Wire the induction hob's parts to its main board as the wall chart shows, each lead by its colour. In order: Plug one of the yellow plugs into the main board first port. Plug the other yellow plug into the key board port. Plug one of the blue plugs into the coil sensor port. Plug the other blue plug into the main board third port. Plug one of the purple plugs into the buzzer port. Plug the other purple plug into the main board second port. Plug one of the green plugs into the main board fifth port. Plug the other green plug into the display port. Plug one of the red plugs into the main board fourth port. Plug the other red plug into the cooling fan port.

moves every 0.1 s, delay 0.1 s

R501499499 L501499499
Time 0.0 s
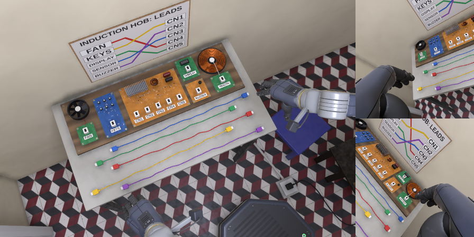C572 R574754336500600500434500575096t515488623i521606624m504606625r487607622l472604602e659738334 L479751254500600500566500424096t515512623i521394624m504394625r487393622l472396602e511753179

B502503498
B507509494
B514518488
B520527482
R495501499 B526535476
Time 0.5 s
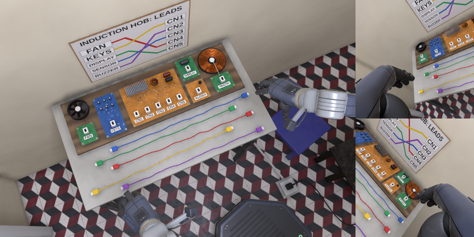C572 R572753337500600500436500577096t515488623i521606624m504606625r487607622l472604602e656738333 L475751257500600500564500423096t515512623i521394624m504394625r487393622l472396602e505753181

B532542472
B536546468
B538549466
B539551464
R502499499 B540552464
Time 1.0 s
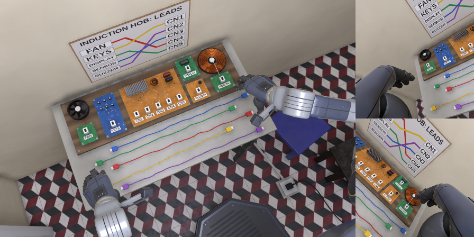C572 R553754340500600500446500584096t515488623i521606624m504606625r487607622l472604602e640738327 L448751272501600500554500416096t515512623i521394624m504394625r487393622l472396602e473753193

B539550465
B536547468
B533542471
B528536475
B522529480
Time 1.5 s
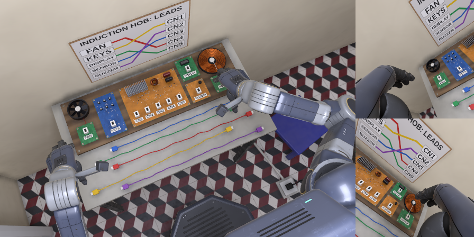C572 R536754346500600500457500590096t515488623i521606624m504606625r487607622l472604602e620738322 L423752292501600500543499410096t515512623i521394624m504394625r487393622l472396602e437753210

B515521486
B509512492
hold
hold
hold
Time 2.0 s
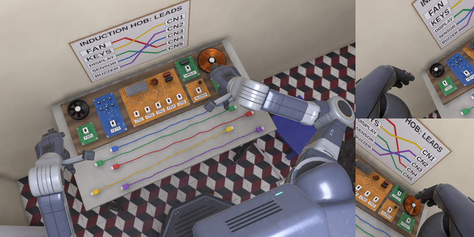C572 R531754348500600500460500592096t515488623i521606624m504606625r487607622l472604602e612739321 L416751298501600500540500408096t515512623i521394624m504394625r487393622l472396602e424753218

hold
hold
hold
L500499500
L502498502501500500500
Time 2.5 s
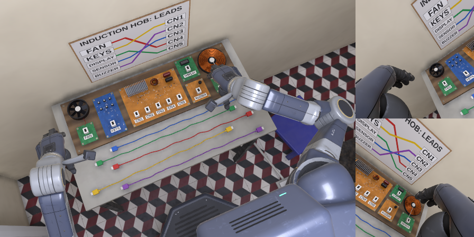C572 R531754348500600500460500592096t515488623i521606624m504606625r487607622l472604602e612738321 L416751298501600500540500408096t515512623i521394624m504394625r487393622l472396602e425753218

L503498506503499500500e504505507
L503499510504499500500e507509512
L504499515505499500500e509510515
L505500518506498500500e512511518
L506501520506497500500e516514520
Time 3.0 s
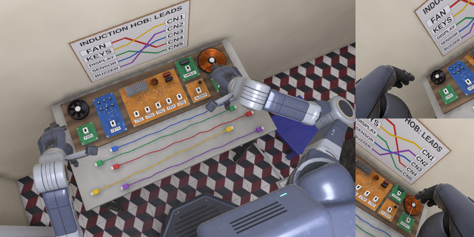C572 R532753348500600500460500592096t515488623i521606624m504606625r487607622l472604602e612738321 L418751304501600506542505409096t515512623i521394624m504394625r487393622l472396602e427756222

L507503521506497500500e519515521
L509505522506496499500e523517521
L510509521506495499500e527518520
L511514520505495499500e531519518
L512519518503494499500e535518516
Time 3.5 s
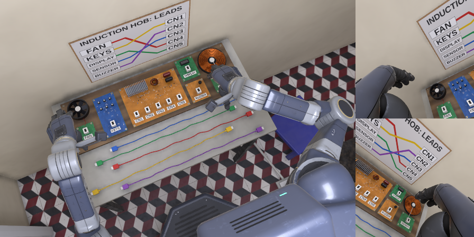C572 R532754348500600500460500592096t515488623i521606624m504606625r487607622l472604602e612738321 L422754317502599517548514414096t515512623i521394624m504394625r487393622l472396602e438765233

L514525514501494499500e538517512
L515531509499494500500e540516506
L516536504496494501500e540515501
L516540498494494503500e540513496
L516544491492494504500e539512489
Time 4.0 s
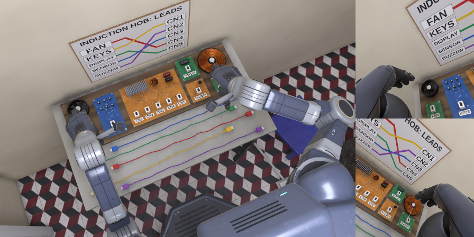C572 R532754348500600500460500592096t515488623i521606624m504606625r487607622l472604602e612738321 L430771323500599514558512419096t515512623i521394624m504394625r487393622l472396602e459774238

L515546484489495506500e535509483
L513547478487497508500e531507479
L510545473487499510500e527505475
L506541468486500513500e522503471
L502536465485501515500e516501470
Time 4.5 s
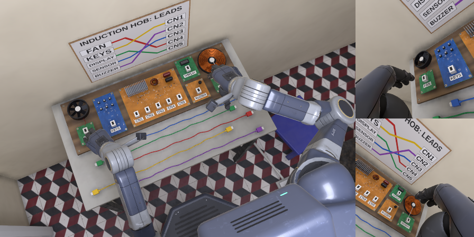C572 R532754348500600500460500592096t515488623i521606624m504606625r487607622l472604602e612738321 L436796311485599492562503421096t515512623i521394624m504394625r487393622l472396602e478779228

L498531464486503515500
L494524464486504516500
L491518466487505517500e501496471
L488512469488506517500e496496473
L486507473489506516500e493495476
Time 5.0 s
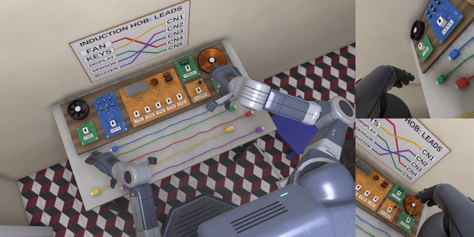C572 R532754348500600500460500592096t515488623i521606624m504606625r487607622l472604602e612738321 L432810291455584470556500417096t515512623i521394624m504394625r487393622l472396602e483778210

L485503477490506515500e492495480
L486500482492506514500e492495483
L488498486493505512500e492496486
L490497489494505510500e493496489
L492497492496504508500e494497491
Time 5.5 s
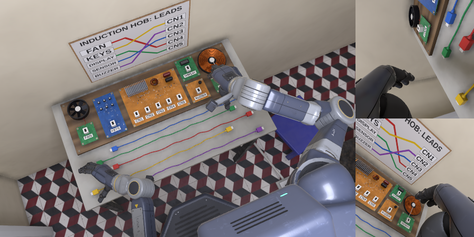C572 R532754348500600500460500592096t515488623i521606624m504606625r487607622l472604602e612738321 L423809281432564464546500411096t515512623i521394624m504394625r487393622l472396602e479775199

L494498494498502505500e496498495
L497499497499501503500
L499499498
hold
hold
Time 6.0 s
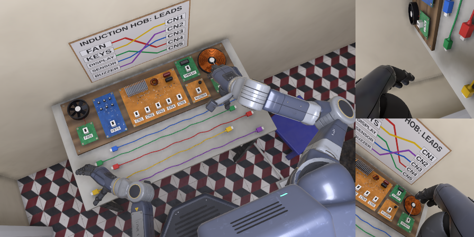C572 R532754348500600500460500592096t515488623i521606624m504606625r487607622l472604602e612738321 L421808279426557465543500410096t515512623i521394624m504394625r487393622l472396602e477774196

hold
hold
hold
L501499499
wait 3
Lm500503500
Li498500500m500520498r500513502l500503502
Li496500500m500547483r500546492l502524507
Li495500500m502555459r502561468l506556494
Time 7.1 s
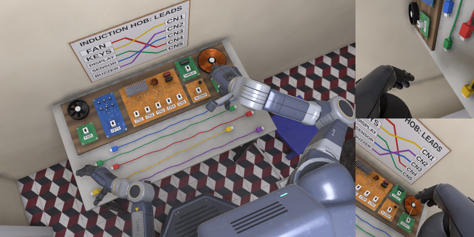C572 R532754348500600500460500592096t515488623i521606624m504606625r487607622l472604602e612738321 L421808279426557465543500410095t515512623i520394624m504408624r487402623l472398604e477774196

Lm502538455r503548450l507560465
Li498500500m502514468r502520455l504537454
Ll501508468
Lr500500492l500499486
hold
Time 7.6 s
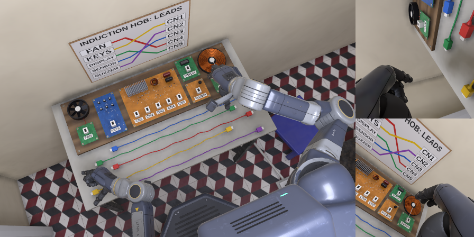C572 R532754348500600500460500592096t515488623i521606624m504606625r487607622l472604602e612738321 L421808279426557465543500410071t515512623i515395624m506456575r490460568l478462564e477774196

Rm500497500 Lr500500499l501500498
Ri498500500m500480498r500487501l500497502 Ll501500499
Ri496500500m501453483r500460494l502476507
Ri495500500m502445459r502439468l506444494
Rm502462455r503450451l507440465
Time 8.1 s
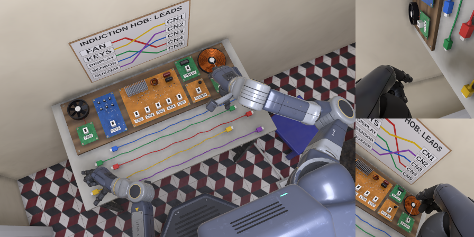C572 R532754348500600500460500592084t515488623i518605624m505569616r487576619l473588609e612738321 L421808279426557465543500410072t515512623i515394624m506456575r490460566l479461560e477774196

Ri498500500m501486468r502477458l504464454
Rr501496479l501492468
Rl500501486
Rt500501500i500498500r500500494l501501494 Lt500498500i500501500
R503504497502500496500t500510501i500490501 L500501498t500490502i500509502
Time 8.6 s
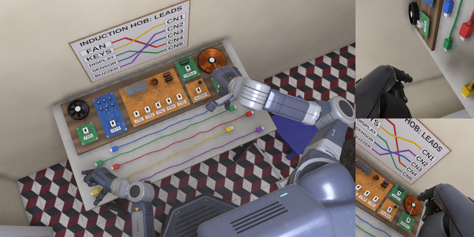C572 R532754348500600500460500592071t515488623i515605624m506544575r490540570l478539562e612738321 L421808279426557465543500410071t515512623i515395624m506456575r490460566l479461560e477774196

R507510494504500491500t500514501i500487501 L500503498t500487501i500512501
R509521492506499488500t500515501i500485501 L500506499t500486501i500515501
R510532492506499487500t500513500i500486500 L500508499t500489500i500512500
R510540492506500487500t500513500i500487500e503505496 L500510499t500489500i500512500
R510544492506500487500t500513500i500488500e502505496 L500511499499501500500t500488500i500512500
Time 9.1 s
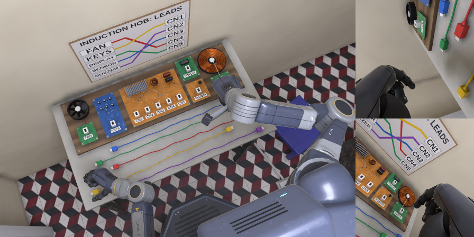C572 R537765346519598508459500591041t515507624i516584625m506544575r490540566l479539559e612739321 L421811279426557465543500410044t515494625i515414625m506456575r490460566l479461560e477774196

R510546493506499487500t500512500i500488500e500507496 L500511499t500489500i500512500
R509547493506499488500t500510500i500495500e496508497 L500511499500500500500t500490500i500511500
R508547493506500488500t500507500i500495500e492509499 L500512499t500491500i500505500
R507547493506500487500t500502500i499497500e487510501 L500511499t500501500
R507547494506499487500i500499500e484511501 L500511499t501491498i501512497m500500498r500499498l500499498
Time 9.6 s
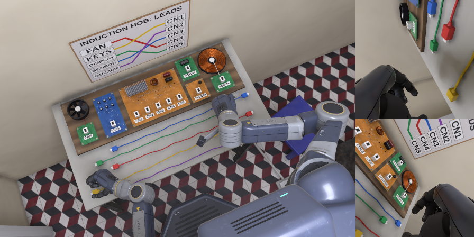C572 R542791343541589519459500591019t515523624i516572625m506544574r490540566l479539559e611743319 L421818279426557464543499410021t515479625i516429626m506456574r490460566l479461560e477774196

R507547494506499487500t501509498i501490498m500500498r500501498l500500499e482513500 L500511499t500497500i500502500m500501500r500499500l500500499
R507548494506499488500t500501500i500498500m501500500r500501500l500500501e479516498 L501512499t500489498i500509498m500500499r500500499l500500499
R506548495506500488500t500508499i500492499m500500499r500500499l500500499e477518496 L501512499t499501500i499495501
R504543495506500488500t499497501i499504501m500500501r500500501l500500501 L500510499m500500501r500500501l500500501
R503536496506499487500 L500508499t500504501r500500501
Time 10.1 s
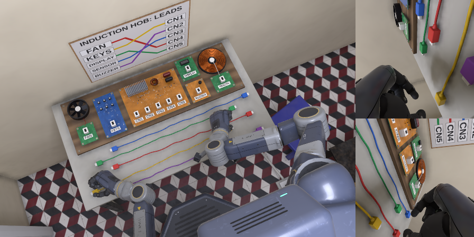C572 R547816341561574529458500591010t515528624i516565625m506544573r490540565l479539559e601751318 L421824279426557464543500410012t515473624i515434625m506456573r490460565l479461559e477775197

R502527497506499487500 L500506499m500500501
R501519498505499488500 L500504499
R500510498504500492500
R500503499
hold
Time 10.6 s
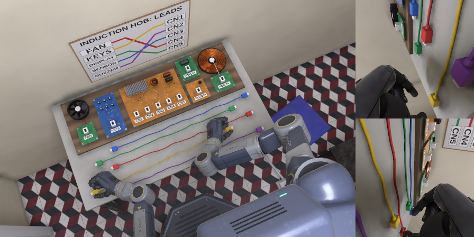C572 R548827340574557535457500590016t515525625i515569626m506544574r490540566l479539560e588759315 L421827279426557465543500410017t515476624i515430625m506456574r490460566l478461560e477775198

hold
hold
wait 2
R501499498
hold
hold
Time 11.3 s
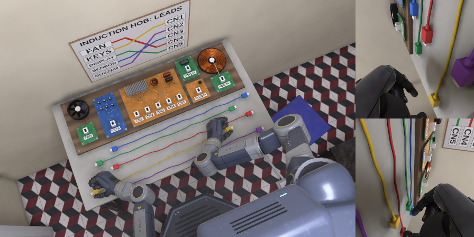C572 R548827340574557535457500590016t515525625i515569626m506544574r490540566l479539560e588759314 L421827279426557465543500410017t515476624i515430625m506456574r490460566l478461560e477775198

R502502498t501502500i500498500 L502502499t500498500i500501500
R503505497500499500500t500505499i500496499 L503506499500501500500t500497500i500502500
R503509497t501510498i501492498m500500498r500500498l500500498 L503510499t501491498i501507498m500500498r500500498l501500498
R502511497t500501500i500499500m500500501r500499500l501500500 L502512499t500498500i500501500m499500500r500499500l501500500
R501512497t500497501m500500501r500500501 L501512499t500493499i500506499m500500499r500500499l500500499
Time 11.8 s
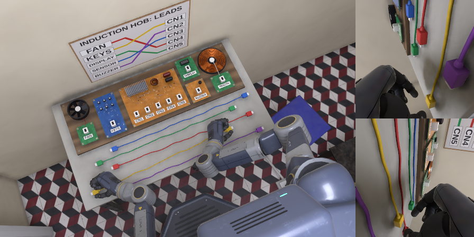C572 R549829339574557536456500590009t515530624i516565625m506544574r490540566l478539559e588759314 L422829279426557465542499409012t515472624i516433625m506457574r490460566l478461560e477775198

R501511498i499503501r500500501l500500501 L501510499t499504501i499498501m500500501r500500501l500500501
R501508499 L501508499t500498500i500503500l500500499
R501505500 L501505499t500505501i500497501l500500501
L500502499
R500500499 Lt500503500
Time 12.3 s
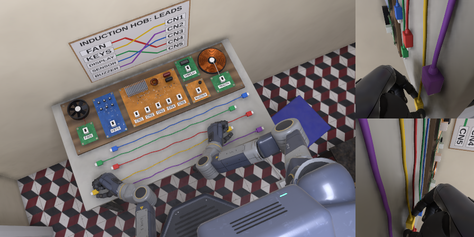C572 R549834339574557536456500590013t515527625i515567625m506544574r490540566l478539560e587761312 L422835278426557465542500409009t515470624i516435625m506457574r490460566l478461559e477775200

Lt500502500i499499500
Rt500506500i500496500 Lt500495500i500503500
Rt500507500i500495500 Li500504500
Ri500495500 Lt500495500i500505500
Rt501506500i501494500 Lt500495500i500505500
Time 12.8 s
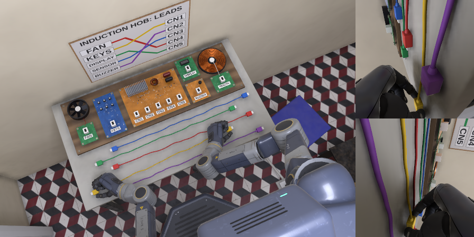C572 R549835339574557536456500590006t514532625i515564626m506544574r490540566l478539560e587761312 L422835278426557465542500409007t515469624i515436626m506457574r490460566l478461560e477775200

Rt501502499i501498499 Lt500495500i500506500
Rt501508497i501491497m500500499r500500498l501500499 Lt501497499i501504499
Rt501515495i502485495m500500497r500500497l501500497 Lt501491496i502511496m500500498r500500498l501500498
Rt501516495i502484495r500500497 Lt502484494i503517493m500500497r500500497
R500499499t501510497i501490497m500500497r500500497l501500497 Lt501490497i501510497m500500497l501499497
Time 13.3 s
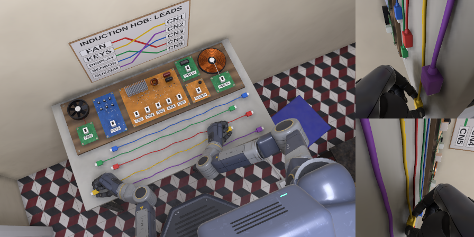C572 R549835339574557536456500590003t515534624i515562625m506544573r490540564l479539558e587761312 L422835278426557465542500409004t515467624i515439625m506456573r490460565l479461559e477775200

R500496499t501508498i501492498m500500497r500500497 L501496499t501492498i501507498m500500497r500500497
R501491499m500500497r500500497l500500498 L501491499t501491498i501508498m500500497r500500497l501500497
R501486500m500500497r500500497l500500498 L500486500t501492498i501507498m500500497r500500497l500500498
R500484500m500500497l500500498e502492508 L500484500m500500497r500500497l500500498
R500489499m500500497r500501497l500501498 L500489499m500500497r500499497l500500498
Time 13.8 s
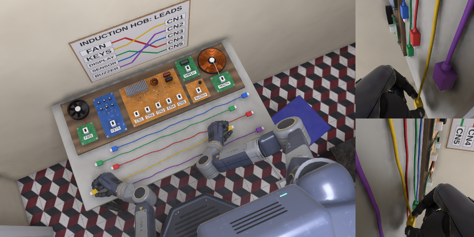C572 R549830339573557536456500590004t514533624i515562626m506544568r490540560l479540554e588760313 L422831279426557465542500409004t515467624i515438625m506456568r490460561l479460555e477775198

R501496499
Rm500500497l500501498 Lm500500497r500499498l500499498
L501499500
Rm500501498r500501499l500501499
R500498500500500501500 L500498500501500499500m500499498r500499499l500499499
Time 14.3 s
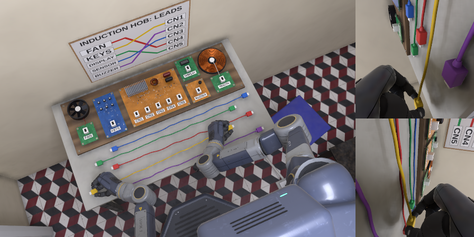C572 R549829339574557536456500590004t514533624i515562626m507544564r490541557l478541552e588759314 L422829278426557465542499409004t515467624i515438625m507456564r490459557l478459552e477775198

R498491500497500506500 L500492500504500493500
R495482501494500513500m500500499r499502499 L499485501506501487500
R487474502493500516500 L500477506507501485500r499499499
R477470504493501516500 L502471513508500484500
R468470506493501516500 L503470521508500484500
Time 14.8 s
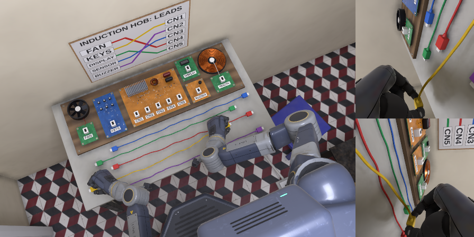C572 R544820339561573530456499590005t514533624i515562626m507545563r490543556l478542551e595755316 L422822281438573472541500409005t515467624i515438625m507455563r490458556l478458551e478774195

R462474507493501516500 L503472527508501484500
R458478507493500516500e491499505 L504476529507501484500
R457481507493500517500e487499505 L505479531507501484500
R457483507493501517500e486500503 L505482532508500484500
R457485508493501516500e484501502 L505484532508500484500
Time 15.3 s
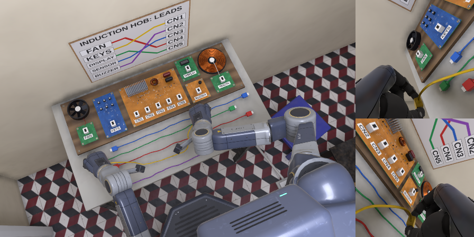C572 R521809343536592518458499591005t514533624i515562626m507545563r490543556l478542551e593753319 L425809297463592484540500408005t515467624i515438625m507455563r490457556l478458551e482778209

R456488508494500516500t502511496i502489496e483501503 L505487533508500484500
R455490508494500517500t502513496i502487496e482501503 L505488534508500484500
R455492508493501517500t502515495i502486495e482501502 L505491535507501484500
R455494508493501517500t502516494i503484494e481500501 L505493536508501484500
R455498508493501517500t502518494i503483494e480500501 L506496536508500484500
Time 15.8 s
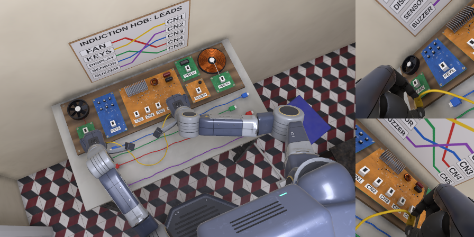C572 R495803348507600505460498592004t515534624i515561625m507545563r490543556l478542551e583754320 L429804317493600498540501408005t515467624i515438625m507455563r490457556l478458551e484778233

R455501507493501517500e480500500 L506500535508500484500
R455504507494501517500 L505505534508501485500
R456508508494501517500 L505510533508501485500t501491497i502510497e496489530
R459516507493500517500 L505518530508500484500t501489496i502512496
R463523507494500516500 L504524526507500485500t501487496i502513496
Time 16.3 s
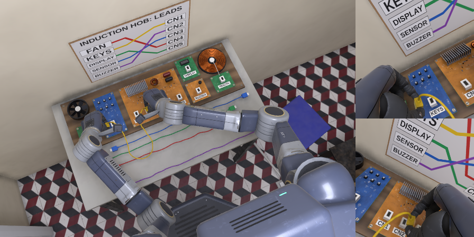C572 R469806352476597492462499592004t515534624i516561625m507545563r490543556l478542551e571754320 L433806337523597512539502408005t515467624i516439625m507455563r490457556l478458551e483773251

R473527505497501510500 L502525516505500491500t501485496i502515495
R483527502 L502523508t502483495i503516494
R492522500 L502518502t502483494i503517493
R499515499 L501512500t502486495i502515495l500500499
R502508500t502515495i502485495 L501506499t502491497i501509497
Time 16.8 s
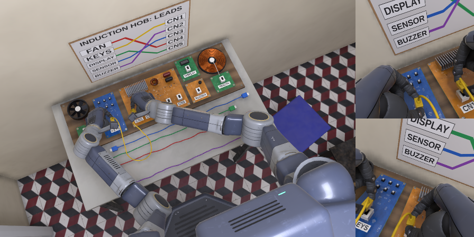C572 R457818354465593487462498593004t515534624i516561625m507545563r490543556l478542551e561755316 L435818344534592517539502408004t514467624i516439625m507455563r490457556l478458551e480771256

Rt502509497i501491497 Lt502493498i501507498
Rt502507498i501493498
Lt501492498
Rt501508498
R501501499 L500502500499499500500
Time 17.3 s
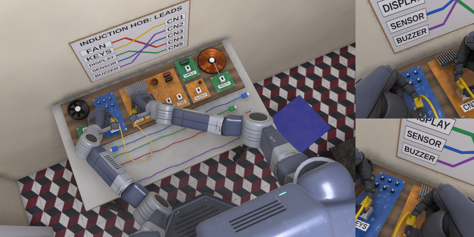C572 R457820354465593488462498593005t515533624i516562625m507545563r490543556l478542551e560756316 L435819344534592517539503408005t515467624i516439625m507455563r490457556l478458551e480771256

R501503499500499501500 L500505500498498500500
R501504499e498497502 L500505500499498500500
R502504500e498497503 L500503500
R501502500e497499501 L501503499
R501502499 L501502499
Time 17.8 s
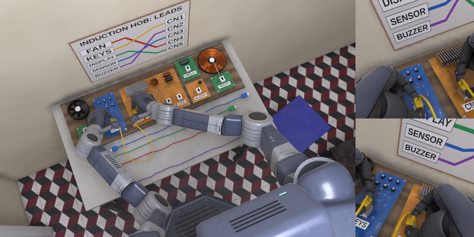C572 R457822354464593487462498592005t515533624i516562625m507545563r490543556l478542551e560755316 L434822345534593516541501409005t515467624i516439625m507455563r490457556l478458551e480771256

R501502498 L501503499
R501503499 L500503499t501490497i501509497
R502503500500500499500t500510497i501490497 L499502498499500501500t501488497i501511497
R503502500500500498500t501512496i502488496 L498502498t501486496i501512496
R504502501t501514496i502487496 L497503498499500502500t501484495i502514495
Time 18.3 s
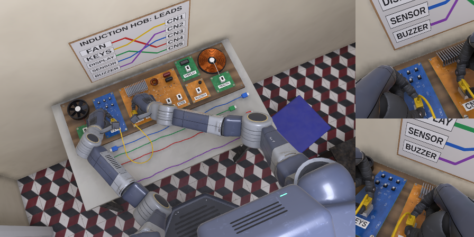C572 R457822354465593487461498592004t515534624i515562625m507545563r490543556l478542551e559755316 L434822345533593516541501409005t515467624i515439625m507455563r490457556l478458551e480771256

R505502501501500498500t501515495i502485495 L497503497t502483494i503516494
R505502501501500498500t501517494i503483494 L497503497499500502500t501482494i503516494
R504503501500500498500t501518494 L497503498
R503503500500500498500 L498503498
Rt500517494i501482493 L499503498
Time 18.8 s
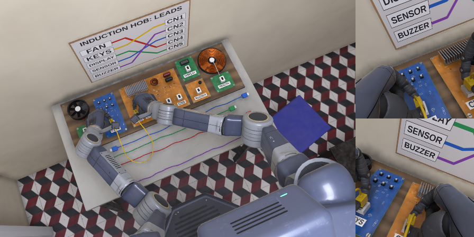C572 R459822355467594488461498592003t516534624i517562625m507545563r490543556l478542551e560755316 L433822344531594516541501409004t517467624i516440625m507455563r490457556l478458551e479771256

R501503499 L501503498
R500503498 L502503498
R500503498 L502503499
R500503499 L502504499
hold
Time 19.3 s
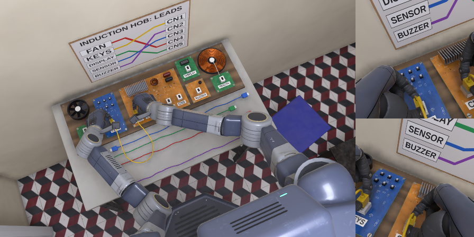C572 R458823354467594488461498592003t516534624i515561625m507545563r490543556l478542551e559755316 L433823344531594516541502409004t516467624i516440625m507455563r490457556l478458551e480771256

hold
R502504500499500500500t501520492i504479492 L500504499499501500500t500479492i502519493
Rt502525490i505475489 L500504499499502500500t501474489i504524490
R503504500499500500500t502526489i505474488 L500505499499503499500t501473488i505525489
R503505500499500500500 L500505499499503499500t501473489
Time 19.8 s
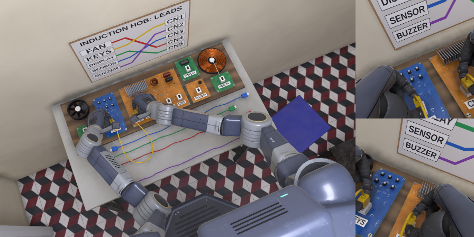C572 R458823354467593488461498592003t516535624i515561625m507545563r490543556l478542551e559755316 L433823344531594515540501408003t516466624i515440625m507455563r490457556l478458551e479770257

R503506500499500500500 Lt501474489
R504507500498500500500 L501505498
R504508500 L501506499499500500500
R503508500
R502508499
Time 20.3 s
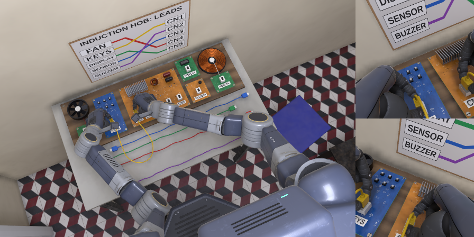C572 R458823355465593486460499592003t516535624i516561625m507545563r490543556l478542551e560755316 L433823344533594514538501407003t516466624i516440625m507455563r490457556l478458551e478770258

R502508500
R502509500
R503510500
hold
R504510500t500526489
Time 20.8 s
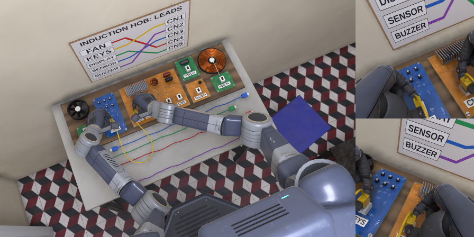C572 R458823355465592486460499592003t516535624i516561625m507545563r490543556l478542551e559755316 L433823344532594514538501407003t516466624i516440625m507455563r490457556l478458551e478770258

R504511500
hold
R503511499
hold
R502509499
Lt500474489
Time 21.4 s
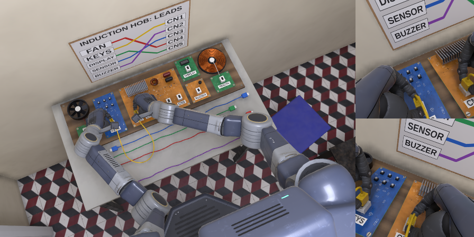C572 R458824355465593486460499592003t516534624i516561625m507545563r490543556l478542551e559755316 L433823345532594514538501407003t516466624i516440625m507455563r490457556l478458551e478770258

hold
hold
L499507498
L499508498500501500500
L500508498
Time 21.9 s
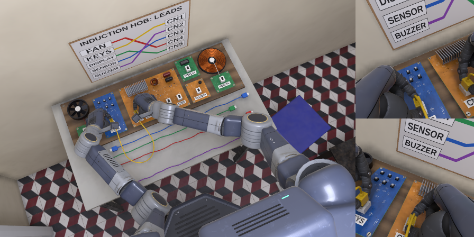C572 R458824355465592486460499592003t516534624i516561624m507545563r490543556l478542551e559755316 L433823344533593514538501407003t516466624i516440625m507455563r490457556l478458551e478770258

L500509497500501500500
L500510498
L500511498
L500510499
hold
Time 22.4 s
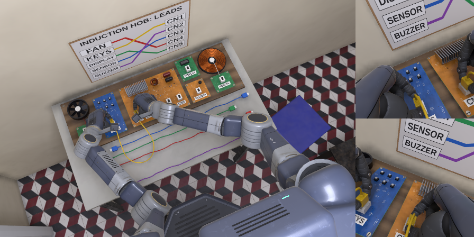C572 R458824355465592486460499592003t516534624i516561624m507545563r490543556l478542551e559755316 L433823344533593515537502407003t516466624i516440625m507455563r490457556l478458551e478770258

L500510499
L499509499500500500500
hold
L500509498
Lt499473489
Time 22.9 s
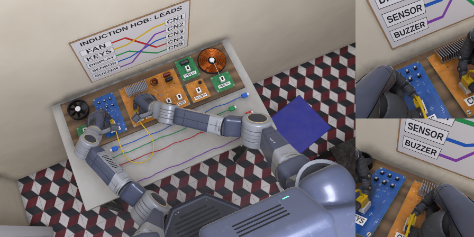C572 R458824355465592486460499592003t516534624i516561624m507545563r490543556l478542551e559755316 L433824344533593515537502407004t516467624i516440625m507455563r490457556l478458551e477770258

Rt499526489i505474489 L500509498
L500510498
hold
Lt503473489
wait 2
R502507499 L500508498
R502505499 L500505498
R501503500 L501503499
R502501500t500520492i504480492 L501501498t501479493i504519493
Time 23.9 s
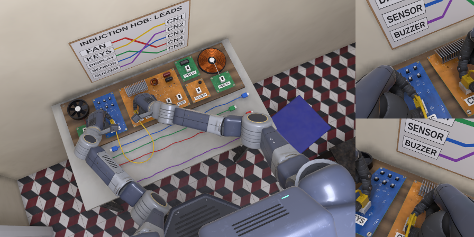C572 R458824355465593486461499592003t515535624i515561625m507545563r490543556l478542551e559755316 L433824344533593515537502407004t517467624i516440625m507455563r490457556l478458551e477770258

R502501499t500507498i501493498 L500501498t500493498i501507498
Rt500499500i500501500 Lt500501500i499500500
Rt500498500i499502500 Lt500502500i499498500
Rt500497500i500503500 Lt500503500i499497500
R501500499t500496500i500504500 Lt500504500i500496500
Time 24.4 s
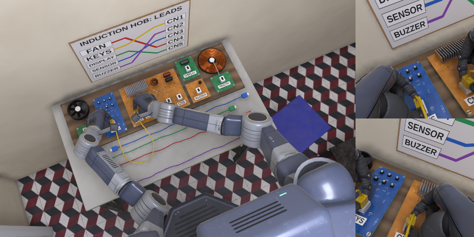C572 R459824355466593485461500592006t516532624i516563625m507545563r490543556l478542551e560756316 L433824344533593515537502407007t517469624i516438625m507455563r490457556l478458551e478770257

Rt499493500i499506500m500499505r500498503l500499501 Lt499506500i499493500m500501505r500500503l501501504
Ri499504500m500499506r501497504l501498505 Li500495500m500501504r500501504l500501503
Rt500496500m500500506r500500505l500499504 Lt499503500m500501508r500502507l501502505
Rm500500503r500500503l500499503 Lt499501500i500499500m500500506r500501504l500501503
R501498500m500500502r500500502l500500502 L501499499m500500506r500499503
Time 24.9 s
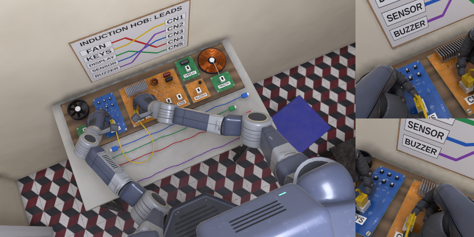C572 R459825355466593485461500592016t515525624i515569625m507544568r490541560l478540555e560756316 L433825344533593515537502407016t516475624i515431625m507456568r490459560l478460554e478770257

R504492501m500500502r500500502 L500496499m500500502r500500502l501500502
R509484502m500500502r500500503l501500502 L498492498m500500502r500500502l501500502
R518477504m500500502r500500502e522498507 L496486497
R526472506m500500502r500500502l500500502e529498509 L496482496499500501500r500500501l500500502
R533471507503500494500m500500502e528495509 L496480495497500506500r500501501
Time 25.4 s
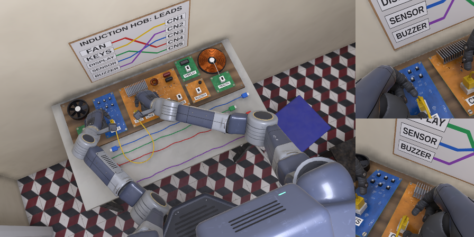C572 R462818356466593486461500592017t515525624i515569625m507544571r490541564l479540558e565755317 L432821344533593515537502407017t515476624i515431625m507457574r490459564l479461558e478770257

R537473507505499488500m499500502r500499501l500500501 L497478494495500512500
R540476507506499485500r500499501 L498478493494500514500r500501501
R543481507506500485500m500500501 L499478493494500514500
R544485508506500485500m500500501e520490508 L500479491494500515500
R544488508506500484500e519488508 L501480490494499515500
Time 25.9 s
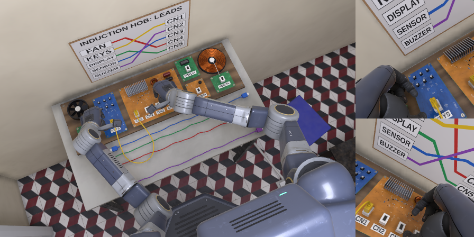C572 R483805361484599494461499592016t515524624i515569625m506543574r490540566l478540559e580753321 L429810340514599506537501407017t515476624i515431625m507456574r490460566l478461559e480771255

R545491508506500484500e519490506 L503482488493499514500
R546493508506500484500e520491504 L505484485493500514500
R546496507506500484500e520492502 L507488482494500515500
R546498507507499485500e520492501 L510494481494500515500
R546500507507499485500 L512502482493499514500
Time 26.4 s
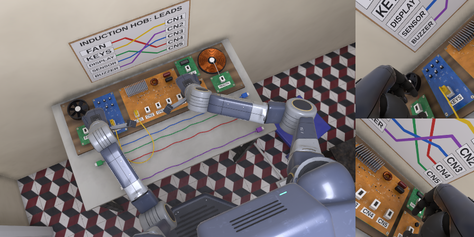C572 R509800366513599506461500592016t515524624i515569625m506543574r490540566l478540559e591748323 L430801333485599495537501407017t515476624i515431625m507456574r490460566l478461559e484774248

R546502507506500485500 L512509483493499514500
R545505507506500485500e518494498 L511515486494500515500
R545507507506500485500e517493498 L510518488494500515500
R545510506506500485500e516495496 L509520491494500514500
R544513506507500485500e514497495 L508522492493500514500
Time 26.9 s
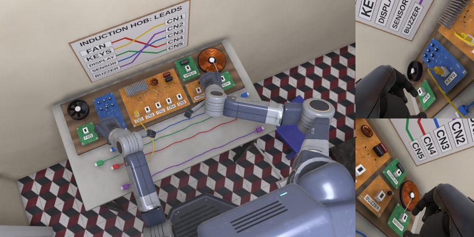C572 R535802370539590518460500591016t515524624i515569625m506543574r490540566l478540559e603745322 L435806324459590483538500408017t515476624i515431625m507456574r490460566l478461559e486778236

R543517506507500485500e512498495 L506523494493499514500
R541521506506500485500e509500496 L506523495494499515500
R538526505506500485500e503504496 L505524497494500515500
R533530504507500485500e496508496 L503524497494500514500
R524531502507500485500e486511498 L503520499494500514500
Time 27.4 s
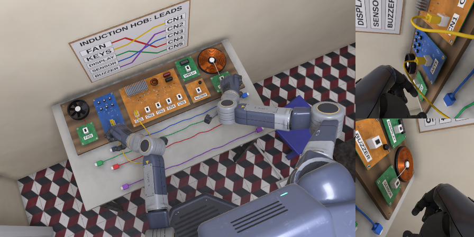C572 R559812375563573528459500591016t515524624i515569625m506543574r490540566l478540559e609744319 L437818321436572473539500408017t515476624i515431625m507456574r490460566l478461559e486778233

R514530500506500486500e479514500 L502517499494500514500
R506523499504500492500 L501512499497500508500
R502514499 L500507498
R500506499 L500503498500500500500
R500502498500500500500
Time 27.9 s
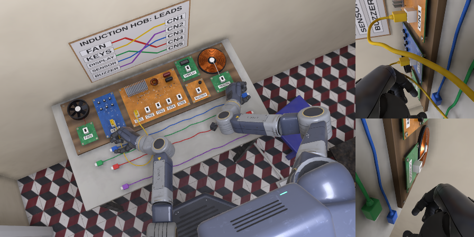C572 R567825376575557533460500591016t515524624i515569625m506543574r490540566l478540559e603750318 L438826321425557468539500408017t515476624i515431625m507456574r490460566l478461559e487777236

hold
hold
R499502499t500502500i500497500 L499502499t500497500i500503500
R499505500500501500500t500504500 L499506499500501500500t500496499
R499509500t500502500i500498500 L499511499t500498500i500502500
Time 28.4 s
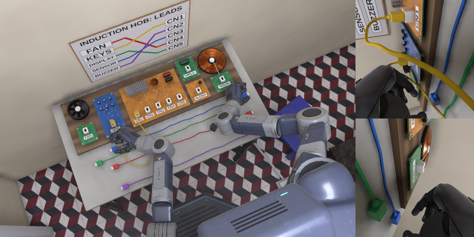C572 R567827376575557533460500592015t515525624i515568625m506543574r490540566l478540559e602751317 L438827321425557468539500408015t515474624i515432625m507456574r490460566l478461559e487777237

R499513499t500504499i500496499 L500513498500501500500t500496499i500504499
R499513498500501500500t501510497i502489497m500500497r500500498l501500498 L500513499t500490498i501510497m500500497r500500497l501500498
R500511499t500501500i500498500m500501500r500501500l501500500 L500512499501501500500t500499500i500502500m499500500r500499500l501500500
R500508499t500504499i500496499m500500498r500500499l500500499 L500508499t500496499i500505499m500500499r500500499l501500499
R500505499t500494502i499506502m500500502r500500501l500500501 L500506498t500506502i499494502m500500502r500500502l500500501
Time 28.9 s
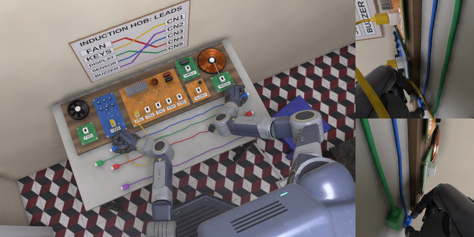C572 R567833376576557532461500592007t515531623i516563624m506544573r490540565l479540558e598754316 L438833321424557470537500407006t515469623i516438624m506457573r490460565l479461559e487777238

R500502500r500500501 Lt500506502i499494502r500500501
Rt500495501i499505501 Li499493502
Lt500502500
Rt500505500i500497500 Lt500493500i500505500
Lt500492499i501508499
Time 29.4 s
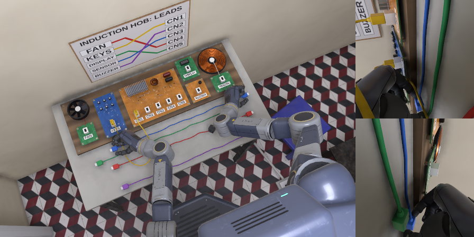C572 R567835376576557532461500592012t515527624i515565625m506543574r490540566l479540559e597755316 L438834320424557470537500407014t515474625i515432626m507457574r490460566l479461559e487777238

Ri500496500 Li501509499
Rt501505500i501495500 Lt500494500i501508500
R500499498t501505500i501495500 L500500498t501495499i501506499
Rt501503499i501497499 Lt501486496i502514495m500500497r500500498l500500498
Rt501509497i502490496m500500498r500500498l500500499 Lt502478492i504523491r500500497
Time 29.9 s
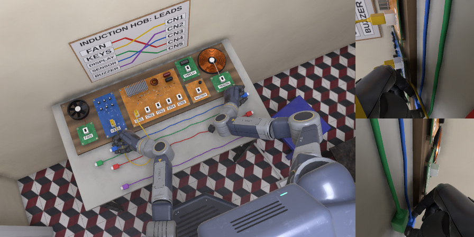C572 R567834376576557532461500592005t515532625i515562626m506543574r490540566l479540559e597755316 L438834321424557470537500407005t515468625i515439627m507457574r490460566l479461559e487777238

Rt501512496i502486495m500500497r500500497l500500497 Lt502478492m500500497r500500497l501500497
Rt500507498i501492498m500500497l501500497 L500499499m500500497r500500497
R500496499i501492498m500500497r500500497 L500496499m500500497r500500497l501499498
R500491499t501507498m500500497r500500497l501501498 L500492499m500500497r500500497l501499498
R501485499m500500497l500500498 L500486499
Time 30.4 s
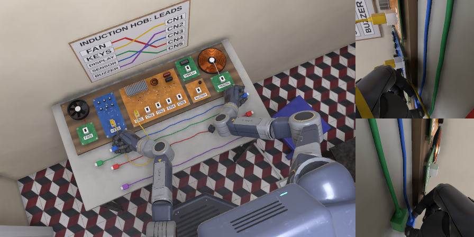C572 R567834376575557532461500592005t515532624i516561625m506544570r490540562l479540556e598754316 L438834321424557470537500407003t515467625i515440626m507456569r490460561l479460555e487777237

R500483499m500500497r500500497l500500498 L500483499m500500497r500499497l500500498
R500489499m500500497l500500498e503494504 L500489499
Rm500500497r500501497l500501498 L499496499m500500497r500499497l500500498
hold
Rm500500497l500501498 Lm500499497r500499498l500499498
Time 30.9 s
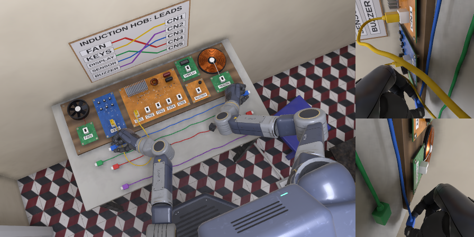C572 R567829376575557532461500592005t515532624i516561625m507544566r490541558l479541553e600752317 L438829320424557470537500407003t515467625i515440626m507456565r490459557l479460552e486778236

Rm500501498r499501499
hold
Lr499499499
Rm500500499r500501499
hold
R500497499499500502500 L500497499501500498500
R500492500497500508500 L500489500503500492500
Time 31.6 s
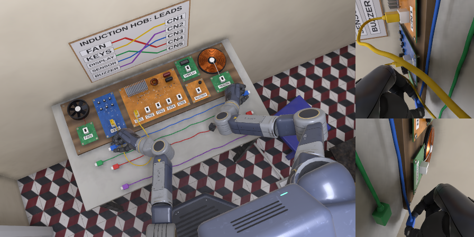C572 R567829376575558532461500592005t515532624i516561625m507545563r490542556l478541551e600752317 L438829321424558470537500407004t515467625i515440626m507455563r490458556l478459551e486777236

R500486501495500513500 L502480502506500486500
R499479501494500516500 L508472507507500484500
R497475503493500516500 L513468513507500484500
R494474506493500516500e521483500 L518468519507499484500
R490474508494500516500e517483501 L522471523507499485500e510495521
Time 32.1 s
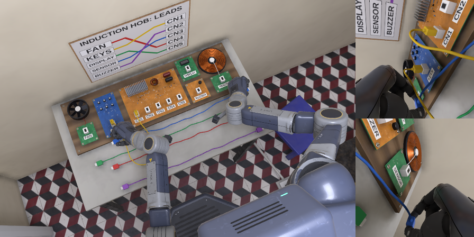C572 R566820377558578524461500592005t515532624i516561625m507545563r490542556l478541551e612746315 L443816325442578477538501407004t514467625i515440626m507455563r490458556l478459551e486778234

R487475509494500516500 L525474527507499485500
R486477510493500516500 L526478527507500484500
R484480512494500516500 L526482527507500484500
R482483512494499516500 L527486528507499484500
R481487513494499516500 L529490530508499484500
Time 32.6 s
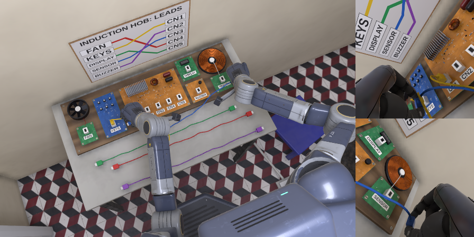C572 R557809383531594514461499592005t515532624i516561625m507545563r490542556l478541551e619739316 L458805341468594488539501408004t514467625i515440626m507455563r490458556l478459551e491774246

R480493515494500516500 L529495530508500484500
R480501514494500516500e492499507 L529501529507500484500
R482509513494500516500r500501500 L527508528507499484500
R487517510494500516500t501510497i502490497 L524517526508499484500
R492522506495500514500t501512496i502488496 L520524521507500486500
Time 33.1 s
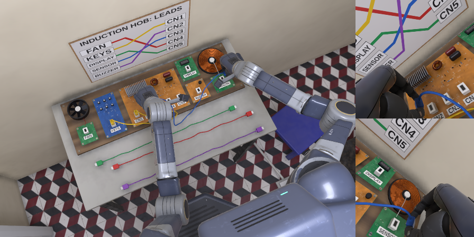C572 R546810391502600502461499592005t515532624i516561625m507545563r490543556l478541551e616738318 L475806358498600500541501409004t514467625i515440626m507455563r490458556l478459551e495769256

R496521502497500508500t501513495i502486495 L514527513504500492500
R497517500t501515495i502484494 L508526506
R498512499t501512497i501488496r500500499l500501500 L503520501
R500507498t501507499i501493498 L500512499
R500503498t501507498 L499505498
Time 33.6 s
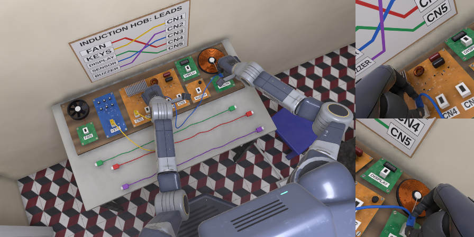C572 R544819392491600498461499592005t515533624i516561625m507545563r490543556l478542551e613743318 L481819364508600505541501409004t514467625i516440626m507455563r490458556l478459551e494768259

hold
hold
L500500499
hold
hold
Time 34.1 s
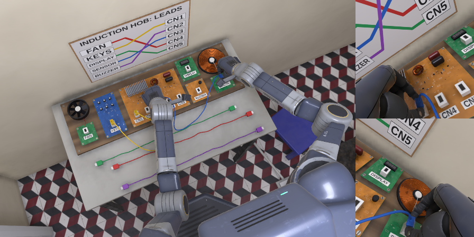C572 R544820392492600498461499592005t515532624i516561625m507545563r490543556l478542551e613744317 L481820364507600505541502409004t514467625i516440626m507455563r490458556l478459551e494768259

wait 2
R499498498 L499499498
hold
L499499498
hold
R499499498
hold
R499501498500502500500 L499500499501500501500
R499504499500504500500e495502501 L500502499502499501500
R499505499500503500500e495501502 L500504499
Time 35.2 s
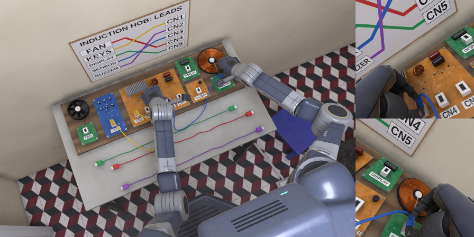C572 R543820392491600498462499593005t515532624i516561625m507545563r490543556l478542551e612744317 L481820364507600506541502409004t514467625i516440626m507455563r490458556l478459551e494768259

R499504499 L500504499
R500503499500501500500 L499503499
R500502499 L499502498
R500502498500500500500 L499502498
R500503498t502508498 L500503498
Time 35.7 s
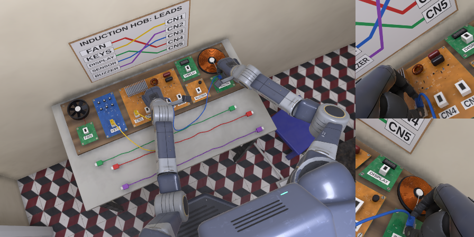C572 R543822392491600498465499594005t515532624i516561625m507545563r490543556l478542551e611745317 L481822365506600507542504409004t514467625i516440626m507455563r490458556l478459551e494768258

R501502499500500499500t502510497i501491497 L499503498499499501500
R502501500501500498500t502512496i501489496 L497502498
R503500501501500498500t502514496i502487496 L496502497499500502500
R504500500501500498500t501515495i502485495 L495502497499500503500
R505501500501500497500t501517494i503484494 L495502496
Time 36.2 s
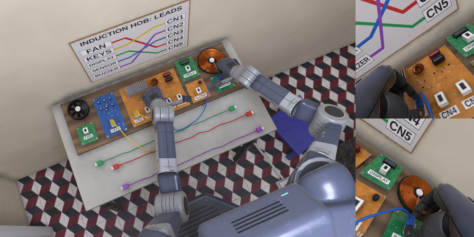C572 R543823392492600499465498594004t516533624i516561625m507545563r490543556l478542551e611745317 L481822364505600507542504409004t515467625i516440626m507455563r490458556l478459551e494768258

R505501500501501497500i503483494 L495502496498500502500
R505502501501501497500 L494503496498500503500
R505502501501500497500 L494503496498500503500
R505502501500500497500 L495503496
R506503502501500497500 L495503497499500502500
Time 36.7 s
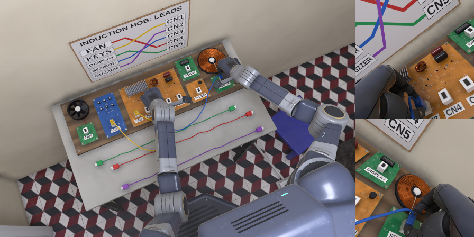C572 R545822393496600501465498594004t518534623i517561625m507545563r490543556l478542551e611745317 L479822364501600505542504409004t516467625i516440626m507455563r490458556l478459551e494768259

R505503501 L496504497499500502500
L499503498
R500501497 L501502498499500501500
R498502497 L501503498
R498502497 L501503498
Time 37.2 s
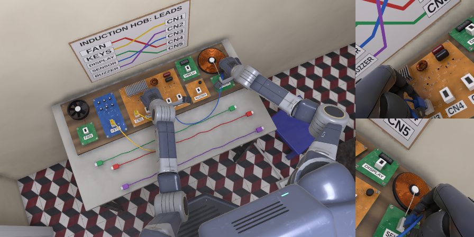C572 R546823393498600502465498594004t516534623i517561625m507545563r490543556l478542551e611745317 L478822363499600504542504409004t516467625i516440626m507455563r490458556l478459551e494768259

R498502498 L501503499
L501503499
hold
hold
R500502498501500501500t502519494i502479492 L500504498500500500500t502475491i504525489r500499500
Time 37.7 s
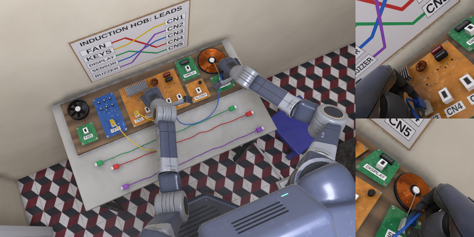C572 R545823393499600502465498594003t515534623i517561625m507545563r490543556l478542551e610745317 L479822364498600504542504409004t515467625i516440626m507455563r490458556l478459551e494768259

R501502498502501502500t503524491i503475489 L499505498501500500500t503470488i505530486
R501503498502501502500t503525490i504474488 L500506497i505531485
R501504499i505474488 L500507497501500500500t504469487
R501505498502501501500 L500508497
R502506497503501502500
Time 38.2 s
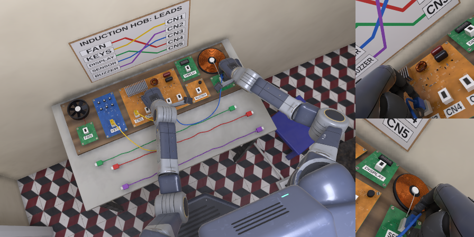C572 R546823393496600504466494594003t515534623i517560625m507545563r490543556l478542551e611747315 L479823364498600506542506409003t514467625i516440626m507455563r490457556l478459551e494768258

R501506498 L499509498499499500500
R500507498500501500500
R500508499 L499510498
R500509499 L498511498
R500509499499501499500 L498511498498499500500
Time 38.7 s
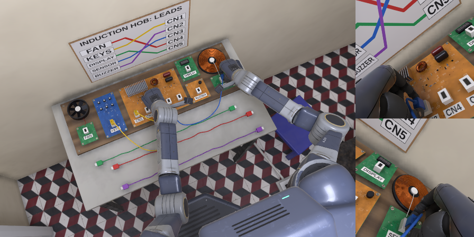C572 R546823393494599508467490594003t515534623i516560625m507545563r490543556l478542551e611749313 L479823364498600507543507410003t514467625i516441626m507455563r490457556l478459551e494768258

L498512498
R501509500 L498512497
R502510499499501500500 L498512497
hold
R501508499 L500511498
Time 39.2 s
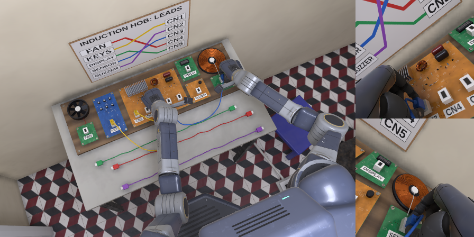C572 R546825393493599508468491594003t515534623i516560625m507545563r490543556l478542551e611750313 L479824363498600506543507410003t514467625i516440626m507455563r490457556l478459551e494768259

R500507498
L499509498
R500508498
R500508499
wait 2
R500506499 L499507498
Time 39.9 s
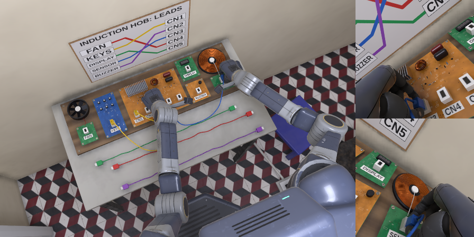C572 R546825393493599508469490595003t515534623i516560625m507545563r490543556l478542551e611750313 L479824363498600506543507410003t513467625i516441626m507455563r490457556l478459551e494768259

R500504499 L499505498
R500503498 L499503498
R501501498t503519493i503480492e501497502 L499501498t505470487i506530486
Rt501507498i501493498 Lt504478492i504521491m500500502r500501502l500501501
Rt500499500i500501500 Lt502495497i501504497m500501507r500501503l501502506
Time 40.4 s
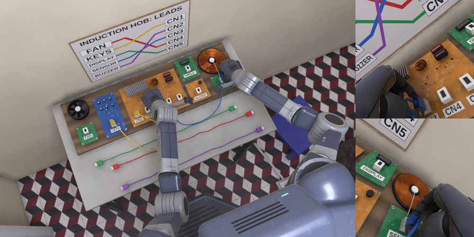C572 R546825393493600507469491595004t515533623i515560625m507545563r490543556l478542551e611750313 L479824364498600505543506410004t514467625i516441626m507455563r490457556l478459551e494768259

Rt500498500i500502500 L500501497t501507499i499492499m499500507r500502508l501502505
Rt500497500i500503500 L500501498t501509500i499490500m499501508r500501505
Rt500496500i500503500 Lt501510501i499491500l500500502
Rt500494500i500506500m500499505r500498504l501498503 Lt500505500i499495500m500501504r500500502l500500502
Rt500495501m500499504l500499503 Lt500501500i500499500m500500502
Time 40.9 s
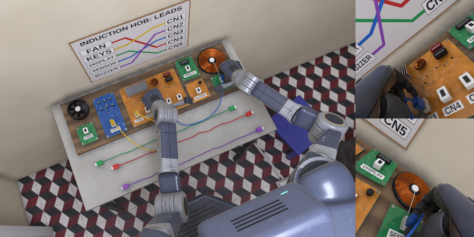C572 R546825393494600507469491595010t515529624i515565625m507544563r490543556l478542551e612750313 L479825363498600505543505410017t515476624i515430625m506457573r490459563l478461557e494768258

Rm500499509r500498507l500499504 Li500501500r500500502l500500502
R499499499l500499502 Lr500500502
R499498499t501499500m500500506r500500504l501498504 L499498499
R502492500r500500502 L497492497r500501501l501500501e504500499
R506485500r500500502l501499503 L493484494
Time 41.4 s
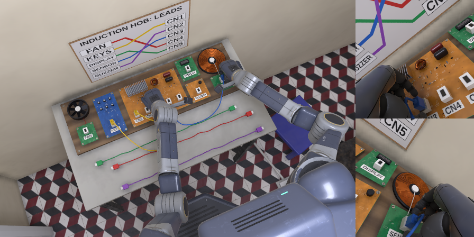C572 R546825393494600507469491595016t515525624i515570625m507543573r490541564l479539557e612750313 L478824363498600505543506410017t515476624i515430625m506457574r490459566l478461559e494768258

R510477497r500500502 L489475487
R513471494500500499500 L485469481500500501500
R516469489502500494500l500500501 L484469473497500505500
R517470482503499488500e518488495 L484472467495500510500
R517474476504499486500e517489493 L485476463493500512500
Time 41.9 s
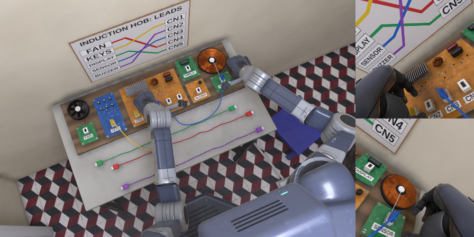C572 R553811390500600509468491594017t515524624i515570625m507543574r490541566l479539559e620745310 L471809354493600503543506410017t515476624i515430625m506457574r490460566l479461560e494772252

R518478472504499486500e516492490 L485481460493500512500
R518484468504500486500e514495488 L486486458493500513500
R518489465504500485500 L486490456493500513500
R517493463504499485500 L486494454492500513500
R516498462504499486500 L487498454492500513500
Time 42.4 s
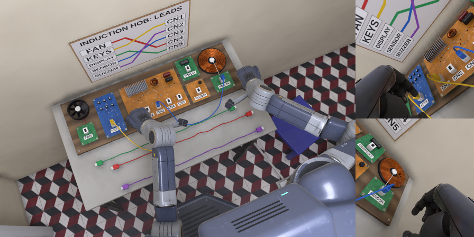C572 R564801374526595517465492593017t515524624i515570625m507543574r490541566l479539559e629742303 L463801331469595491542505409017t515476624i515430625m506457574r490460566l479461560e491776238

R515503462504500486500e507501489 L488502454493500513500
R514507462503500485500 L488506454493500512500
R513511463503499485500 L489510454493500512500
R512515463504499485500 L489513455493500513500
R512520465504500486500 L490518456493500513500
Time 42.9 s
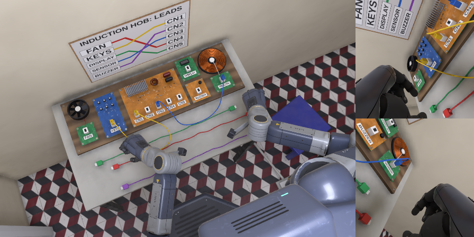C572 R574804354549584525462495592017t515524624i515570625m507543574r490541566l479539559e632743297 L456803306448583480540503409017t515476624i515430625m506457574r490460566l479461560e481779219

R510524468504500486500 L491523459493500512500
R508530473504499486500 L492529463493500512500
R506533478504499486500 L494534469493500512500
R503532485504500486500 L496535478493500513500
R501528490503500487500 L498531486494500512500
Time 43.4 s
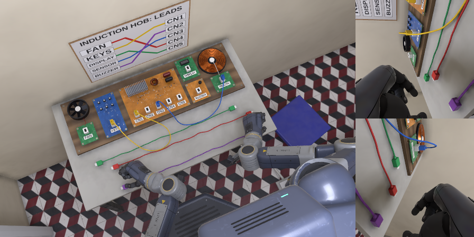C572 R579819340569566532460498592017t515524624i515570625m507543574r490541566l479539559e627751295 L450817286430565471539501408017t515476624i515430625m506457574r490460566l479461560e470776203

R500520494502499491500 L500523493496500507500
R500512497 L501515497
R501506499500500500500 L501508498
L500502499
R500500499
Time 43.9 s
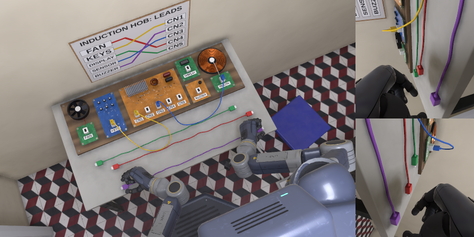C572 R579827338575557534459500591017t515524624i515570625m507543574r490541566l479539559e620757295 L450826283424557468539500408017t515476624i515430625m506457574r490460566l479461560e471776205

hold
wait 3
L501500500
hold
hold
hold
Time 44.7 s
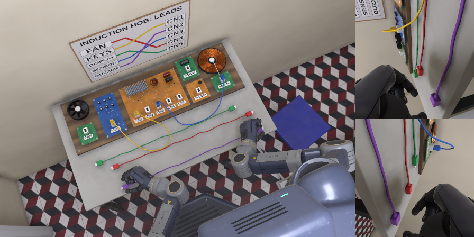C572 R579827338575558533459500591017t515524624i515570625m507543574r490541566l479539559e620757295 L450826284425557468539500408017t515476624i515430625m506457574r490460566l479461560e471776205

R501503500500501500500t500502500i500499500 L499503499t500499500
R502506501t500507499i500493499m500500499r500500499l500501499 L499507499t500493499i500507499m500500499r500500499l500500499
R501509501500501500500t500502500i500499500m500500501r500499500l500501500 L499510499500499500500t500499500i500501500m500499500r500499500l500500499
R500512500500502500500t500508498i500493498m500500499r500500499l500500499 L499513499t500493499i501507499m500500499r500500499l500500499
R500513500500502500500t500498500i500502500m499501501r500500501l500500501 L500513499t500501501i500500501m500500501r500500501l500500501
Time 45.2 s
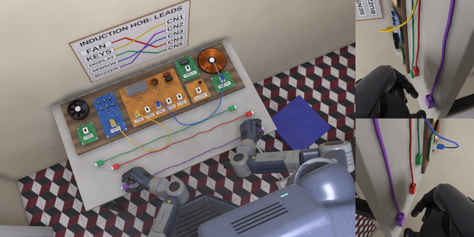C572 R580830339575557532461500592011t515528624i516566625m507543574r490540566l479539559e619758295 L450830284425557467540500408013t515473624i516433625m506456574r490460566l479461559e471776206

R500511499t500504499i500496499m500501500r500500499l501500500 L500511499t500496499i500505499m500500499r500500499l501500500
R500507499t500507498i501492498m500500497r500500497l500501498 L500508499t500503501i499498501m500500501r500500501l500500501
R500505499t501512497i502488497l501500497 L500505499i499498500
Rt500494502i499504502m500500501r500500501l500500501
Rt501493502i499507502l500500502
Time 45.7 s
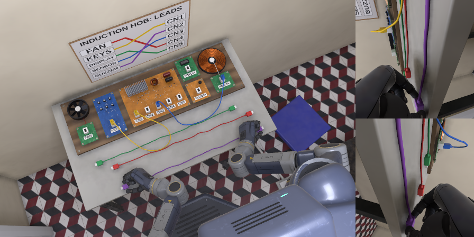C572 R580834339576557531462500593004t514533623i516562624m507543571r490540563l479540557e616761294 L450835283425557467540500408012t515472625i515434625m506457574r490460566l478461560e472777207

Rt501497501i499503501l500500502 Lt500495500i500504500
Rt501509498i501493498m500500499r500500499l500500499 L500500499t500494500
Rt502517496i502485496m500500497r500500497l500500497 Lt500494500i500505500
Rt502518494i503483494m500500497 L500500499t500494500i500505500
Rt502514495m500500497r500500497l501501498 Lt500499500i500501500
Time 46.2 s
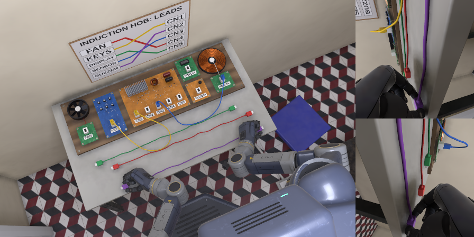C572 R580835339576557531462500593004t515534623i515562624m507544571r490540563l479540557e616761294 L450835283425557467540500408006t514468625i515437626m506457574r490460566l478461560e472777207

Ri503484495m500500497r500500497l501501498 Lt501493498i501506498m500500499r500500499l501500499
Rt502514496m500500497l501501498 Lt502487496i502512496m500500497r500500497l501500497
R500500499500501500500i502485495m500500497r500500497l500500498 Lt503483494i503516494
R500500499 Lt502484494m500500497r500500497l501500497
R500497499m500500497r500501497l500500498 L500496499t502483494i503516494m500500497r500500497l501500497
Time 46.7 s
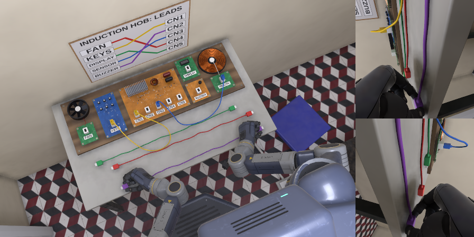C572 R580835339576557531463500593003t515534623i515562625m507544567r491540559l479541554e616761293 L450835283425557467540500408003t515466624i516438625m506456572r490460564l479461557e472777207

R500492499 L500492499m500500497r500500497
R501486499 L500487499t501489497i501511497m500500497r500500497l500500498
R500483499m500501498r499501499l500501499 L500484499t501492498i500508498m500500497r500500497l500500498
R500489499 L500489499m500500497l500500498
R500496499 Lm500500497r500499498l500499498
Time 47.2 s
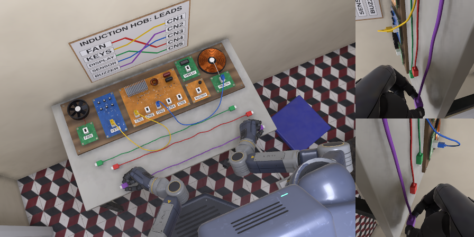C572 R580829339576558530463500593004t515534624i515562625m507544564r490541557l479541552e618759294 L450829284425557467540500408004t515467624i515438625m506456567r490460559l479461553e472776206

Rr500501499 Lm500500497
hold
Lm500499498r499499499l500499499
hold
R500498499500500501500 L500498499500499499500
R499491501498499506500 L500491500503499494500r500499499l500499500e494498495
R497482502495499511500 L500482504505500489500
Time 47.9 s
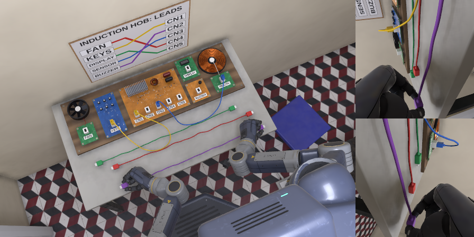C572 R580829339576558530463500593004t515534624i515562625m507545563r490542556l478542551e619759294 L450829284425558467540500409005t515467624i515438625m507455563r490459557l478459551e472776206

R492474506494500514500 L502473512506501486500
R484469511495500514500 L504469521507500486500
R477470516495500514500 L506469530507500486500
R472472519494499514500 L508472536506500486500r500499499
R468476521494499514500 L509476539506500486500
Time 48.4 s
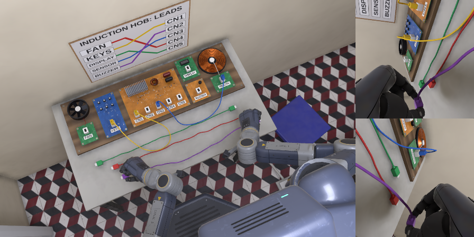C572 R573816344559577524462500593004t515534624i515562625m507545563r490542556l478542551e626752295 L452816293442577475540500409005t515467624i515438625m507455563r490458556l478458551e473777206

R466479522495499514500e491503511 L509480541507500487500
R466482522495500515500e488503513 L509483541507501487500
R466484523495500515500 L510485542507501486500
R465488523495499514500 L510488543507500486500t501490497i501510497
R464491523495499514500 L510491543507500486500
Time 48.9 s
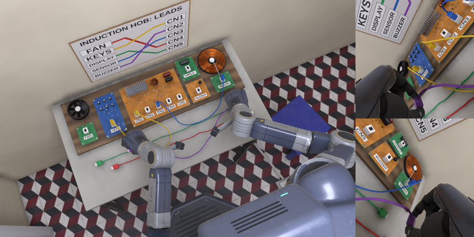C572 R554806356536592515462500592004t515534624i515562625m507545563r490542556l478542551e621753300 L459806317464592485540500408005t515467624i515438625m507455563r490457556l478458551e485779225

R464494524495500515500 L510494543507500486500t502488496i502512496
R464497524495500515500e481499517 L509497544507500486500t502486496i502513496
R464502523495499514500e481498517 L509502544507500486500t502485495i503515495
R465507523495499514500e480500515 L510507542507500487500t502483494i503517494
R468516522495500515500e481502510 L509515539507500487500t502481493i503519493
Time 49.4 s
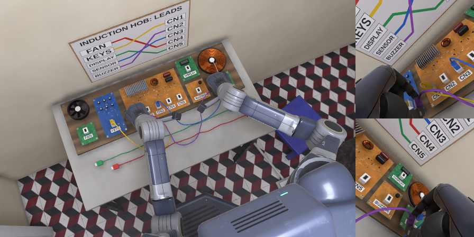C572 R533804369510599505461500592004t515534624i515562625m507545563r490542556l478542551e610754309 L465804342490599496540500408004t515466624i516438625m507455563r490457556l478458551e491774245

R472522519496500514500e482503507 L508522535507500487500
R481526513498500509500 L506526525505500492500t502482494
R489526507 L504527514
R495522501 L502522505
R499515499 L501515500501500500500
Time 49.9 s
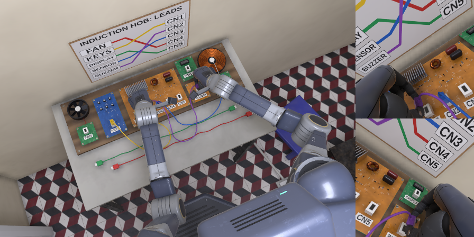C572 R519816379491600498461499592004t515534624i515562625m507545563r490542556l478542551e601756313 L470816359507600504540501408004t515466624i515439625m507455563r490457556l478458551e492770256

L500508498t502484495i503516495
Lt502490497i502510497l500500499
R500500499t501514495i503485495r500501500 Lt501492498i501509498
hold
Li501509497
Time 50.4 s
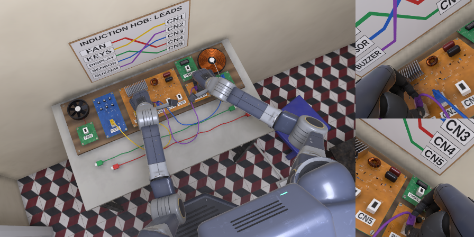C572 R519820379491600498461498592004t515534624i516562625m507545563r490542556l478542551e599757312 L470820360507600505540502408004t515466624i516438626m507455563r490457556l478458551e491770256

hold
R500499498
R500501498500503500500 L501501499500501500500
R500504498500505500500 L502504499
R500504499500504500500 L501504499501501500500
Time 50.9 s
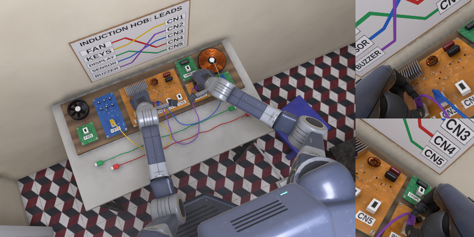C572 R519820379491600499462498593004t514534623i517562625m507545563r490543556l478542551e599758312 L470820360507600505540501408005t515467625i516439625m507455563r490457556l478458550e491770256

R500503499 L500503498
R499503499 L499503498
R499503498 L500503499
R500502498 L500502499e503498503
R501502499 L499502498
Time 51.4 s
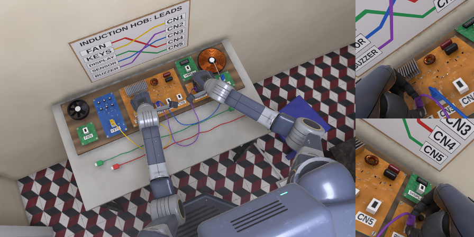C572 R518823379491600499465498594004t514534623i517562625m507545563r490543556l478542551e598759311 L471823360507600506539502408005t515467625i516439625m507455563r490457556l478458550e491770255

R502501500500500499500 L499501498499500501500
R502500500501500498500 L497501498t501489497i501510497l501500501
R503500500501500497500 L497500498499500502500t502487496i502512496
R504501500501500497500 L496500497499500502500t501485495i502514496
R504501501501500497500 L496501497499500502500t501483494i502515495
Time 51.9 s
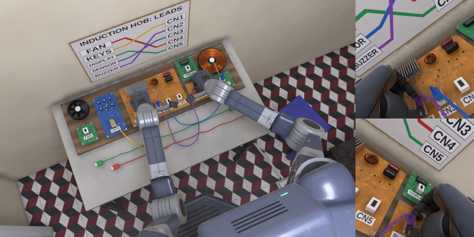C572 R519823379493600500465498594004t515534623i517562625m507545563r490543556l478542551e597759311 L470823360506600505539502408004t516467625i516439625m507455563r490457556l478458551e492770256

R505501501t502514495l500500499 L496501497499500503500t501482494i503517494
R505501501501500497500 L496501496499500503500t500482494i503519493
R506502501 L495502496498500502500
R504502501501500497500 L495502497498500502500
R504502501501501497500e499497505 L496502498499500502500
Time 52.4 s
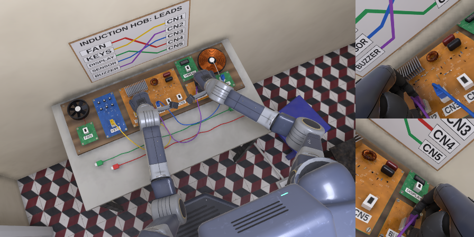C572 R521823380496600501465497594004t516534623i517562625m507545563r490543556l478542551e597758312 L468823359502600503539502408004t516466624i515439625m507455563r490457556l478458551e492770256

L498502498
R501501499500500499500t501515495i502484495 Lt501481493i503518493
R499501498 L501501498
R498501497 L502501498
R498501497 L503502499
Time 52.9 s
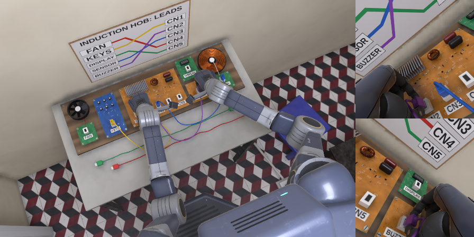C572 R522823380499600502465498594003t516534623i517562625m507545563r490543556l478542551e597758313 L467823358500600502539502408004t515466624i515439625m507455563r490457556l478458551e492770256

R498501498
hold
hold
hold
hold
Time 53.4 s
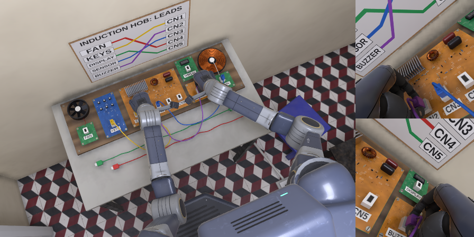C572 R521823379499600502465498594003t515535623i517561625m507545563r490543556l478542551e597758313 L468823359500600502539502408003t515466624i515439625m507455563r490457556l478458551e492770256

hold
R500502499500502500500t503522491i502478490 L500503499t503474490i505525490
R501503499499504501500t504524490i503476489 L500504498500499500500t503472488i505527488
R501504499499505501500t504525490 L500505498
R501505499499505501500i505475489 L501506498500499500500
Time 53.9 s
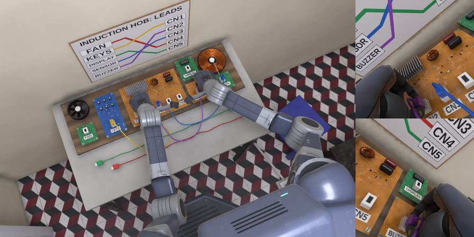C572 R521823380498600502468498595003t514535623i515561625m507545563r490543556l478542551e597758312 L468823359500600503539503408003t515466624i515439625m507455563r490457556l478458551e492770256

L501506498
R500506498499502500500 L501507498
R500507498
R500508499 L500508499499499500500
L500508499
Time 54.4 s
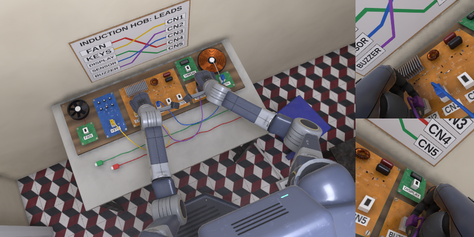C572 R521823380497600502473498596003t514535623i515561625m507545563r490543556l478542551e596759312 L468823359499600503540503408003t515465624i516439625m507455563r490457556l478458551e492770256

R501509499499501499500 L500509498
hold
R501509499 L499510498499499500500
R501509498 L500510498
R501510498
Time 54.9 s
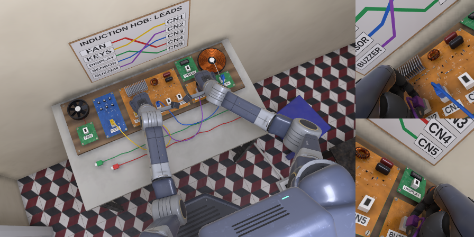C572 R521824380497600502474498596003t514535623i516561625m507545563r490543556l478542551e595759312 L468824359499600504542504409003t515465624i516439625m507455563r490457556l478458551e492770256

L501511498
R500510498
L500508498t505473488
R501507499 L500508498t504472488
R501508499
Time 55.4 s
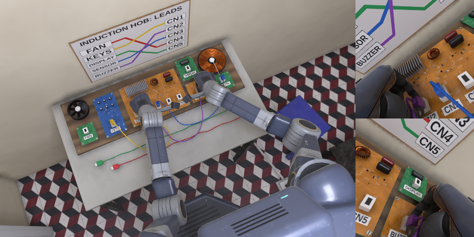C572 R521825380497600502474498596003t514535623i515561625m507545563r490543556l478542551e595759312 L468825359499600504542504409003t514465624i516439625m507455563r490457556l478458551e492770256

hold
hold
R501506499 L500506499
R501504499 L500504499
R501502499 L501503498
R501501499 L501501498t504473488
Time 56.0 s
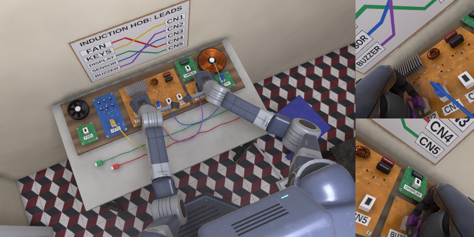C572 R521825380497600501474498596003t514535623i516561625m507545563r490543556l478542551e595759312 L468825359499600503542503409003t514465624i516439625m507455563r490457556l478458551e492770256

Rt503518494i503482493m500500502r500499502l500499501 Lt503481493i503519493m500500502r500501502l500501501
R501501498t502502499i501497499m499500504r500496504l501499503 Lt501498498i500504498m500500505r500501503l501502505
Rt501491501i499507501m499498508r500498508l501498507 Lt500509500i498493500m500503509r500502508
Rt501489501i499508500m499499509r500499507l501499505 Lt500511500i498492500m500502507r500501505l501501506
Rt501489501i499508500m500500506 Lt500511501i498492500m500500503l500501504
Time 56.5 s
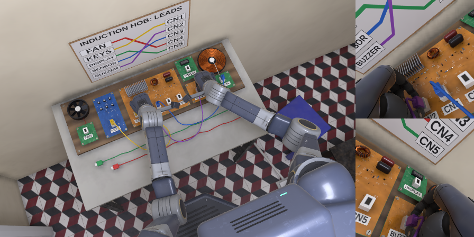C572 R521825380498600501474499596008t515530624i515565625m506543569r490540562l479540556e595760312 L468825358499600503542503409008t515470624i516435625m507457570r490459562l479460556e492770256

Rt500496500i500503500m500500502r500500502l500500502 L500498499t500505500i499496500m500500502r500500502
Rm500500502r500500502 Lt500501500i500499500m500500502l500500502
R500498499i500499500l500500502 L499498499t500499500i500501500r500500502
R502493500 L496491497m500499502r500500502
R505486501 L492483495i500501500
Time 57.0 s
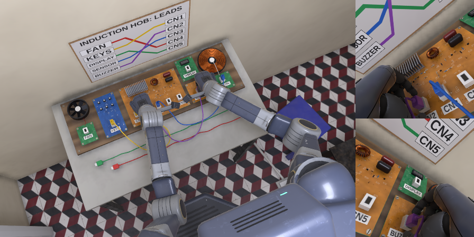C572 R521825380498600501474499596018t515524624i515570625m506543574r490540566l479539559e595760311 L468824358499600503542503409018t515476624i515430625m507457573r490459565l479461560e492770255

R509478501 L487474490r500501501
R513473500500500499500e514492503 L481467484
R516469498503499493500e512488507 L477466477497500506500
R517468495505498486500e508487510 L474469472493500513500
R519471490505498482500e506488509 L472474469492500516500
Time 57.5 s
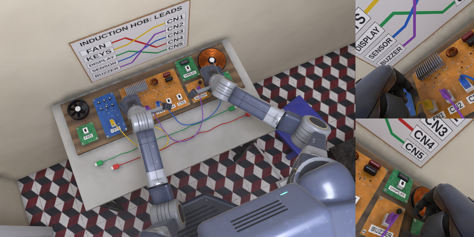C572 R528811380505600504473498596017t515524624i515570625m506543574r490540566l479539559e601756312 L458809350493600500542503409017t515476624i515430625m507457574r490460566l479461560e491772252

R521475487506498482500e507490507 L471481465491500517500
R524481483506498482500 L471488462491500517500
R527489479506497482500 L471493461492500517500
R526500476506497482500 L470500460492500516500
R523512475505498482500e505501496 L471507460491500516500
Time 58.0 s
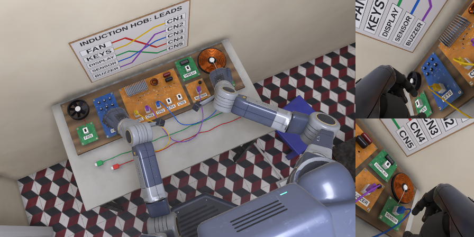C572 R542801372536592516467496594017t515524624i515570625m506543574r490540566l479539559e607752313 L441801330462592486541502409017t515476624i515430625m507457574r490460566l479461560e488776243

R519522478505498481500 L473515461491500517500
R515529481506498482500 L475523463492501517500
R510534485506498482500 L478532468492500516500
R507536488506497482500 L483538473492500516500
R503533492506497482500 L489538481492500516500
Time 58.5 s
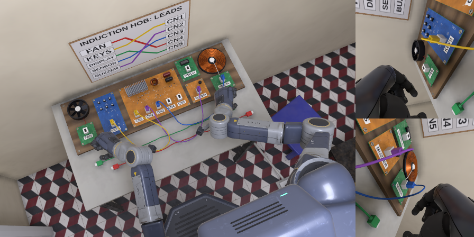C572 R552815363564572527463498593017t515524624i515570625m506543574r490540566l479539559e605755311 L427812311437572472540500408017t515476624i515430625m507457574r490460566l479461560e484779225

R501528495505498484500e472508503 L495535489493500515500
R500520497503499490500 L499526495496500510500
R500512498 L500516498
R501506499 L500507499
R501501499
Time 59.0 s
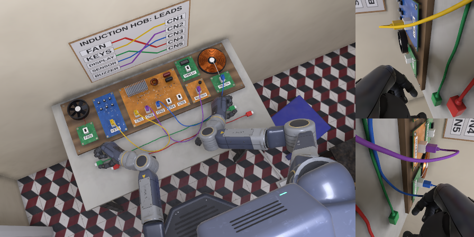C572 R553826361575557533460500592017t515524624i515570625m506543574r490540566l479539559e595760311 L424826306425557467540500408017t515476624i515430625m507457574r490460566l479461560e483779223

hold
hold
R500502500t500503500i500497500 L500503499t500497500i500503500
R500506501500501500500t500504499i500496499m500500499r500500499 L500506499t501496500i501504500m499500499l500500499
R500511501500502500500t500502500i500497500m500501500 L500510500t500498500i500502500m499500500
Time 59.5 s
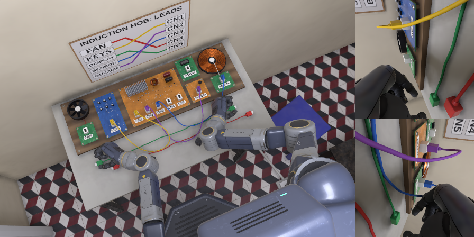C572 R553827361575557533460500592015t515525624i515569625m506543574r490540566l479539559e595760311 L424827306425558467540500408015t515475624i515432625m507457574r490460566l479461560e483779223

R500513500t500504499i500496499 L500513500t500496499i500505499r500500499
R501513499500501500500t501510498i501490498m500500497r500500497l500500498 L500514499t501490497i501511497m500500497r500500497l500500498
R500511499t500500501i500499500m500499500r499500500l500499500 L500512498t500498500i500502500m501500500r500499500l501500500
R500508499500501501500t501504499i501495499m500500499r500500499l500500499 L501508499t500495499i500504499m500500499r500499499l501500499
R500506499t500495502i499506502m500500502r500500502l500500501 L500506499t500506502i499493502m500500502r500500502l500500501
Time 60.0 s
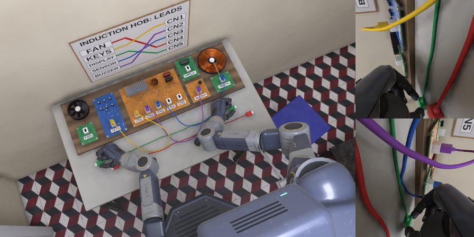C572 R553834362576557531463500593007t515530624i516563624m506543573r490540565l478539558e591762310 L424834306425557467540500408006t515469623i516437624m507457573r490460565l479461558e484779225

Rt500496501i499505501 Lt500506502l500500501
Rt500495501 L500501499t500507502i499494502
Ri499504500 Lt500502500i500499500
Rt500506500i500496500 Lt501492500i501507500
Ri500496500 Li501508499
Rt501506500i501495500 Li501508500
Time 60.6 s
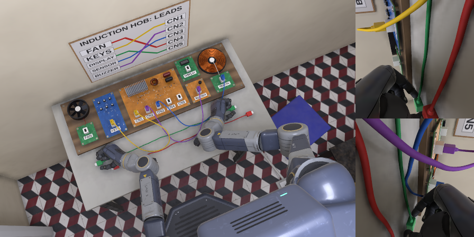C572 R553835362576558530463500593012t514527624i515567625m506543574r490540566l478539559e590762309 L424835306425557467540500408012t515473625i515433626m506457574r490460566l479461559e484779226

Rt501505500i501494500 Lt500494499i500507499
Rt501505500i501494500 Lt501493498i501508498m500500499r500500499
Rt501501499i501497499 Lt501486495i502514495m500500497r500500497l500500497
Rt501509497i502489497m500500499r500500499 Lt502489496i502511496l501500497
Rt502517494i503482494m500500497r500500497l501500497 Lt501491497i501509497m500500497r500500497
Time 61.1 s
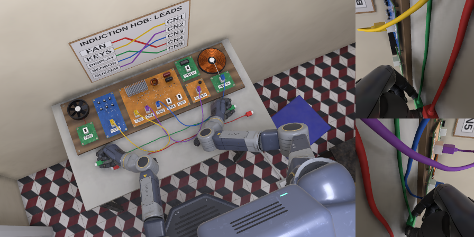C572 R553834362576558530463500593005t515533625i515564626m506543574r490540566l478539559e590762309 L424835306425558467540500408004t515467625i515439626m506457573r490460565l479461559e484779226

Rt502521493i503478492 Lm500500497r500500497l501499498
Rm500500497r500500497 Lm500500497r500500497l500500498
R501498499m500500497r500500497l501501498 L500497499m500500497r500500497l500500498
R501494499m500500497l501501498 L500494499m500500497r500500497l500500498
R500489499t502517495i503482494m500500497r500500497l500500498 L501489499
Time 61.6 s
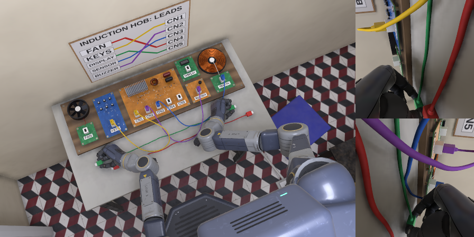C572 R553834362576558530463500593002t515535624i515562626m506544570r490540562l479540556e590762309 L424834306425558467540500408004t515467624i515439626m507456568r491460560l479460555e484779225

R500484499t501511497i502487497m500500497l500500498 L501484499m500500497r500499498l500499498
R501486499t501510497i502489497m500500497r500501497l500500498 L500486499
R501492500t501510497m500500497l500501498 L499493499
Rm500500497r500501498 L500498499m500499498r499499499l500499499
R500499500m500501498r499501498l500501499
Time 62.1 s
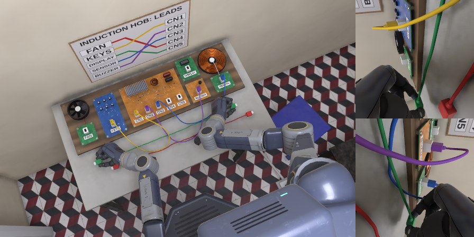C572 R553829362576558530463500593003t515534625i516562626m507544566r490541558l479540552e593761310 L424829306425558467540500408004t515467624i515439626m507456565r491459558l479459552e483779224

R500500499
Lr500499499
Rm500501499r500502499
R500498499500500501500 L500497499500500499500
R500492500498500506500e511495503 L501490501502500494500
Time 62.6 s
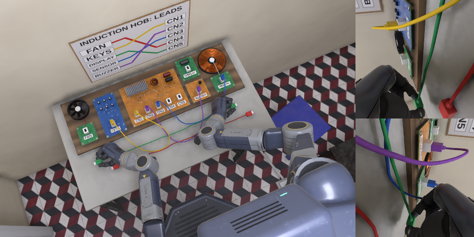C572 R553829362576558530463500593004t515534625i516562626m507545563r490543556l478541551e593761310 L424829306425558467540500408005t515467624i515439626m507455563r490458556l478458551e483779224

R500485502496500511500e521491503 L504482503504500490500
R497478504495500514500t501512497i501488497e523490502 L512474510506500488500
R493474508494500514500t501511497 L520471516506500488500
R489474512494500514500 L527472522505500488500
R486475515495500514500 L530476526505500488500
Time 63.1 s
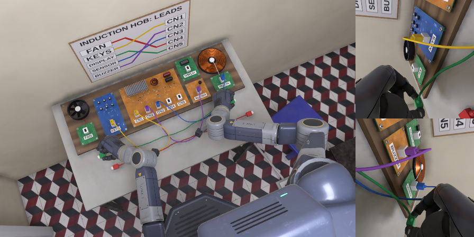C572 R551819364561575524463500593004t515534625i515562626m507545563r490543556l478541551e602757311 L431818312438574473540500408005t515467624i515439626m507455563r490458556l478458551e483779224

R483476517495500514500 L532479528506500488500
R482479519494500514500 L533482528506500488500e511496524
R481481519494500515500 L534484528505500488500
R481483520495500515500e497492510 L534486528505500487500
R480485521495500514500e495491511 L534488529506500487500
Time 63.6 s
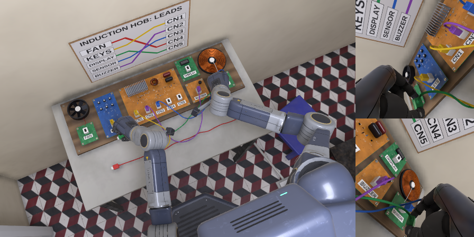C572 R540809375538591515463500593004t515534625i515562626m507545563r490543556l478541551e604753314 L450808328456588481540500408005t515467624i515439626m507455563r490458556l478458551e488777236

R479487521495500514500e492493510 L534490529506500488500
R478490521495500514500t501512497i502487496e491494509 L534491529506500488500
R479492522495500514500t502514496i503485495e490494509 L534493529506500488500
R478494522495500515500t502516495i503483494e488495509 L535495529506501488500
R478496522495500515500t502518494i503482494e487495509 L535497529506501487500
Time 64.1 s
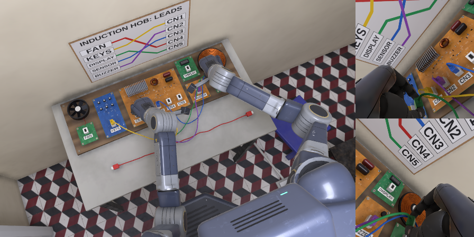C572 R528804387513599505463500593004t515534625i516562626m507545563r490543556l478541551e600749320 L470804346478597491540501408005t515467624i515439626m507455563r490458556l478458551e494773249

R478499522495500514500t502520493i503480493e485495509 L534499529506500487500
R479503522496500514500t502522492i503479492e482496509 L534501529506500488500t501489497i502511496r500499499
R480508522496500514500 L534505529506500488500t501488497i502513496
R481513520495500514500 L533509528506500487500t501486496i502514495
R484519516495500515500t503521492 L531515526506500487500t502484495i503516495
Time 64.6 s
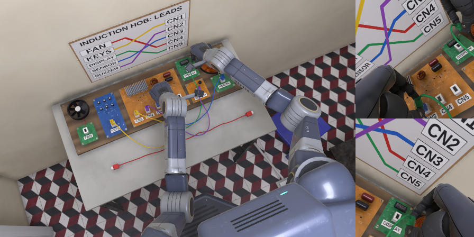C572 R515806399486599495463500593004t514535625i515562626m507545563r490543556l478541551e591747324 L490806363501600501539501408005t515467624i515439625m507455563r490457556l478458551e499767259

R488524513496501513500 L528521523506500489500t502482494i503517494
R493524507498501507500 L521524517504500493500t502481493i503518493
R496521502 L512524510
R498516499 L505520504
R499510498t503515495i503484494l500501499 L502514500
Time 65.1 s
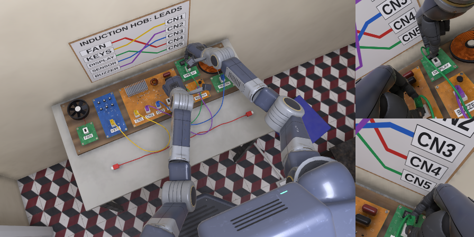C572 R510818405472595490464499593003t514535625i515562626m507545563r490543556l478541551e580748325 L502818373515599507539500408004t514467624i515439625m507455563r490457556l478458551e500762266

R500504498500500500500t502511497i502488496 L500506498t503485495i503516494
L499501498t502490498i502510497m500500499l500500499
Lt501492498i501508498
R500498498i502488497 Lt501491498
hold
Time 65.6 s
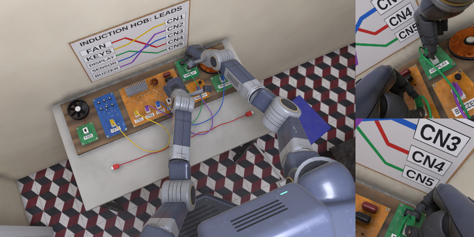C572 R509820405472595490464499593004t514534625i515562626m507545563r490543556l478542551e577749324 L503820373514599507539501408005t515467625i516439626m507455562r490457556l478458550e499761267

Lm500500501
R500498497 L499499498
R500497497
L499499498
hold
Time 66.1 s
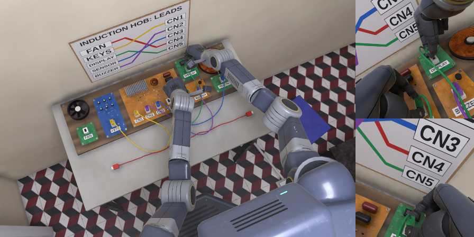C572 R510819405472595490464499593004t514534625i516562626m507545563r490543556l478542551e578749324 L502820373514599507539501408005t515467625i515439626m507455563r490457556l478458550e499762266

hold
R498501498499502500500 L499500499501499500500
R498503498497504500500 L499502499501498500500
L500503499
R499499498 L500503499
R499501498 L499502499
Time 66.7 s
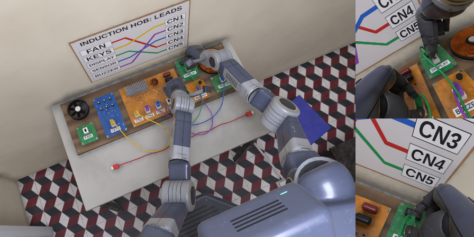C572 R509821405471595488467502594004t514534625i516562626m507545563r490543556l478542551e576748325 L502821373514599508541502409005t515467625i515439626m507455563r490457556l478458550e499762266

R500502498 L499502498
R500502498 L499502498
R500502498 L499503498500500501500
R500502498 L498502498t501490497i502511496l500500501
R500502498 L497502497499500501500t501488496i502513496
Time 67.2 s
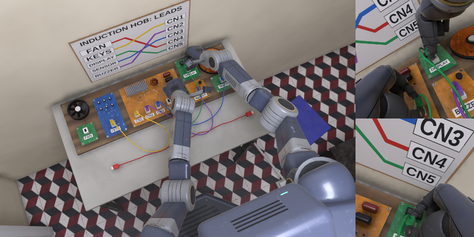C572 R509822405471595488467502594004t514534625i516562626m507545563r490543556l478542551e575748325 L502822374514599509541502409005t515467625i515439626m507455563r490457556l478458550e499761267

R501501499500500499500i501487496 L496501497499500502500t501486495i502514495
R502501499t502514496i502485495 L496501497499500502500t501483494i502515494
R503501499501500498500t501517495i502484494 L496501497499500502500t501482494i503517494
R504501499t501519494i503482494 L495501497498500502500t501481494i503518493
R504501499501500498500t501521493i503481493 L495502496498500502500
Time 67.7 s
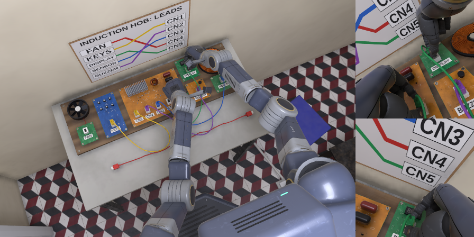C572 R509822405472595489467501594004t515533625i516561626m507545563r490543556l478542551e575748325 L501822373511599508541503409004t516467624i516440625m507455563r490457556l478458551e499761267

R504502499t502522492i504479492 L495502496499500502500
R504502500500500498500t501522492 L496502497499500502500
R505503500500501497500 L496503497499500502500
R503502499
R501502498501500499500 L499502497499499501500
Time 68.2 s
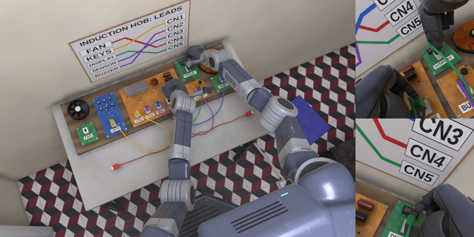C572 R511822406475596490467502594004t515534625i518561626m507545563r490543556l478542551e575748325 L500822372508600506540502409004t516467624i516440625m507455563r490457556l478458551e499761267

R500502497 L501502498
R499502496 L502502499
R499502496 L502502499
R499502497
hold
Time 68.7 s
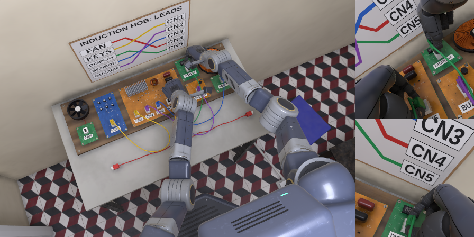C572 R510822405475596491467501594003t514534625i518561626m507545563r490543556l478542551e575748325 L500823373507600506541502409004t515467624i516440625m507455563r490457556l478458551e499761268

Rt504521493
hold
hold
R501502498499502500500t505529488i503472488 L500503499500501500500t503474489i505525489
R501503498499503501500t505531487i503471487 L500504498t503472488i505526488
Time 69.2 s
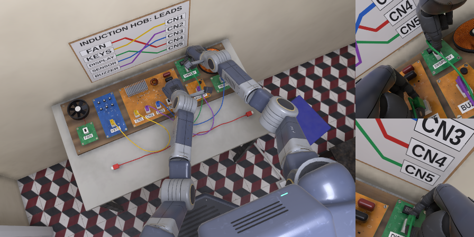C572 R510822405475597491467501594004t514534625i518561626m507545563r490543556l478542551e575748325 L500823373507600506541502409004t515467624i516440625m507455563r490457556l478458551e499761268

Ri504470486 L500505498500501500500i505527488
R502504498499501500500 L500506498
R502506498499502500500 L500507498499501500500
R502506498499503501500 L501508498
R502507497 L501508498499500500500
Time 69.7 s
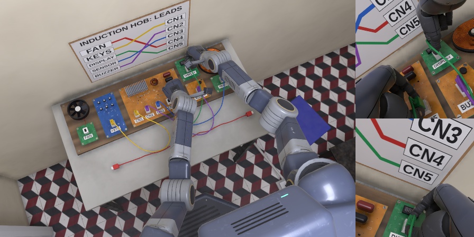C572 R510823405473596491471501596003t515534625i516561626m507545563r490543556l478542551e575748325 L500823373507600506540503408003t516466624i516440625m507455563r490457556l478458551e499761268

R501508498499501499500 L500509499499499500500
R501508498499501499500
R501509498 L499509498
R501510498 L498510498
R501510498
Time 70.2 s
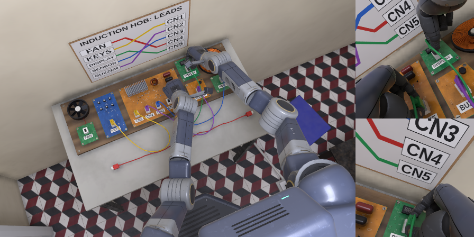C572 R510823405472596492473501596003t515534625i516561626m507545563r490543556l478542551e574749324 L501823373507600506540503408003t515466624i516440625m507455563r490457556l478458551e499760269

R502511498 L499510498499499500500
L499511498
R502512497 L500511498
L500511498
R501511497 L499512498
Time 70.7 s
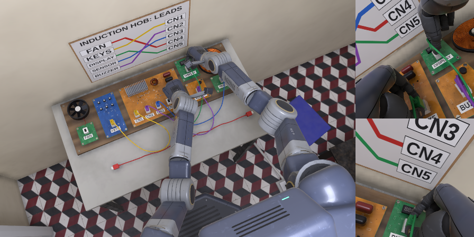C572 R511823405472596492473501596003t515534625i516561626m507545563r490543556l478542551e574749324 L500824373506600507541503409003t515466624i516440625m507455563r490457556l478458551e499760269

R501512497
hold
hold
R501512498
hold
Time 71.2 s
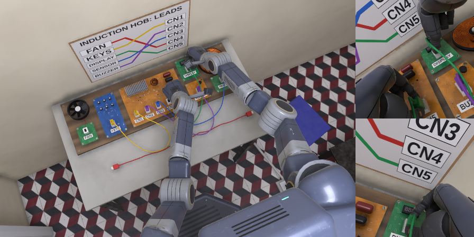C572 R510823405472596492473500596003t515534625i516561626m507545563r490543556l478542551e574749324 L500825373506600507541503409003t515467624i516440625m507455563r490457556l478458551e498760269

hold
hold
R501506497 L500506498
R501504497 L500504498
R501502498 L500502499
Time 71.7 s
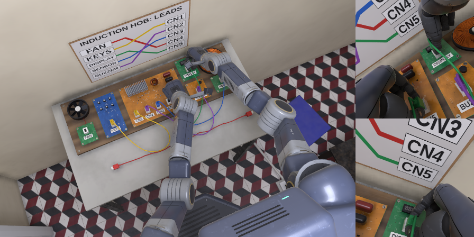C572 R511824405472596491473501596003t514534625i516561626m507545563r490543556l478542551e574749324 L500824373506600506541503409004t515467624i516440625m507455563r490457556l478458551e499760269

R501501497t503524491i503477491 L500500498i504526488
Rt501508498i501492498 Lt502480493i502518493m500500502r500501502l501500501
R501501497t501499500i501501500 Lt501496498i500503498m500501507r500502507l501503503
Rt501498500i501502500 Lt500507500i499492500m500501506r500502506l501502507
Rt500497500i500503500 Lt500509500i499490500m499501508r500501507
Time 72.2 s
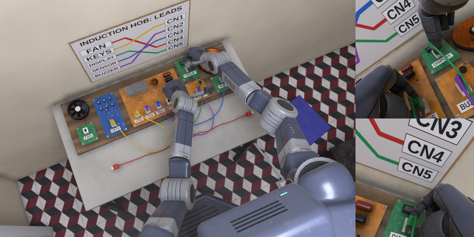C572 R511824405472596491473501596005t514533625i516562626m507545563r490543556l478542551e575749324 L500824373507600506541502409004t515467624i516440625m507456566r490458558l478459552e499761268

Rt500496500i500503500 Lt500510501i499490501r500501505l500500504
Rt500491499i499508499m500498504r500498504l500498503 Lt500505500i500496500r500501503
Rt501493499i499506499m500498507r500499503l501497504 Lt500501500m500500502r500500501l500500501
R500498498t501496499i499503499m500498508r500498507l500499504 Li500501500
Rm500500506r500499504l500500502
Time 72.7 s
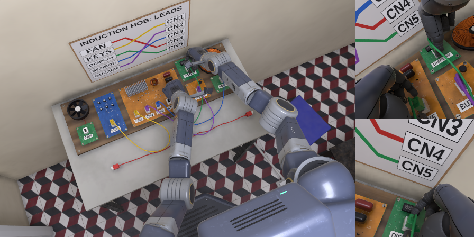C572 R511825405473596491473502596016t515525624i516570625m507544567r490542558l478540553e575749324 L500825373506600505541502409018t515477624i515430625m506457574r490460566l478461559e499761268

R500497498i500499500m500500504r500500504l501498503 L499498499
R503491499r500500502l501498503e506496503 L496491497i500501500
R507484499m499500502r500500502l501499503e514495504 L492483494
R512475497r500500502 L487475488
R519469493501500499500r500500502 L480469482499500501500
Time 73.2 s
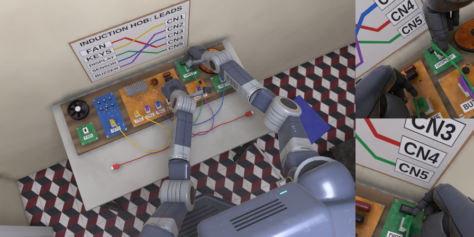C572 R512821406473596491473502596017t515524624i515570625m506543573r490541564l479538558e579748325 L499821372506600506541502409017t515476624i515430625m506457575r490460566l478461559e499762266

R524467487503499492500r500499501l500501501 L475469475497500506500e500510485
R526470482505498486500 L473472471495501511500e500508486
R528474478505498483500 L471476468494501513500
R529480474505499482500 L470481465493500514500
R530485471506499482500 L469486463493500514500
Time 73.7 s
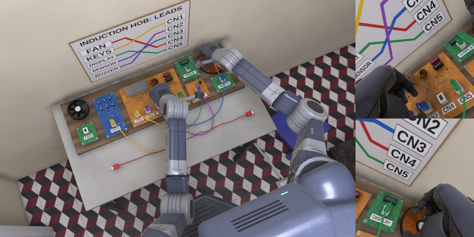C572 R526806399489599497472500596017t515524624i515570625m506543574r490540566l479539559e598747322 L485806359493600500540503408017t515476624i515430625m506457575r490460566l478461559e498768256

R530490469506498482500e524500489 L469490462493500514500
R530494468505498482500e522499490 L469494461493500515500
R530497467505498482500e519501488 L469497460493500515500
R530502466505498482500e517503486 L469501460493500514500
R529506465506498482500e515503486 L469504460493500514500
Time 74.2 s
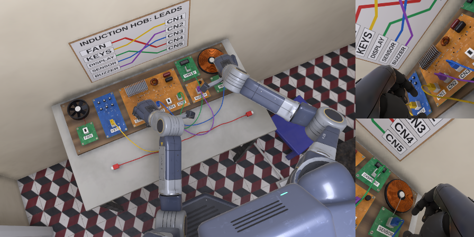C572 R544800383521597509469498595017t515524624i515570625m506543574r490540566l479539559e611748315 L468800338467594488539502408017t515476624i515430625m506457575r490460566l478461559e493775244

R528510465506498482500e513503486 L470508460493500514500
R528514466505498482500e510504487 L471512461493500514500
R526520467505498482500e507505489 L472517462493500514500
R524524469506498481500e503506492 L473522464494500514500
R521530472506499482500e496508494 L476528467494500514500
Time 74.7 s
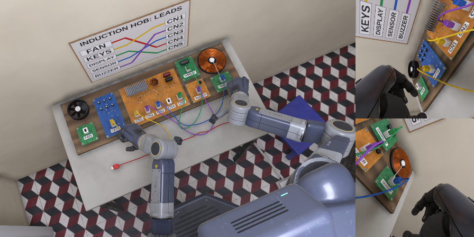C572 R561806366551584521465498594017t515524624i515570625m506543574r490540566l479539559e618750307 L451805316444580477538501408017t515476624i515430625m506457575r490460566l478461559e485779227

R517534477505499482500 L480534471493500514500
R511534483505498482500 L486535479494500514500
R506530489506498484500 L492532487494500513500
R503523494504499490500 L497524494496500508500
R501515498 L499516497
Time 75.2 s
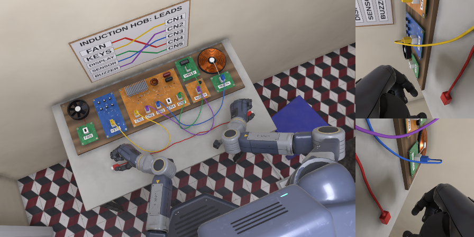C572 R570822355574560531462499592017t515524624i515570625m506543574r490540566l479539559e612756305 L440822303426559469538500408017t515476624i515430625m506457575r490460566l478461559e481779217

R501507499 L500508498
hold
R500499498
hold
hold
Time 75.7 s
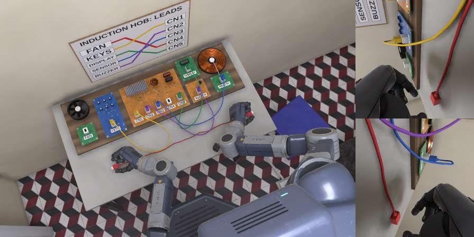C572 R570826355575557532462500592017t515524624i515570625m506543574r490540566l479539559e610758304 L440826302424557469538500408017t515476624i515430625m506457575r490460566l478461559e481779218

hold
R500500500 L500500500
hold
R500500500
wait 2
R500502499t500503500i500497500 L500503499t500497500i500503500
R500506499500501500500 L501506499500501500500t500496499i500504499m500499499
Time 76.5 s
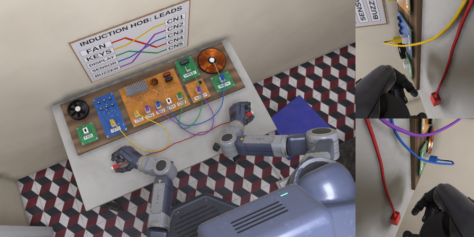C572 R570827355575558532462500592017t515524624i515570625m506543574r490540566l479539559e610758304 L440826303424557469538500408017t515476624i515430625m506457575r490460566l478461559e481779218

R500510499t500502500 L501510499500502500500t500498500i500503500m500499500
R500512500t500504499i500496499 L500514499t500495499i500505499m500500499
R500512500t501511498i501489497m500500497r500500497l500500498 L500514498501501500500t500500501i500500501m500500501
R500510499500501500500t500501500i500498500m500501500r500500501l501500500 L500511499501501500500t500495499i500505499m500500499
R500507499t500505499i500495499m500501499r500500499l500500499 L500508499500501500500t500502501i500498501m500500501
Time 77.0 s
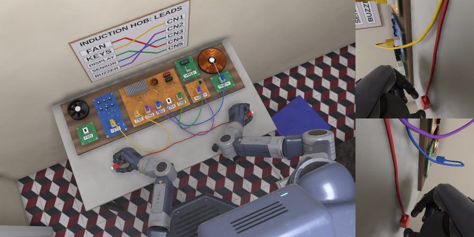C572 R570832356576557531462500593007t516530623i516563624m506543573r490540565l479539559e607760303 L440832303424557470536500407010t515471624i516435625m506457574r490460566l478461559e481779218

R500506498t500494502i499506502m500500502r500500502l500500501 L500505499
Ri499506501r500500501l500500501 L500503499
Ri499506501 Lt500501500i499499500
Rt500497500
Rt501505500i500497500 Lt500495500i500505500
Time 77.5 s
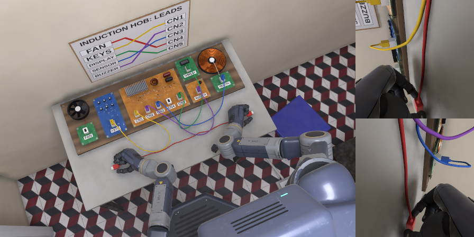C572 R570835355576557530463500593012t515527625i515567625m506543574r490540566l479539559e606761303 L440835303423557471535500406012t515473625i516434626m506457575r490460566l478461559e481779219

Rt501507500i500495500 Li500506500
Lt501495500i501507500
Rt501506500i501494500 Lt501495500i501507500
Rt501506500i501494500 Lt501499499i501504499
Rt500502499i500497499 Lt501492498i502510497m500500499r500500499
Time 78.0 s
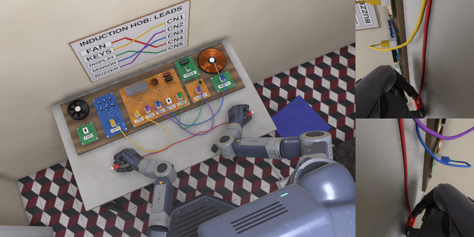C572 R570834355576558530463500593005t514533625i515564626m506543574r490540566l479539559e606761303 L440835303423557471535500406006t515468625i515438627m506457575r490460566l478461559e481779219

Rt501508497i501491497m500500499r500500499l500500499 Lt501485495i502515494m500500497r500500497l501500497
Rt502515495i503485495m500500497r500500497l500500497
R500499499t502511497i502489497l501500497 L500499499t501487496i502512496m500500497r500500497
R500496499t501512496i502487496m500500497r500500497 L500496499t501491498i501508498m500500497r500500497l501500498
R500492499t502514495i502485495m500500497r500500497l501501498 L500491499m500500497l500500498
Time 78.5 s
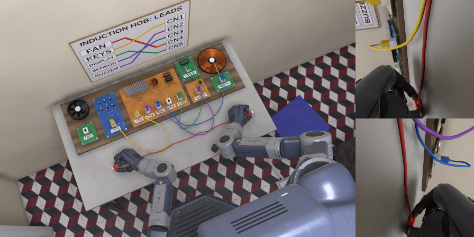C572 R570834355576558530463500593003t515534624i516562626m506543572r490540563l479539557e606761303 L440834303423557471535500406004t515468624i515440626m506456571r490460562l479461556e481779219

R500486499t501508497i501491497m500500497r500500497l501500498 L500486499m500500497r500500497l500500498
R500484499m500500497r500500497l500500498 L500484499i502509497m500500497r500500497l500500498
R501489500m500500497r500500497l500500498 L500490499
Ri501492498m500500497l500500498 L500496499m500500497r500499498l500499498
R500499499500500499500 L500499499
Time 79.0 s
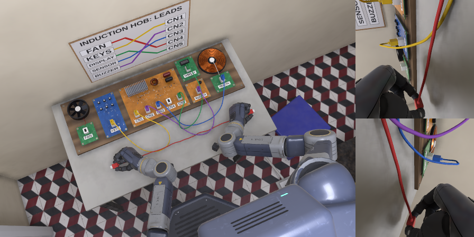C572 R570829355576558530463500593004t515534624i516562625m506544567r490540559l479540554e609759304 L440829303423557471535500406005t515468625i516440626m507456567r491460558l479461553e481779217

Rm500500497r500501498l500501498 Lm500500497
R499499499 Lm500499498r499499499l500499499
hold
Rm500501499r499501499l500501499
Lm500500499r500498499
R500495499499500504500 L499496499502500497500
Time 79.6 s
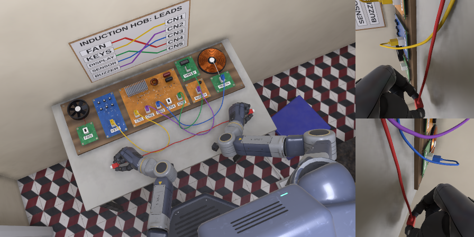C572 R570829355576557530463500593004t515534624i515562626m506544563r490541557l478541551e608760304 L440829303423557471535500406005t515468625i516440626m507455563r490459557l478459551e481779217

R498486500497500509500r500502500 L498490499504499491500
R491476501495500513500e518487503 L496482501505499487500
R482470502495500514500e513488505 L494474504506500486500
R472468504495499514500 L490471508507500486500
R464470505495500515500 L486471512507499486500
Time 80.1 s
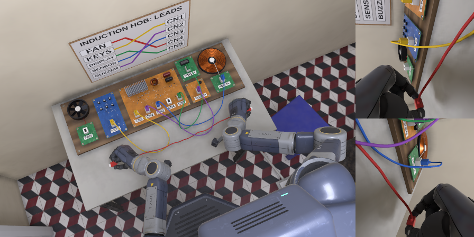C572 R566820356565571526463500593004t515534624i515562626m506545563r490543556l478542551e615755304 L439822304434571475536500407005t515468625i516440626m507455563r490457556l478459551e480779214

R458474506494500515500 L483473516506499486500
R456478506494499514500 L481475518506499487500
R455482506495499514500e479503511 L480478519506499487500t502491497
R455485506495500514500e477502513 L479481520506499486500
R454487506495500514500e476502512 L478485521506499486500
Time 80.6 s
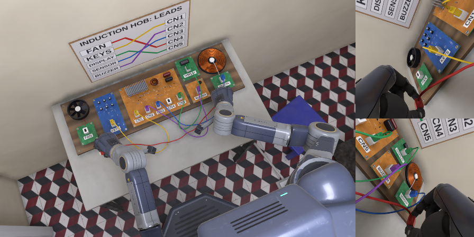C572 R542808359543588518462500593004t515534624i515562626m506545563r490543556l478542551e607756308 L431809313456588483538502408005t515468625i516440626m507455563r490457556l478459551e484779224

R454489506496500515500e476501511 L477488522507499486500
R453492506496499515500t501509498i502490497r500500499e476500511 L476491523507500486500e499490546
R453495506495499515500t501511497i502488496e476499511 L476495524507500486500t502490497i501510497
R453499506495500515500t501509498i501490497 L477501523506499486500
R454503507495500515500t501511497i501489497 L476508521506499487500t502489497i501511496
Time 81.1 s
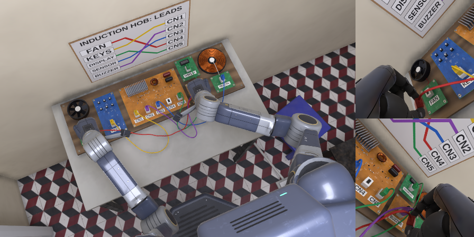C572 R516803363518598509462499593004t515534624i516562625m506545563r490543556l478542551e594757315 L419804327482598494540502408005t516468624i516440626m507455563r490457556l478459551e484774248

R456510506495499515500t502514496i502487496 L479515519507499487500t501487496i501513495
R458518506495499515500t502515495i502485495 L483522515507499487500t501485495i502515495l500499500
R466524504497500512500t502517494i503483494e480501501 L489525510505499490500t502483494i503516494
R478527502t502518493i503481493 L494524505503499495500t502481494i503518494
R489525501t502518494 L498520501501500499500t502482494i503519493
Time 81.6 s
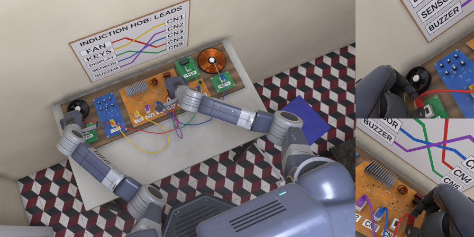C572 R491811366492600499462498593003t515534624i515562625m506545563r490543556l478542551e581757317 L410813337506600504542501409004t516467624i516440625m507455563r490457556l478458551e475767262

R496519500 L500513499t501485495i502516494
R500511500t502515495i503484494 L502507499t501491498i502511497
Rt502510497i502490497 L502503499t500492498i501509497
Rt501508498i501492498
R501500499
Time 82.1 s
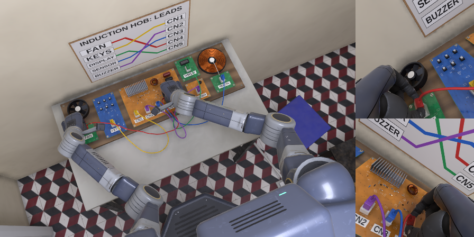C572 R488820367491600500462497593004t515534624i516562625m506545563r490543556l478542551e577758316 L409820338507600505542502409005t516468624i515440626m507455563r490457556l478458551e474767262

Li501508498
Ri501491497
hold
hold
hold
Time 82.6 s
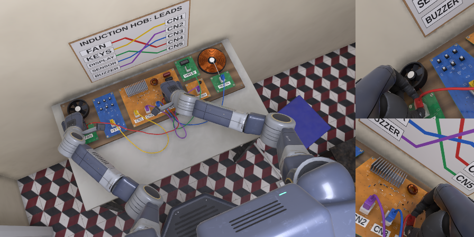C572 R488820367491600500462497593004t514534625i515562625m506545563r490543556l478542551e577758316 L409820338507600505542502409005t515468624i515439626m507455563r490457556l478458551e474767261

hold
hold
R500501500499500500500 L501502499500501499500
R500503500498500500500 L501504500501502497500
R500504500 L501505500
R501504499 L501504499
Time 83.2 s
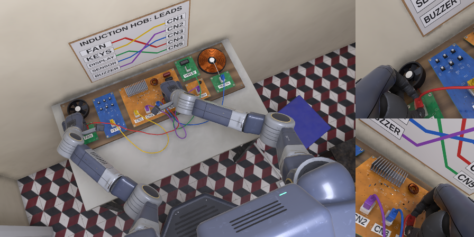C572 R488821367491600498462498593004t514534625i515562625m506545563r490543556l478542551e576758316 L409821338510599506540501408005t515468624i515439626m507455563r490457556l478458551e473767262

R501503498 L501503499
R501502499 L501502499
R501502499 L500503499i502510497
R501503499 L500503499t501489497i502512496
R501502500500500499500t502511497i502490497 L499502498499500501500t501487496i502514495
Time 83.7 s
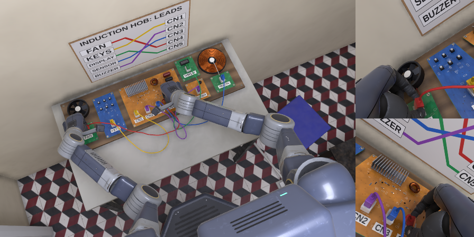C572 R488822367491600498462498593004t515534625i515562625m506545563r490543556l478542551e576758316 L410823339510599506540502408005t516468624i516440626m507455563r490457556l478458551e472767262

R503501501500501498500t502513496i502488497 L498502498499500502500t500485495i502515494
R504501501501501497500t502515495i502487496 L497501497499500503500t501483494i503517494
R504501501501500497500t502517494i502485495 L496501496498500503500t501481493i503518493
R505501501501500497500t501518494i502483494 L496501497498500503500
R505501501501500497500t501519493i503482493 L496502497499500503500t500482494
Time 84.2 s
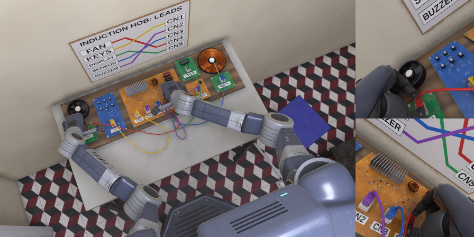C572 R489822367494600499462499593003t516534624i516562625m506545563r490543556l478542551e575758316 L409822338506600504540501408004t517467624i516440625m507455563r490457556l478458551e473767262

R505502501501500497500 L496502496499500503500t499482494
R506502501501500497500 L495502496498500503500
R506502502501500497500 L496503497498500503500
R505502502 L497503497499500503500
R503503501501501498500
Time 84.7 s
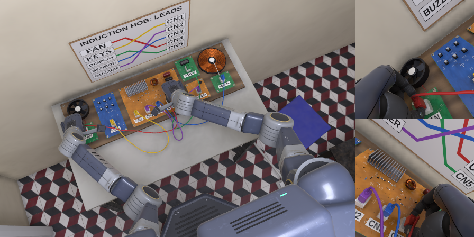C572 R491822368498600501462499592003t516534624i517561625m506545563r490543556l478542551e575758316 L406823337501600502539501408004t516467624i516440625m507455563r490457556l478458551e473767261

R501502499
R500501498 L502502499
R499502497 L503502499
L503502499
R499502498
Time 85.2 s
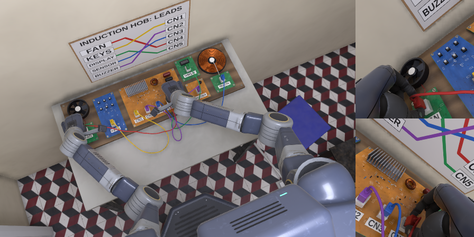C572 R490823368499600502463498593003t515535624i517562625m506545563r490543556l478542551e575758316 L407823337500600502539502408004t515467624i516440625m507455563r490457556l478458551e473768261

L502502499
hold
hold
hold
R501503500499502500500t503525490i503475490 L500504498500499499500t503475490i505525489
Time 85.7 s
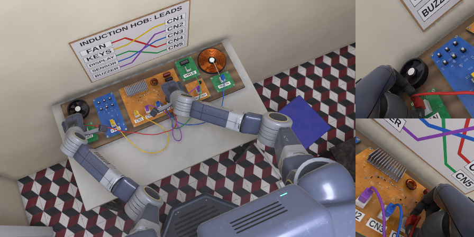C572 R490823368499600502463498593003t514535624i517562625m506545563r490543556l478542551e574758316 L407823337500600502539502408004t515467624i516440625m507455563r490457556l478458551e473768261

R502504500499503501500t504527489i504473489 L499505498501498499500t503473489i505527488
R502505499499504501500t504527488i502473488 L500505497501498499500
R501506498499504501500 L500506497501498499500
R501507499499503500500 L500507498
R501507499 L501507498499499499500
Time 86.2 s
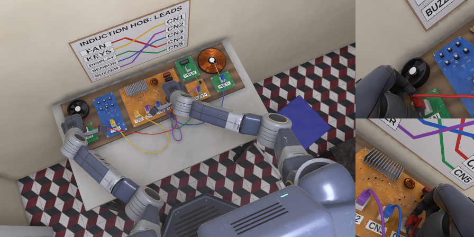C572 R490823368497600501468498595003t513535624i515561625m506545563r490543556l478542551e574758316 L407823337501600504542504409003t515467624i516440625m507455563r490457556l478458551e474768260

R501508499500501499500 L502508499
L502509499
R502509500499501499500 L501509499
R502508500499502500500 L500509498499499499500
R502509500 L500509498
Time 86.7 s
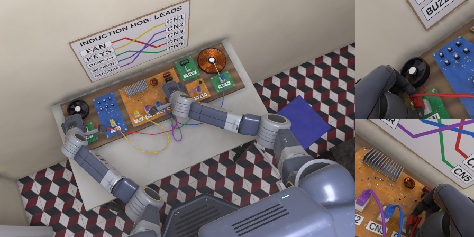C572 R490823368497600501469498595003t513535624i515561625m506545563r490543556l478542551e573758316 L407824337501600504543503410003t514467624i516440625m507455563r490457556l478458551e473768261

L501510498
R502509499
R501507499 L502510498
L502511498
R501507499
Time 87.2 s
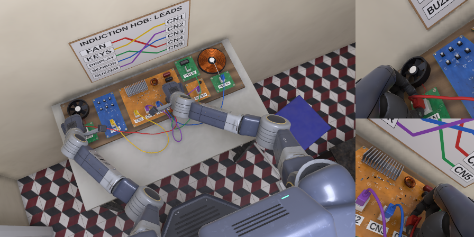C572 R490824368497600501470498595003t514535624i515561625m506545563r490543556l478542551e573759315 L407824337501600504544503410003t514467624i516440625m507455563r490457556l478458551e473768261

R501508499 L501508499500500500500
Lt505473489
R502508499
L501509499
hold
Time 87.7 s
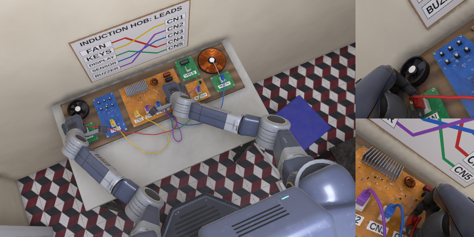C572 R490824368496600501470498595003t514535624i515561625m506545563r490543556l478542551e572759315 L407825337501600505544504410004t514467624i516441625m507455563r490457556l478458551e473768261

hold
R501506499e499498502 L501506499
R501504499 L501504499
R502502499 L501502499
R502501499i505474489 L502501498t504479493i503520492
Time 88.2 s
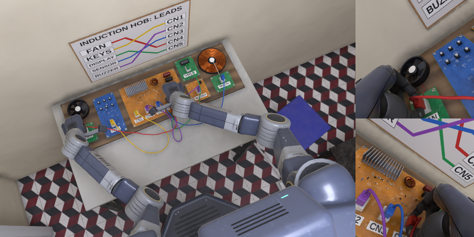C572 R490824368497600501470498595003t514535624i515561625m506545563r490543556l478542551e573758316 L407824337501600504544504410004t515467624i516441625m507455563r490457556l478458551e473768261

Rt503519493i503481493m500500502r500499502l500499501 Lt501493498i501507498
R502501499t502503498i501496498m500499504r500499503l501499503 L502501499t500501500i500499500
Rt502491500i500507500m500499509r500498508l501498507 Lt500502500i499498500
Rt501489500i499508500m500499506r500499505l500499505 Lt500503500i499497500
Rt501489501i499508501l500499503 L501500499t500504500i499497500
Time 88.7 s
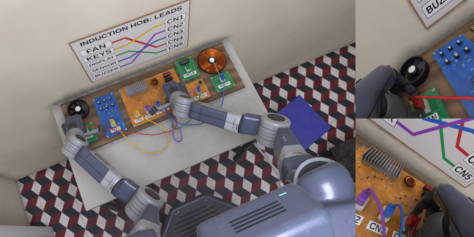C572 R490825368497600500470499596008t515530623i516565625m506543569r490541562l479540555e573758316 L407825337501600504544503410007t514470624i516438626m507455563r490457556l478458551e474768260

Rt500494501i499503500m500500502r500500502l500500502 Lt500507500i499493500m500501505r500502503l501502503
Rm500500502 Lt500505500m500501504r500501503l500501503
Rt500500501i500499500m500500502r500500502l500500502 Lm500501508r500502506l500501504
Rt500502500m500500502r500500502 Lt501500500l500501502
R501498500m500501502 L500498499m500499504l501502504
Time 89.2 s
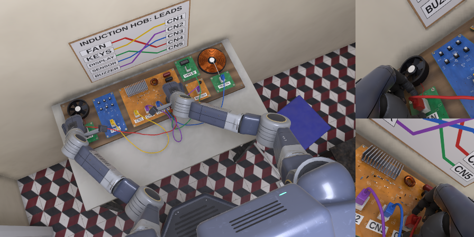C572 R491825368497600500471499596019t515522625i515570625m506543573r490541565l478539559e573758316 L407825337501600504544503410017t514476624i515431626m507457569r490459561l478459555e474768260

R504493500 L498493497m500500502r500500502l501501504
R507486501 L494486495m500500502r500500502l501501503
R513477500 L491477491r500500502l500500502
R518470499 L489470486m499500502r500500502l500500501
R522468495e523498501 L489467480e498498503
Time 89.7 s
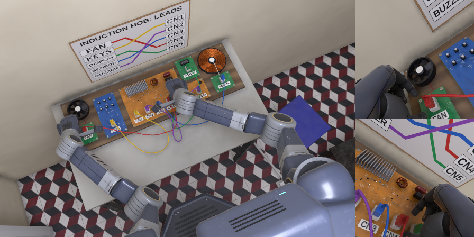C572 R495817369497600501471499596017t515524624i515570625m507544574r490541566l478539559e577758316 L404817334501600504544503410016t515476624i515430626m507457573r490459565l479461559e473768260

R525468491 L490467476
R527469486 L493469472
R527472481 L495472467
R527475477e523504489 L498475464
R526478474e522504488 L501478464
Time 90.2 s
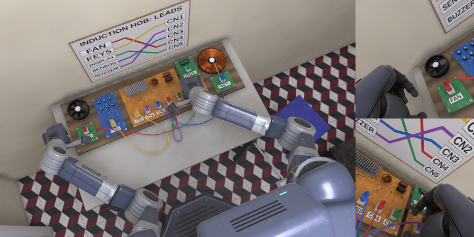C572 R508800362497600501471498596017t515524624i515570625m507544574r490541566l478539559e591760312 L399800320501600504544503410016t515475624i515430626m506457574r490459566l479461560e473769258

R521482475 L504482468
R515486478 L506486473
R510491483 L505491481
R506494488 L504494488
R503497494
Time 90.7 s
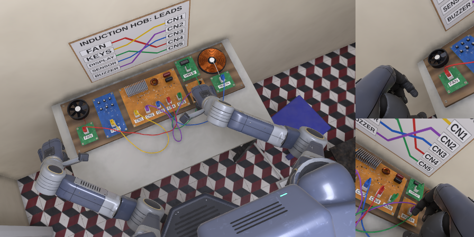C572 R517792351497600501471498596017t515524624i515570625m507544574r490541566l478539559e600762305 L401793306501600504544503410016t515475624i515430626m506457574r490459566l479461560e475772253

L501499498
hold
hold
hold
hold
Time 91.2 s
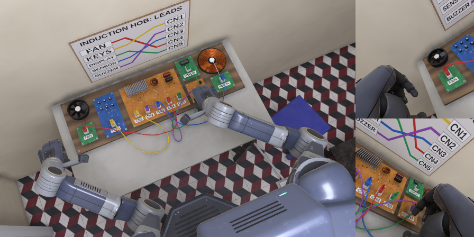C572 R517792350497600500471499596017t515524624i515570625m507544574r490541566l478539559e601763305 L402792305501600504544503410016t515475624i515430626m506457574r490459566l479461560e475772252

hold
R501500499
hold
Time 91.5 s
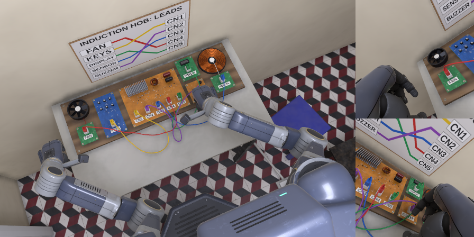C572 R517792350497600500471499596017t515524624i515570625m507544574r490541566l478539559e601763305 L402792305501600504544503410016t515475624i515430626m506457574r490459566l479461560e475772252

hold
hold
hold
hold
hold
R501499499
done
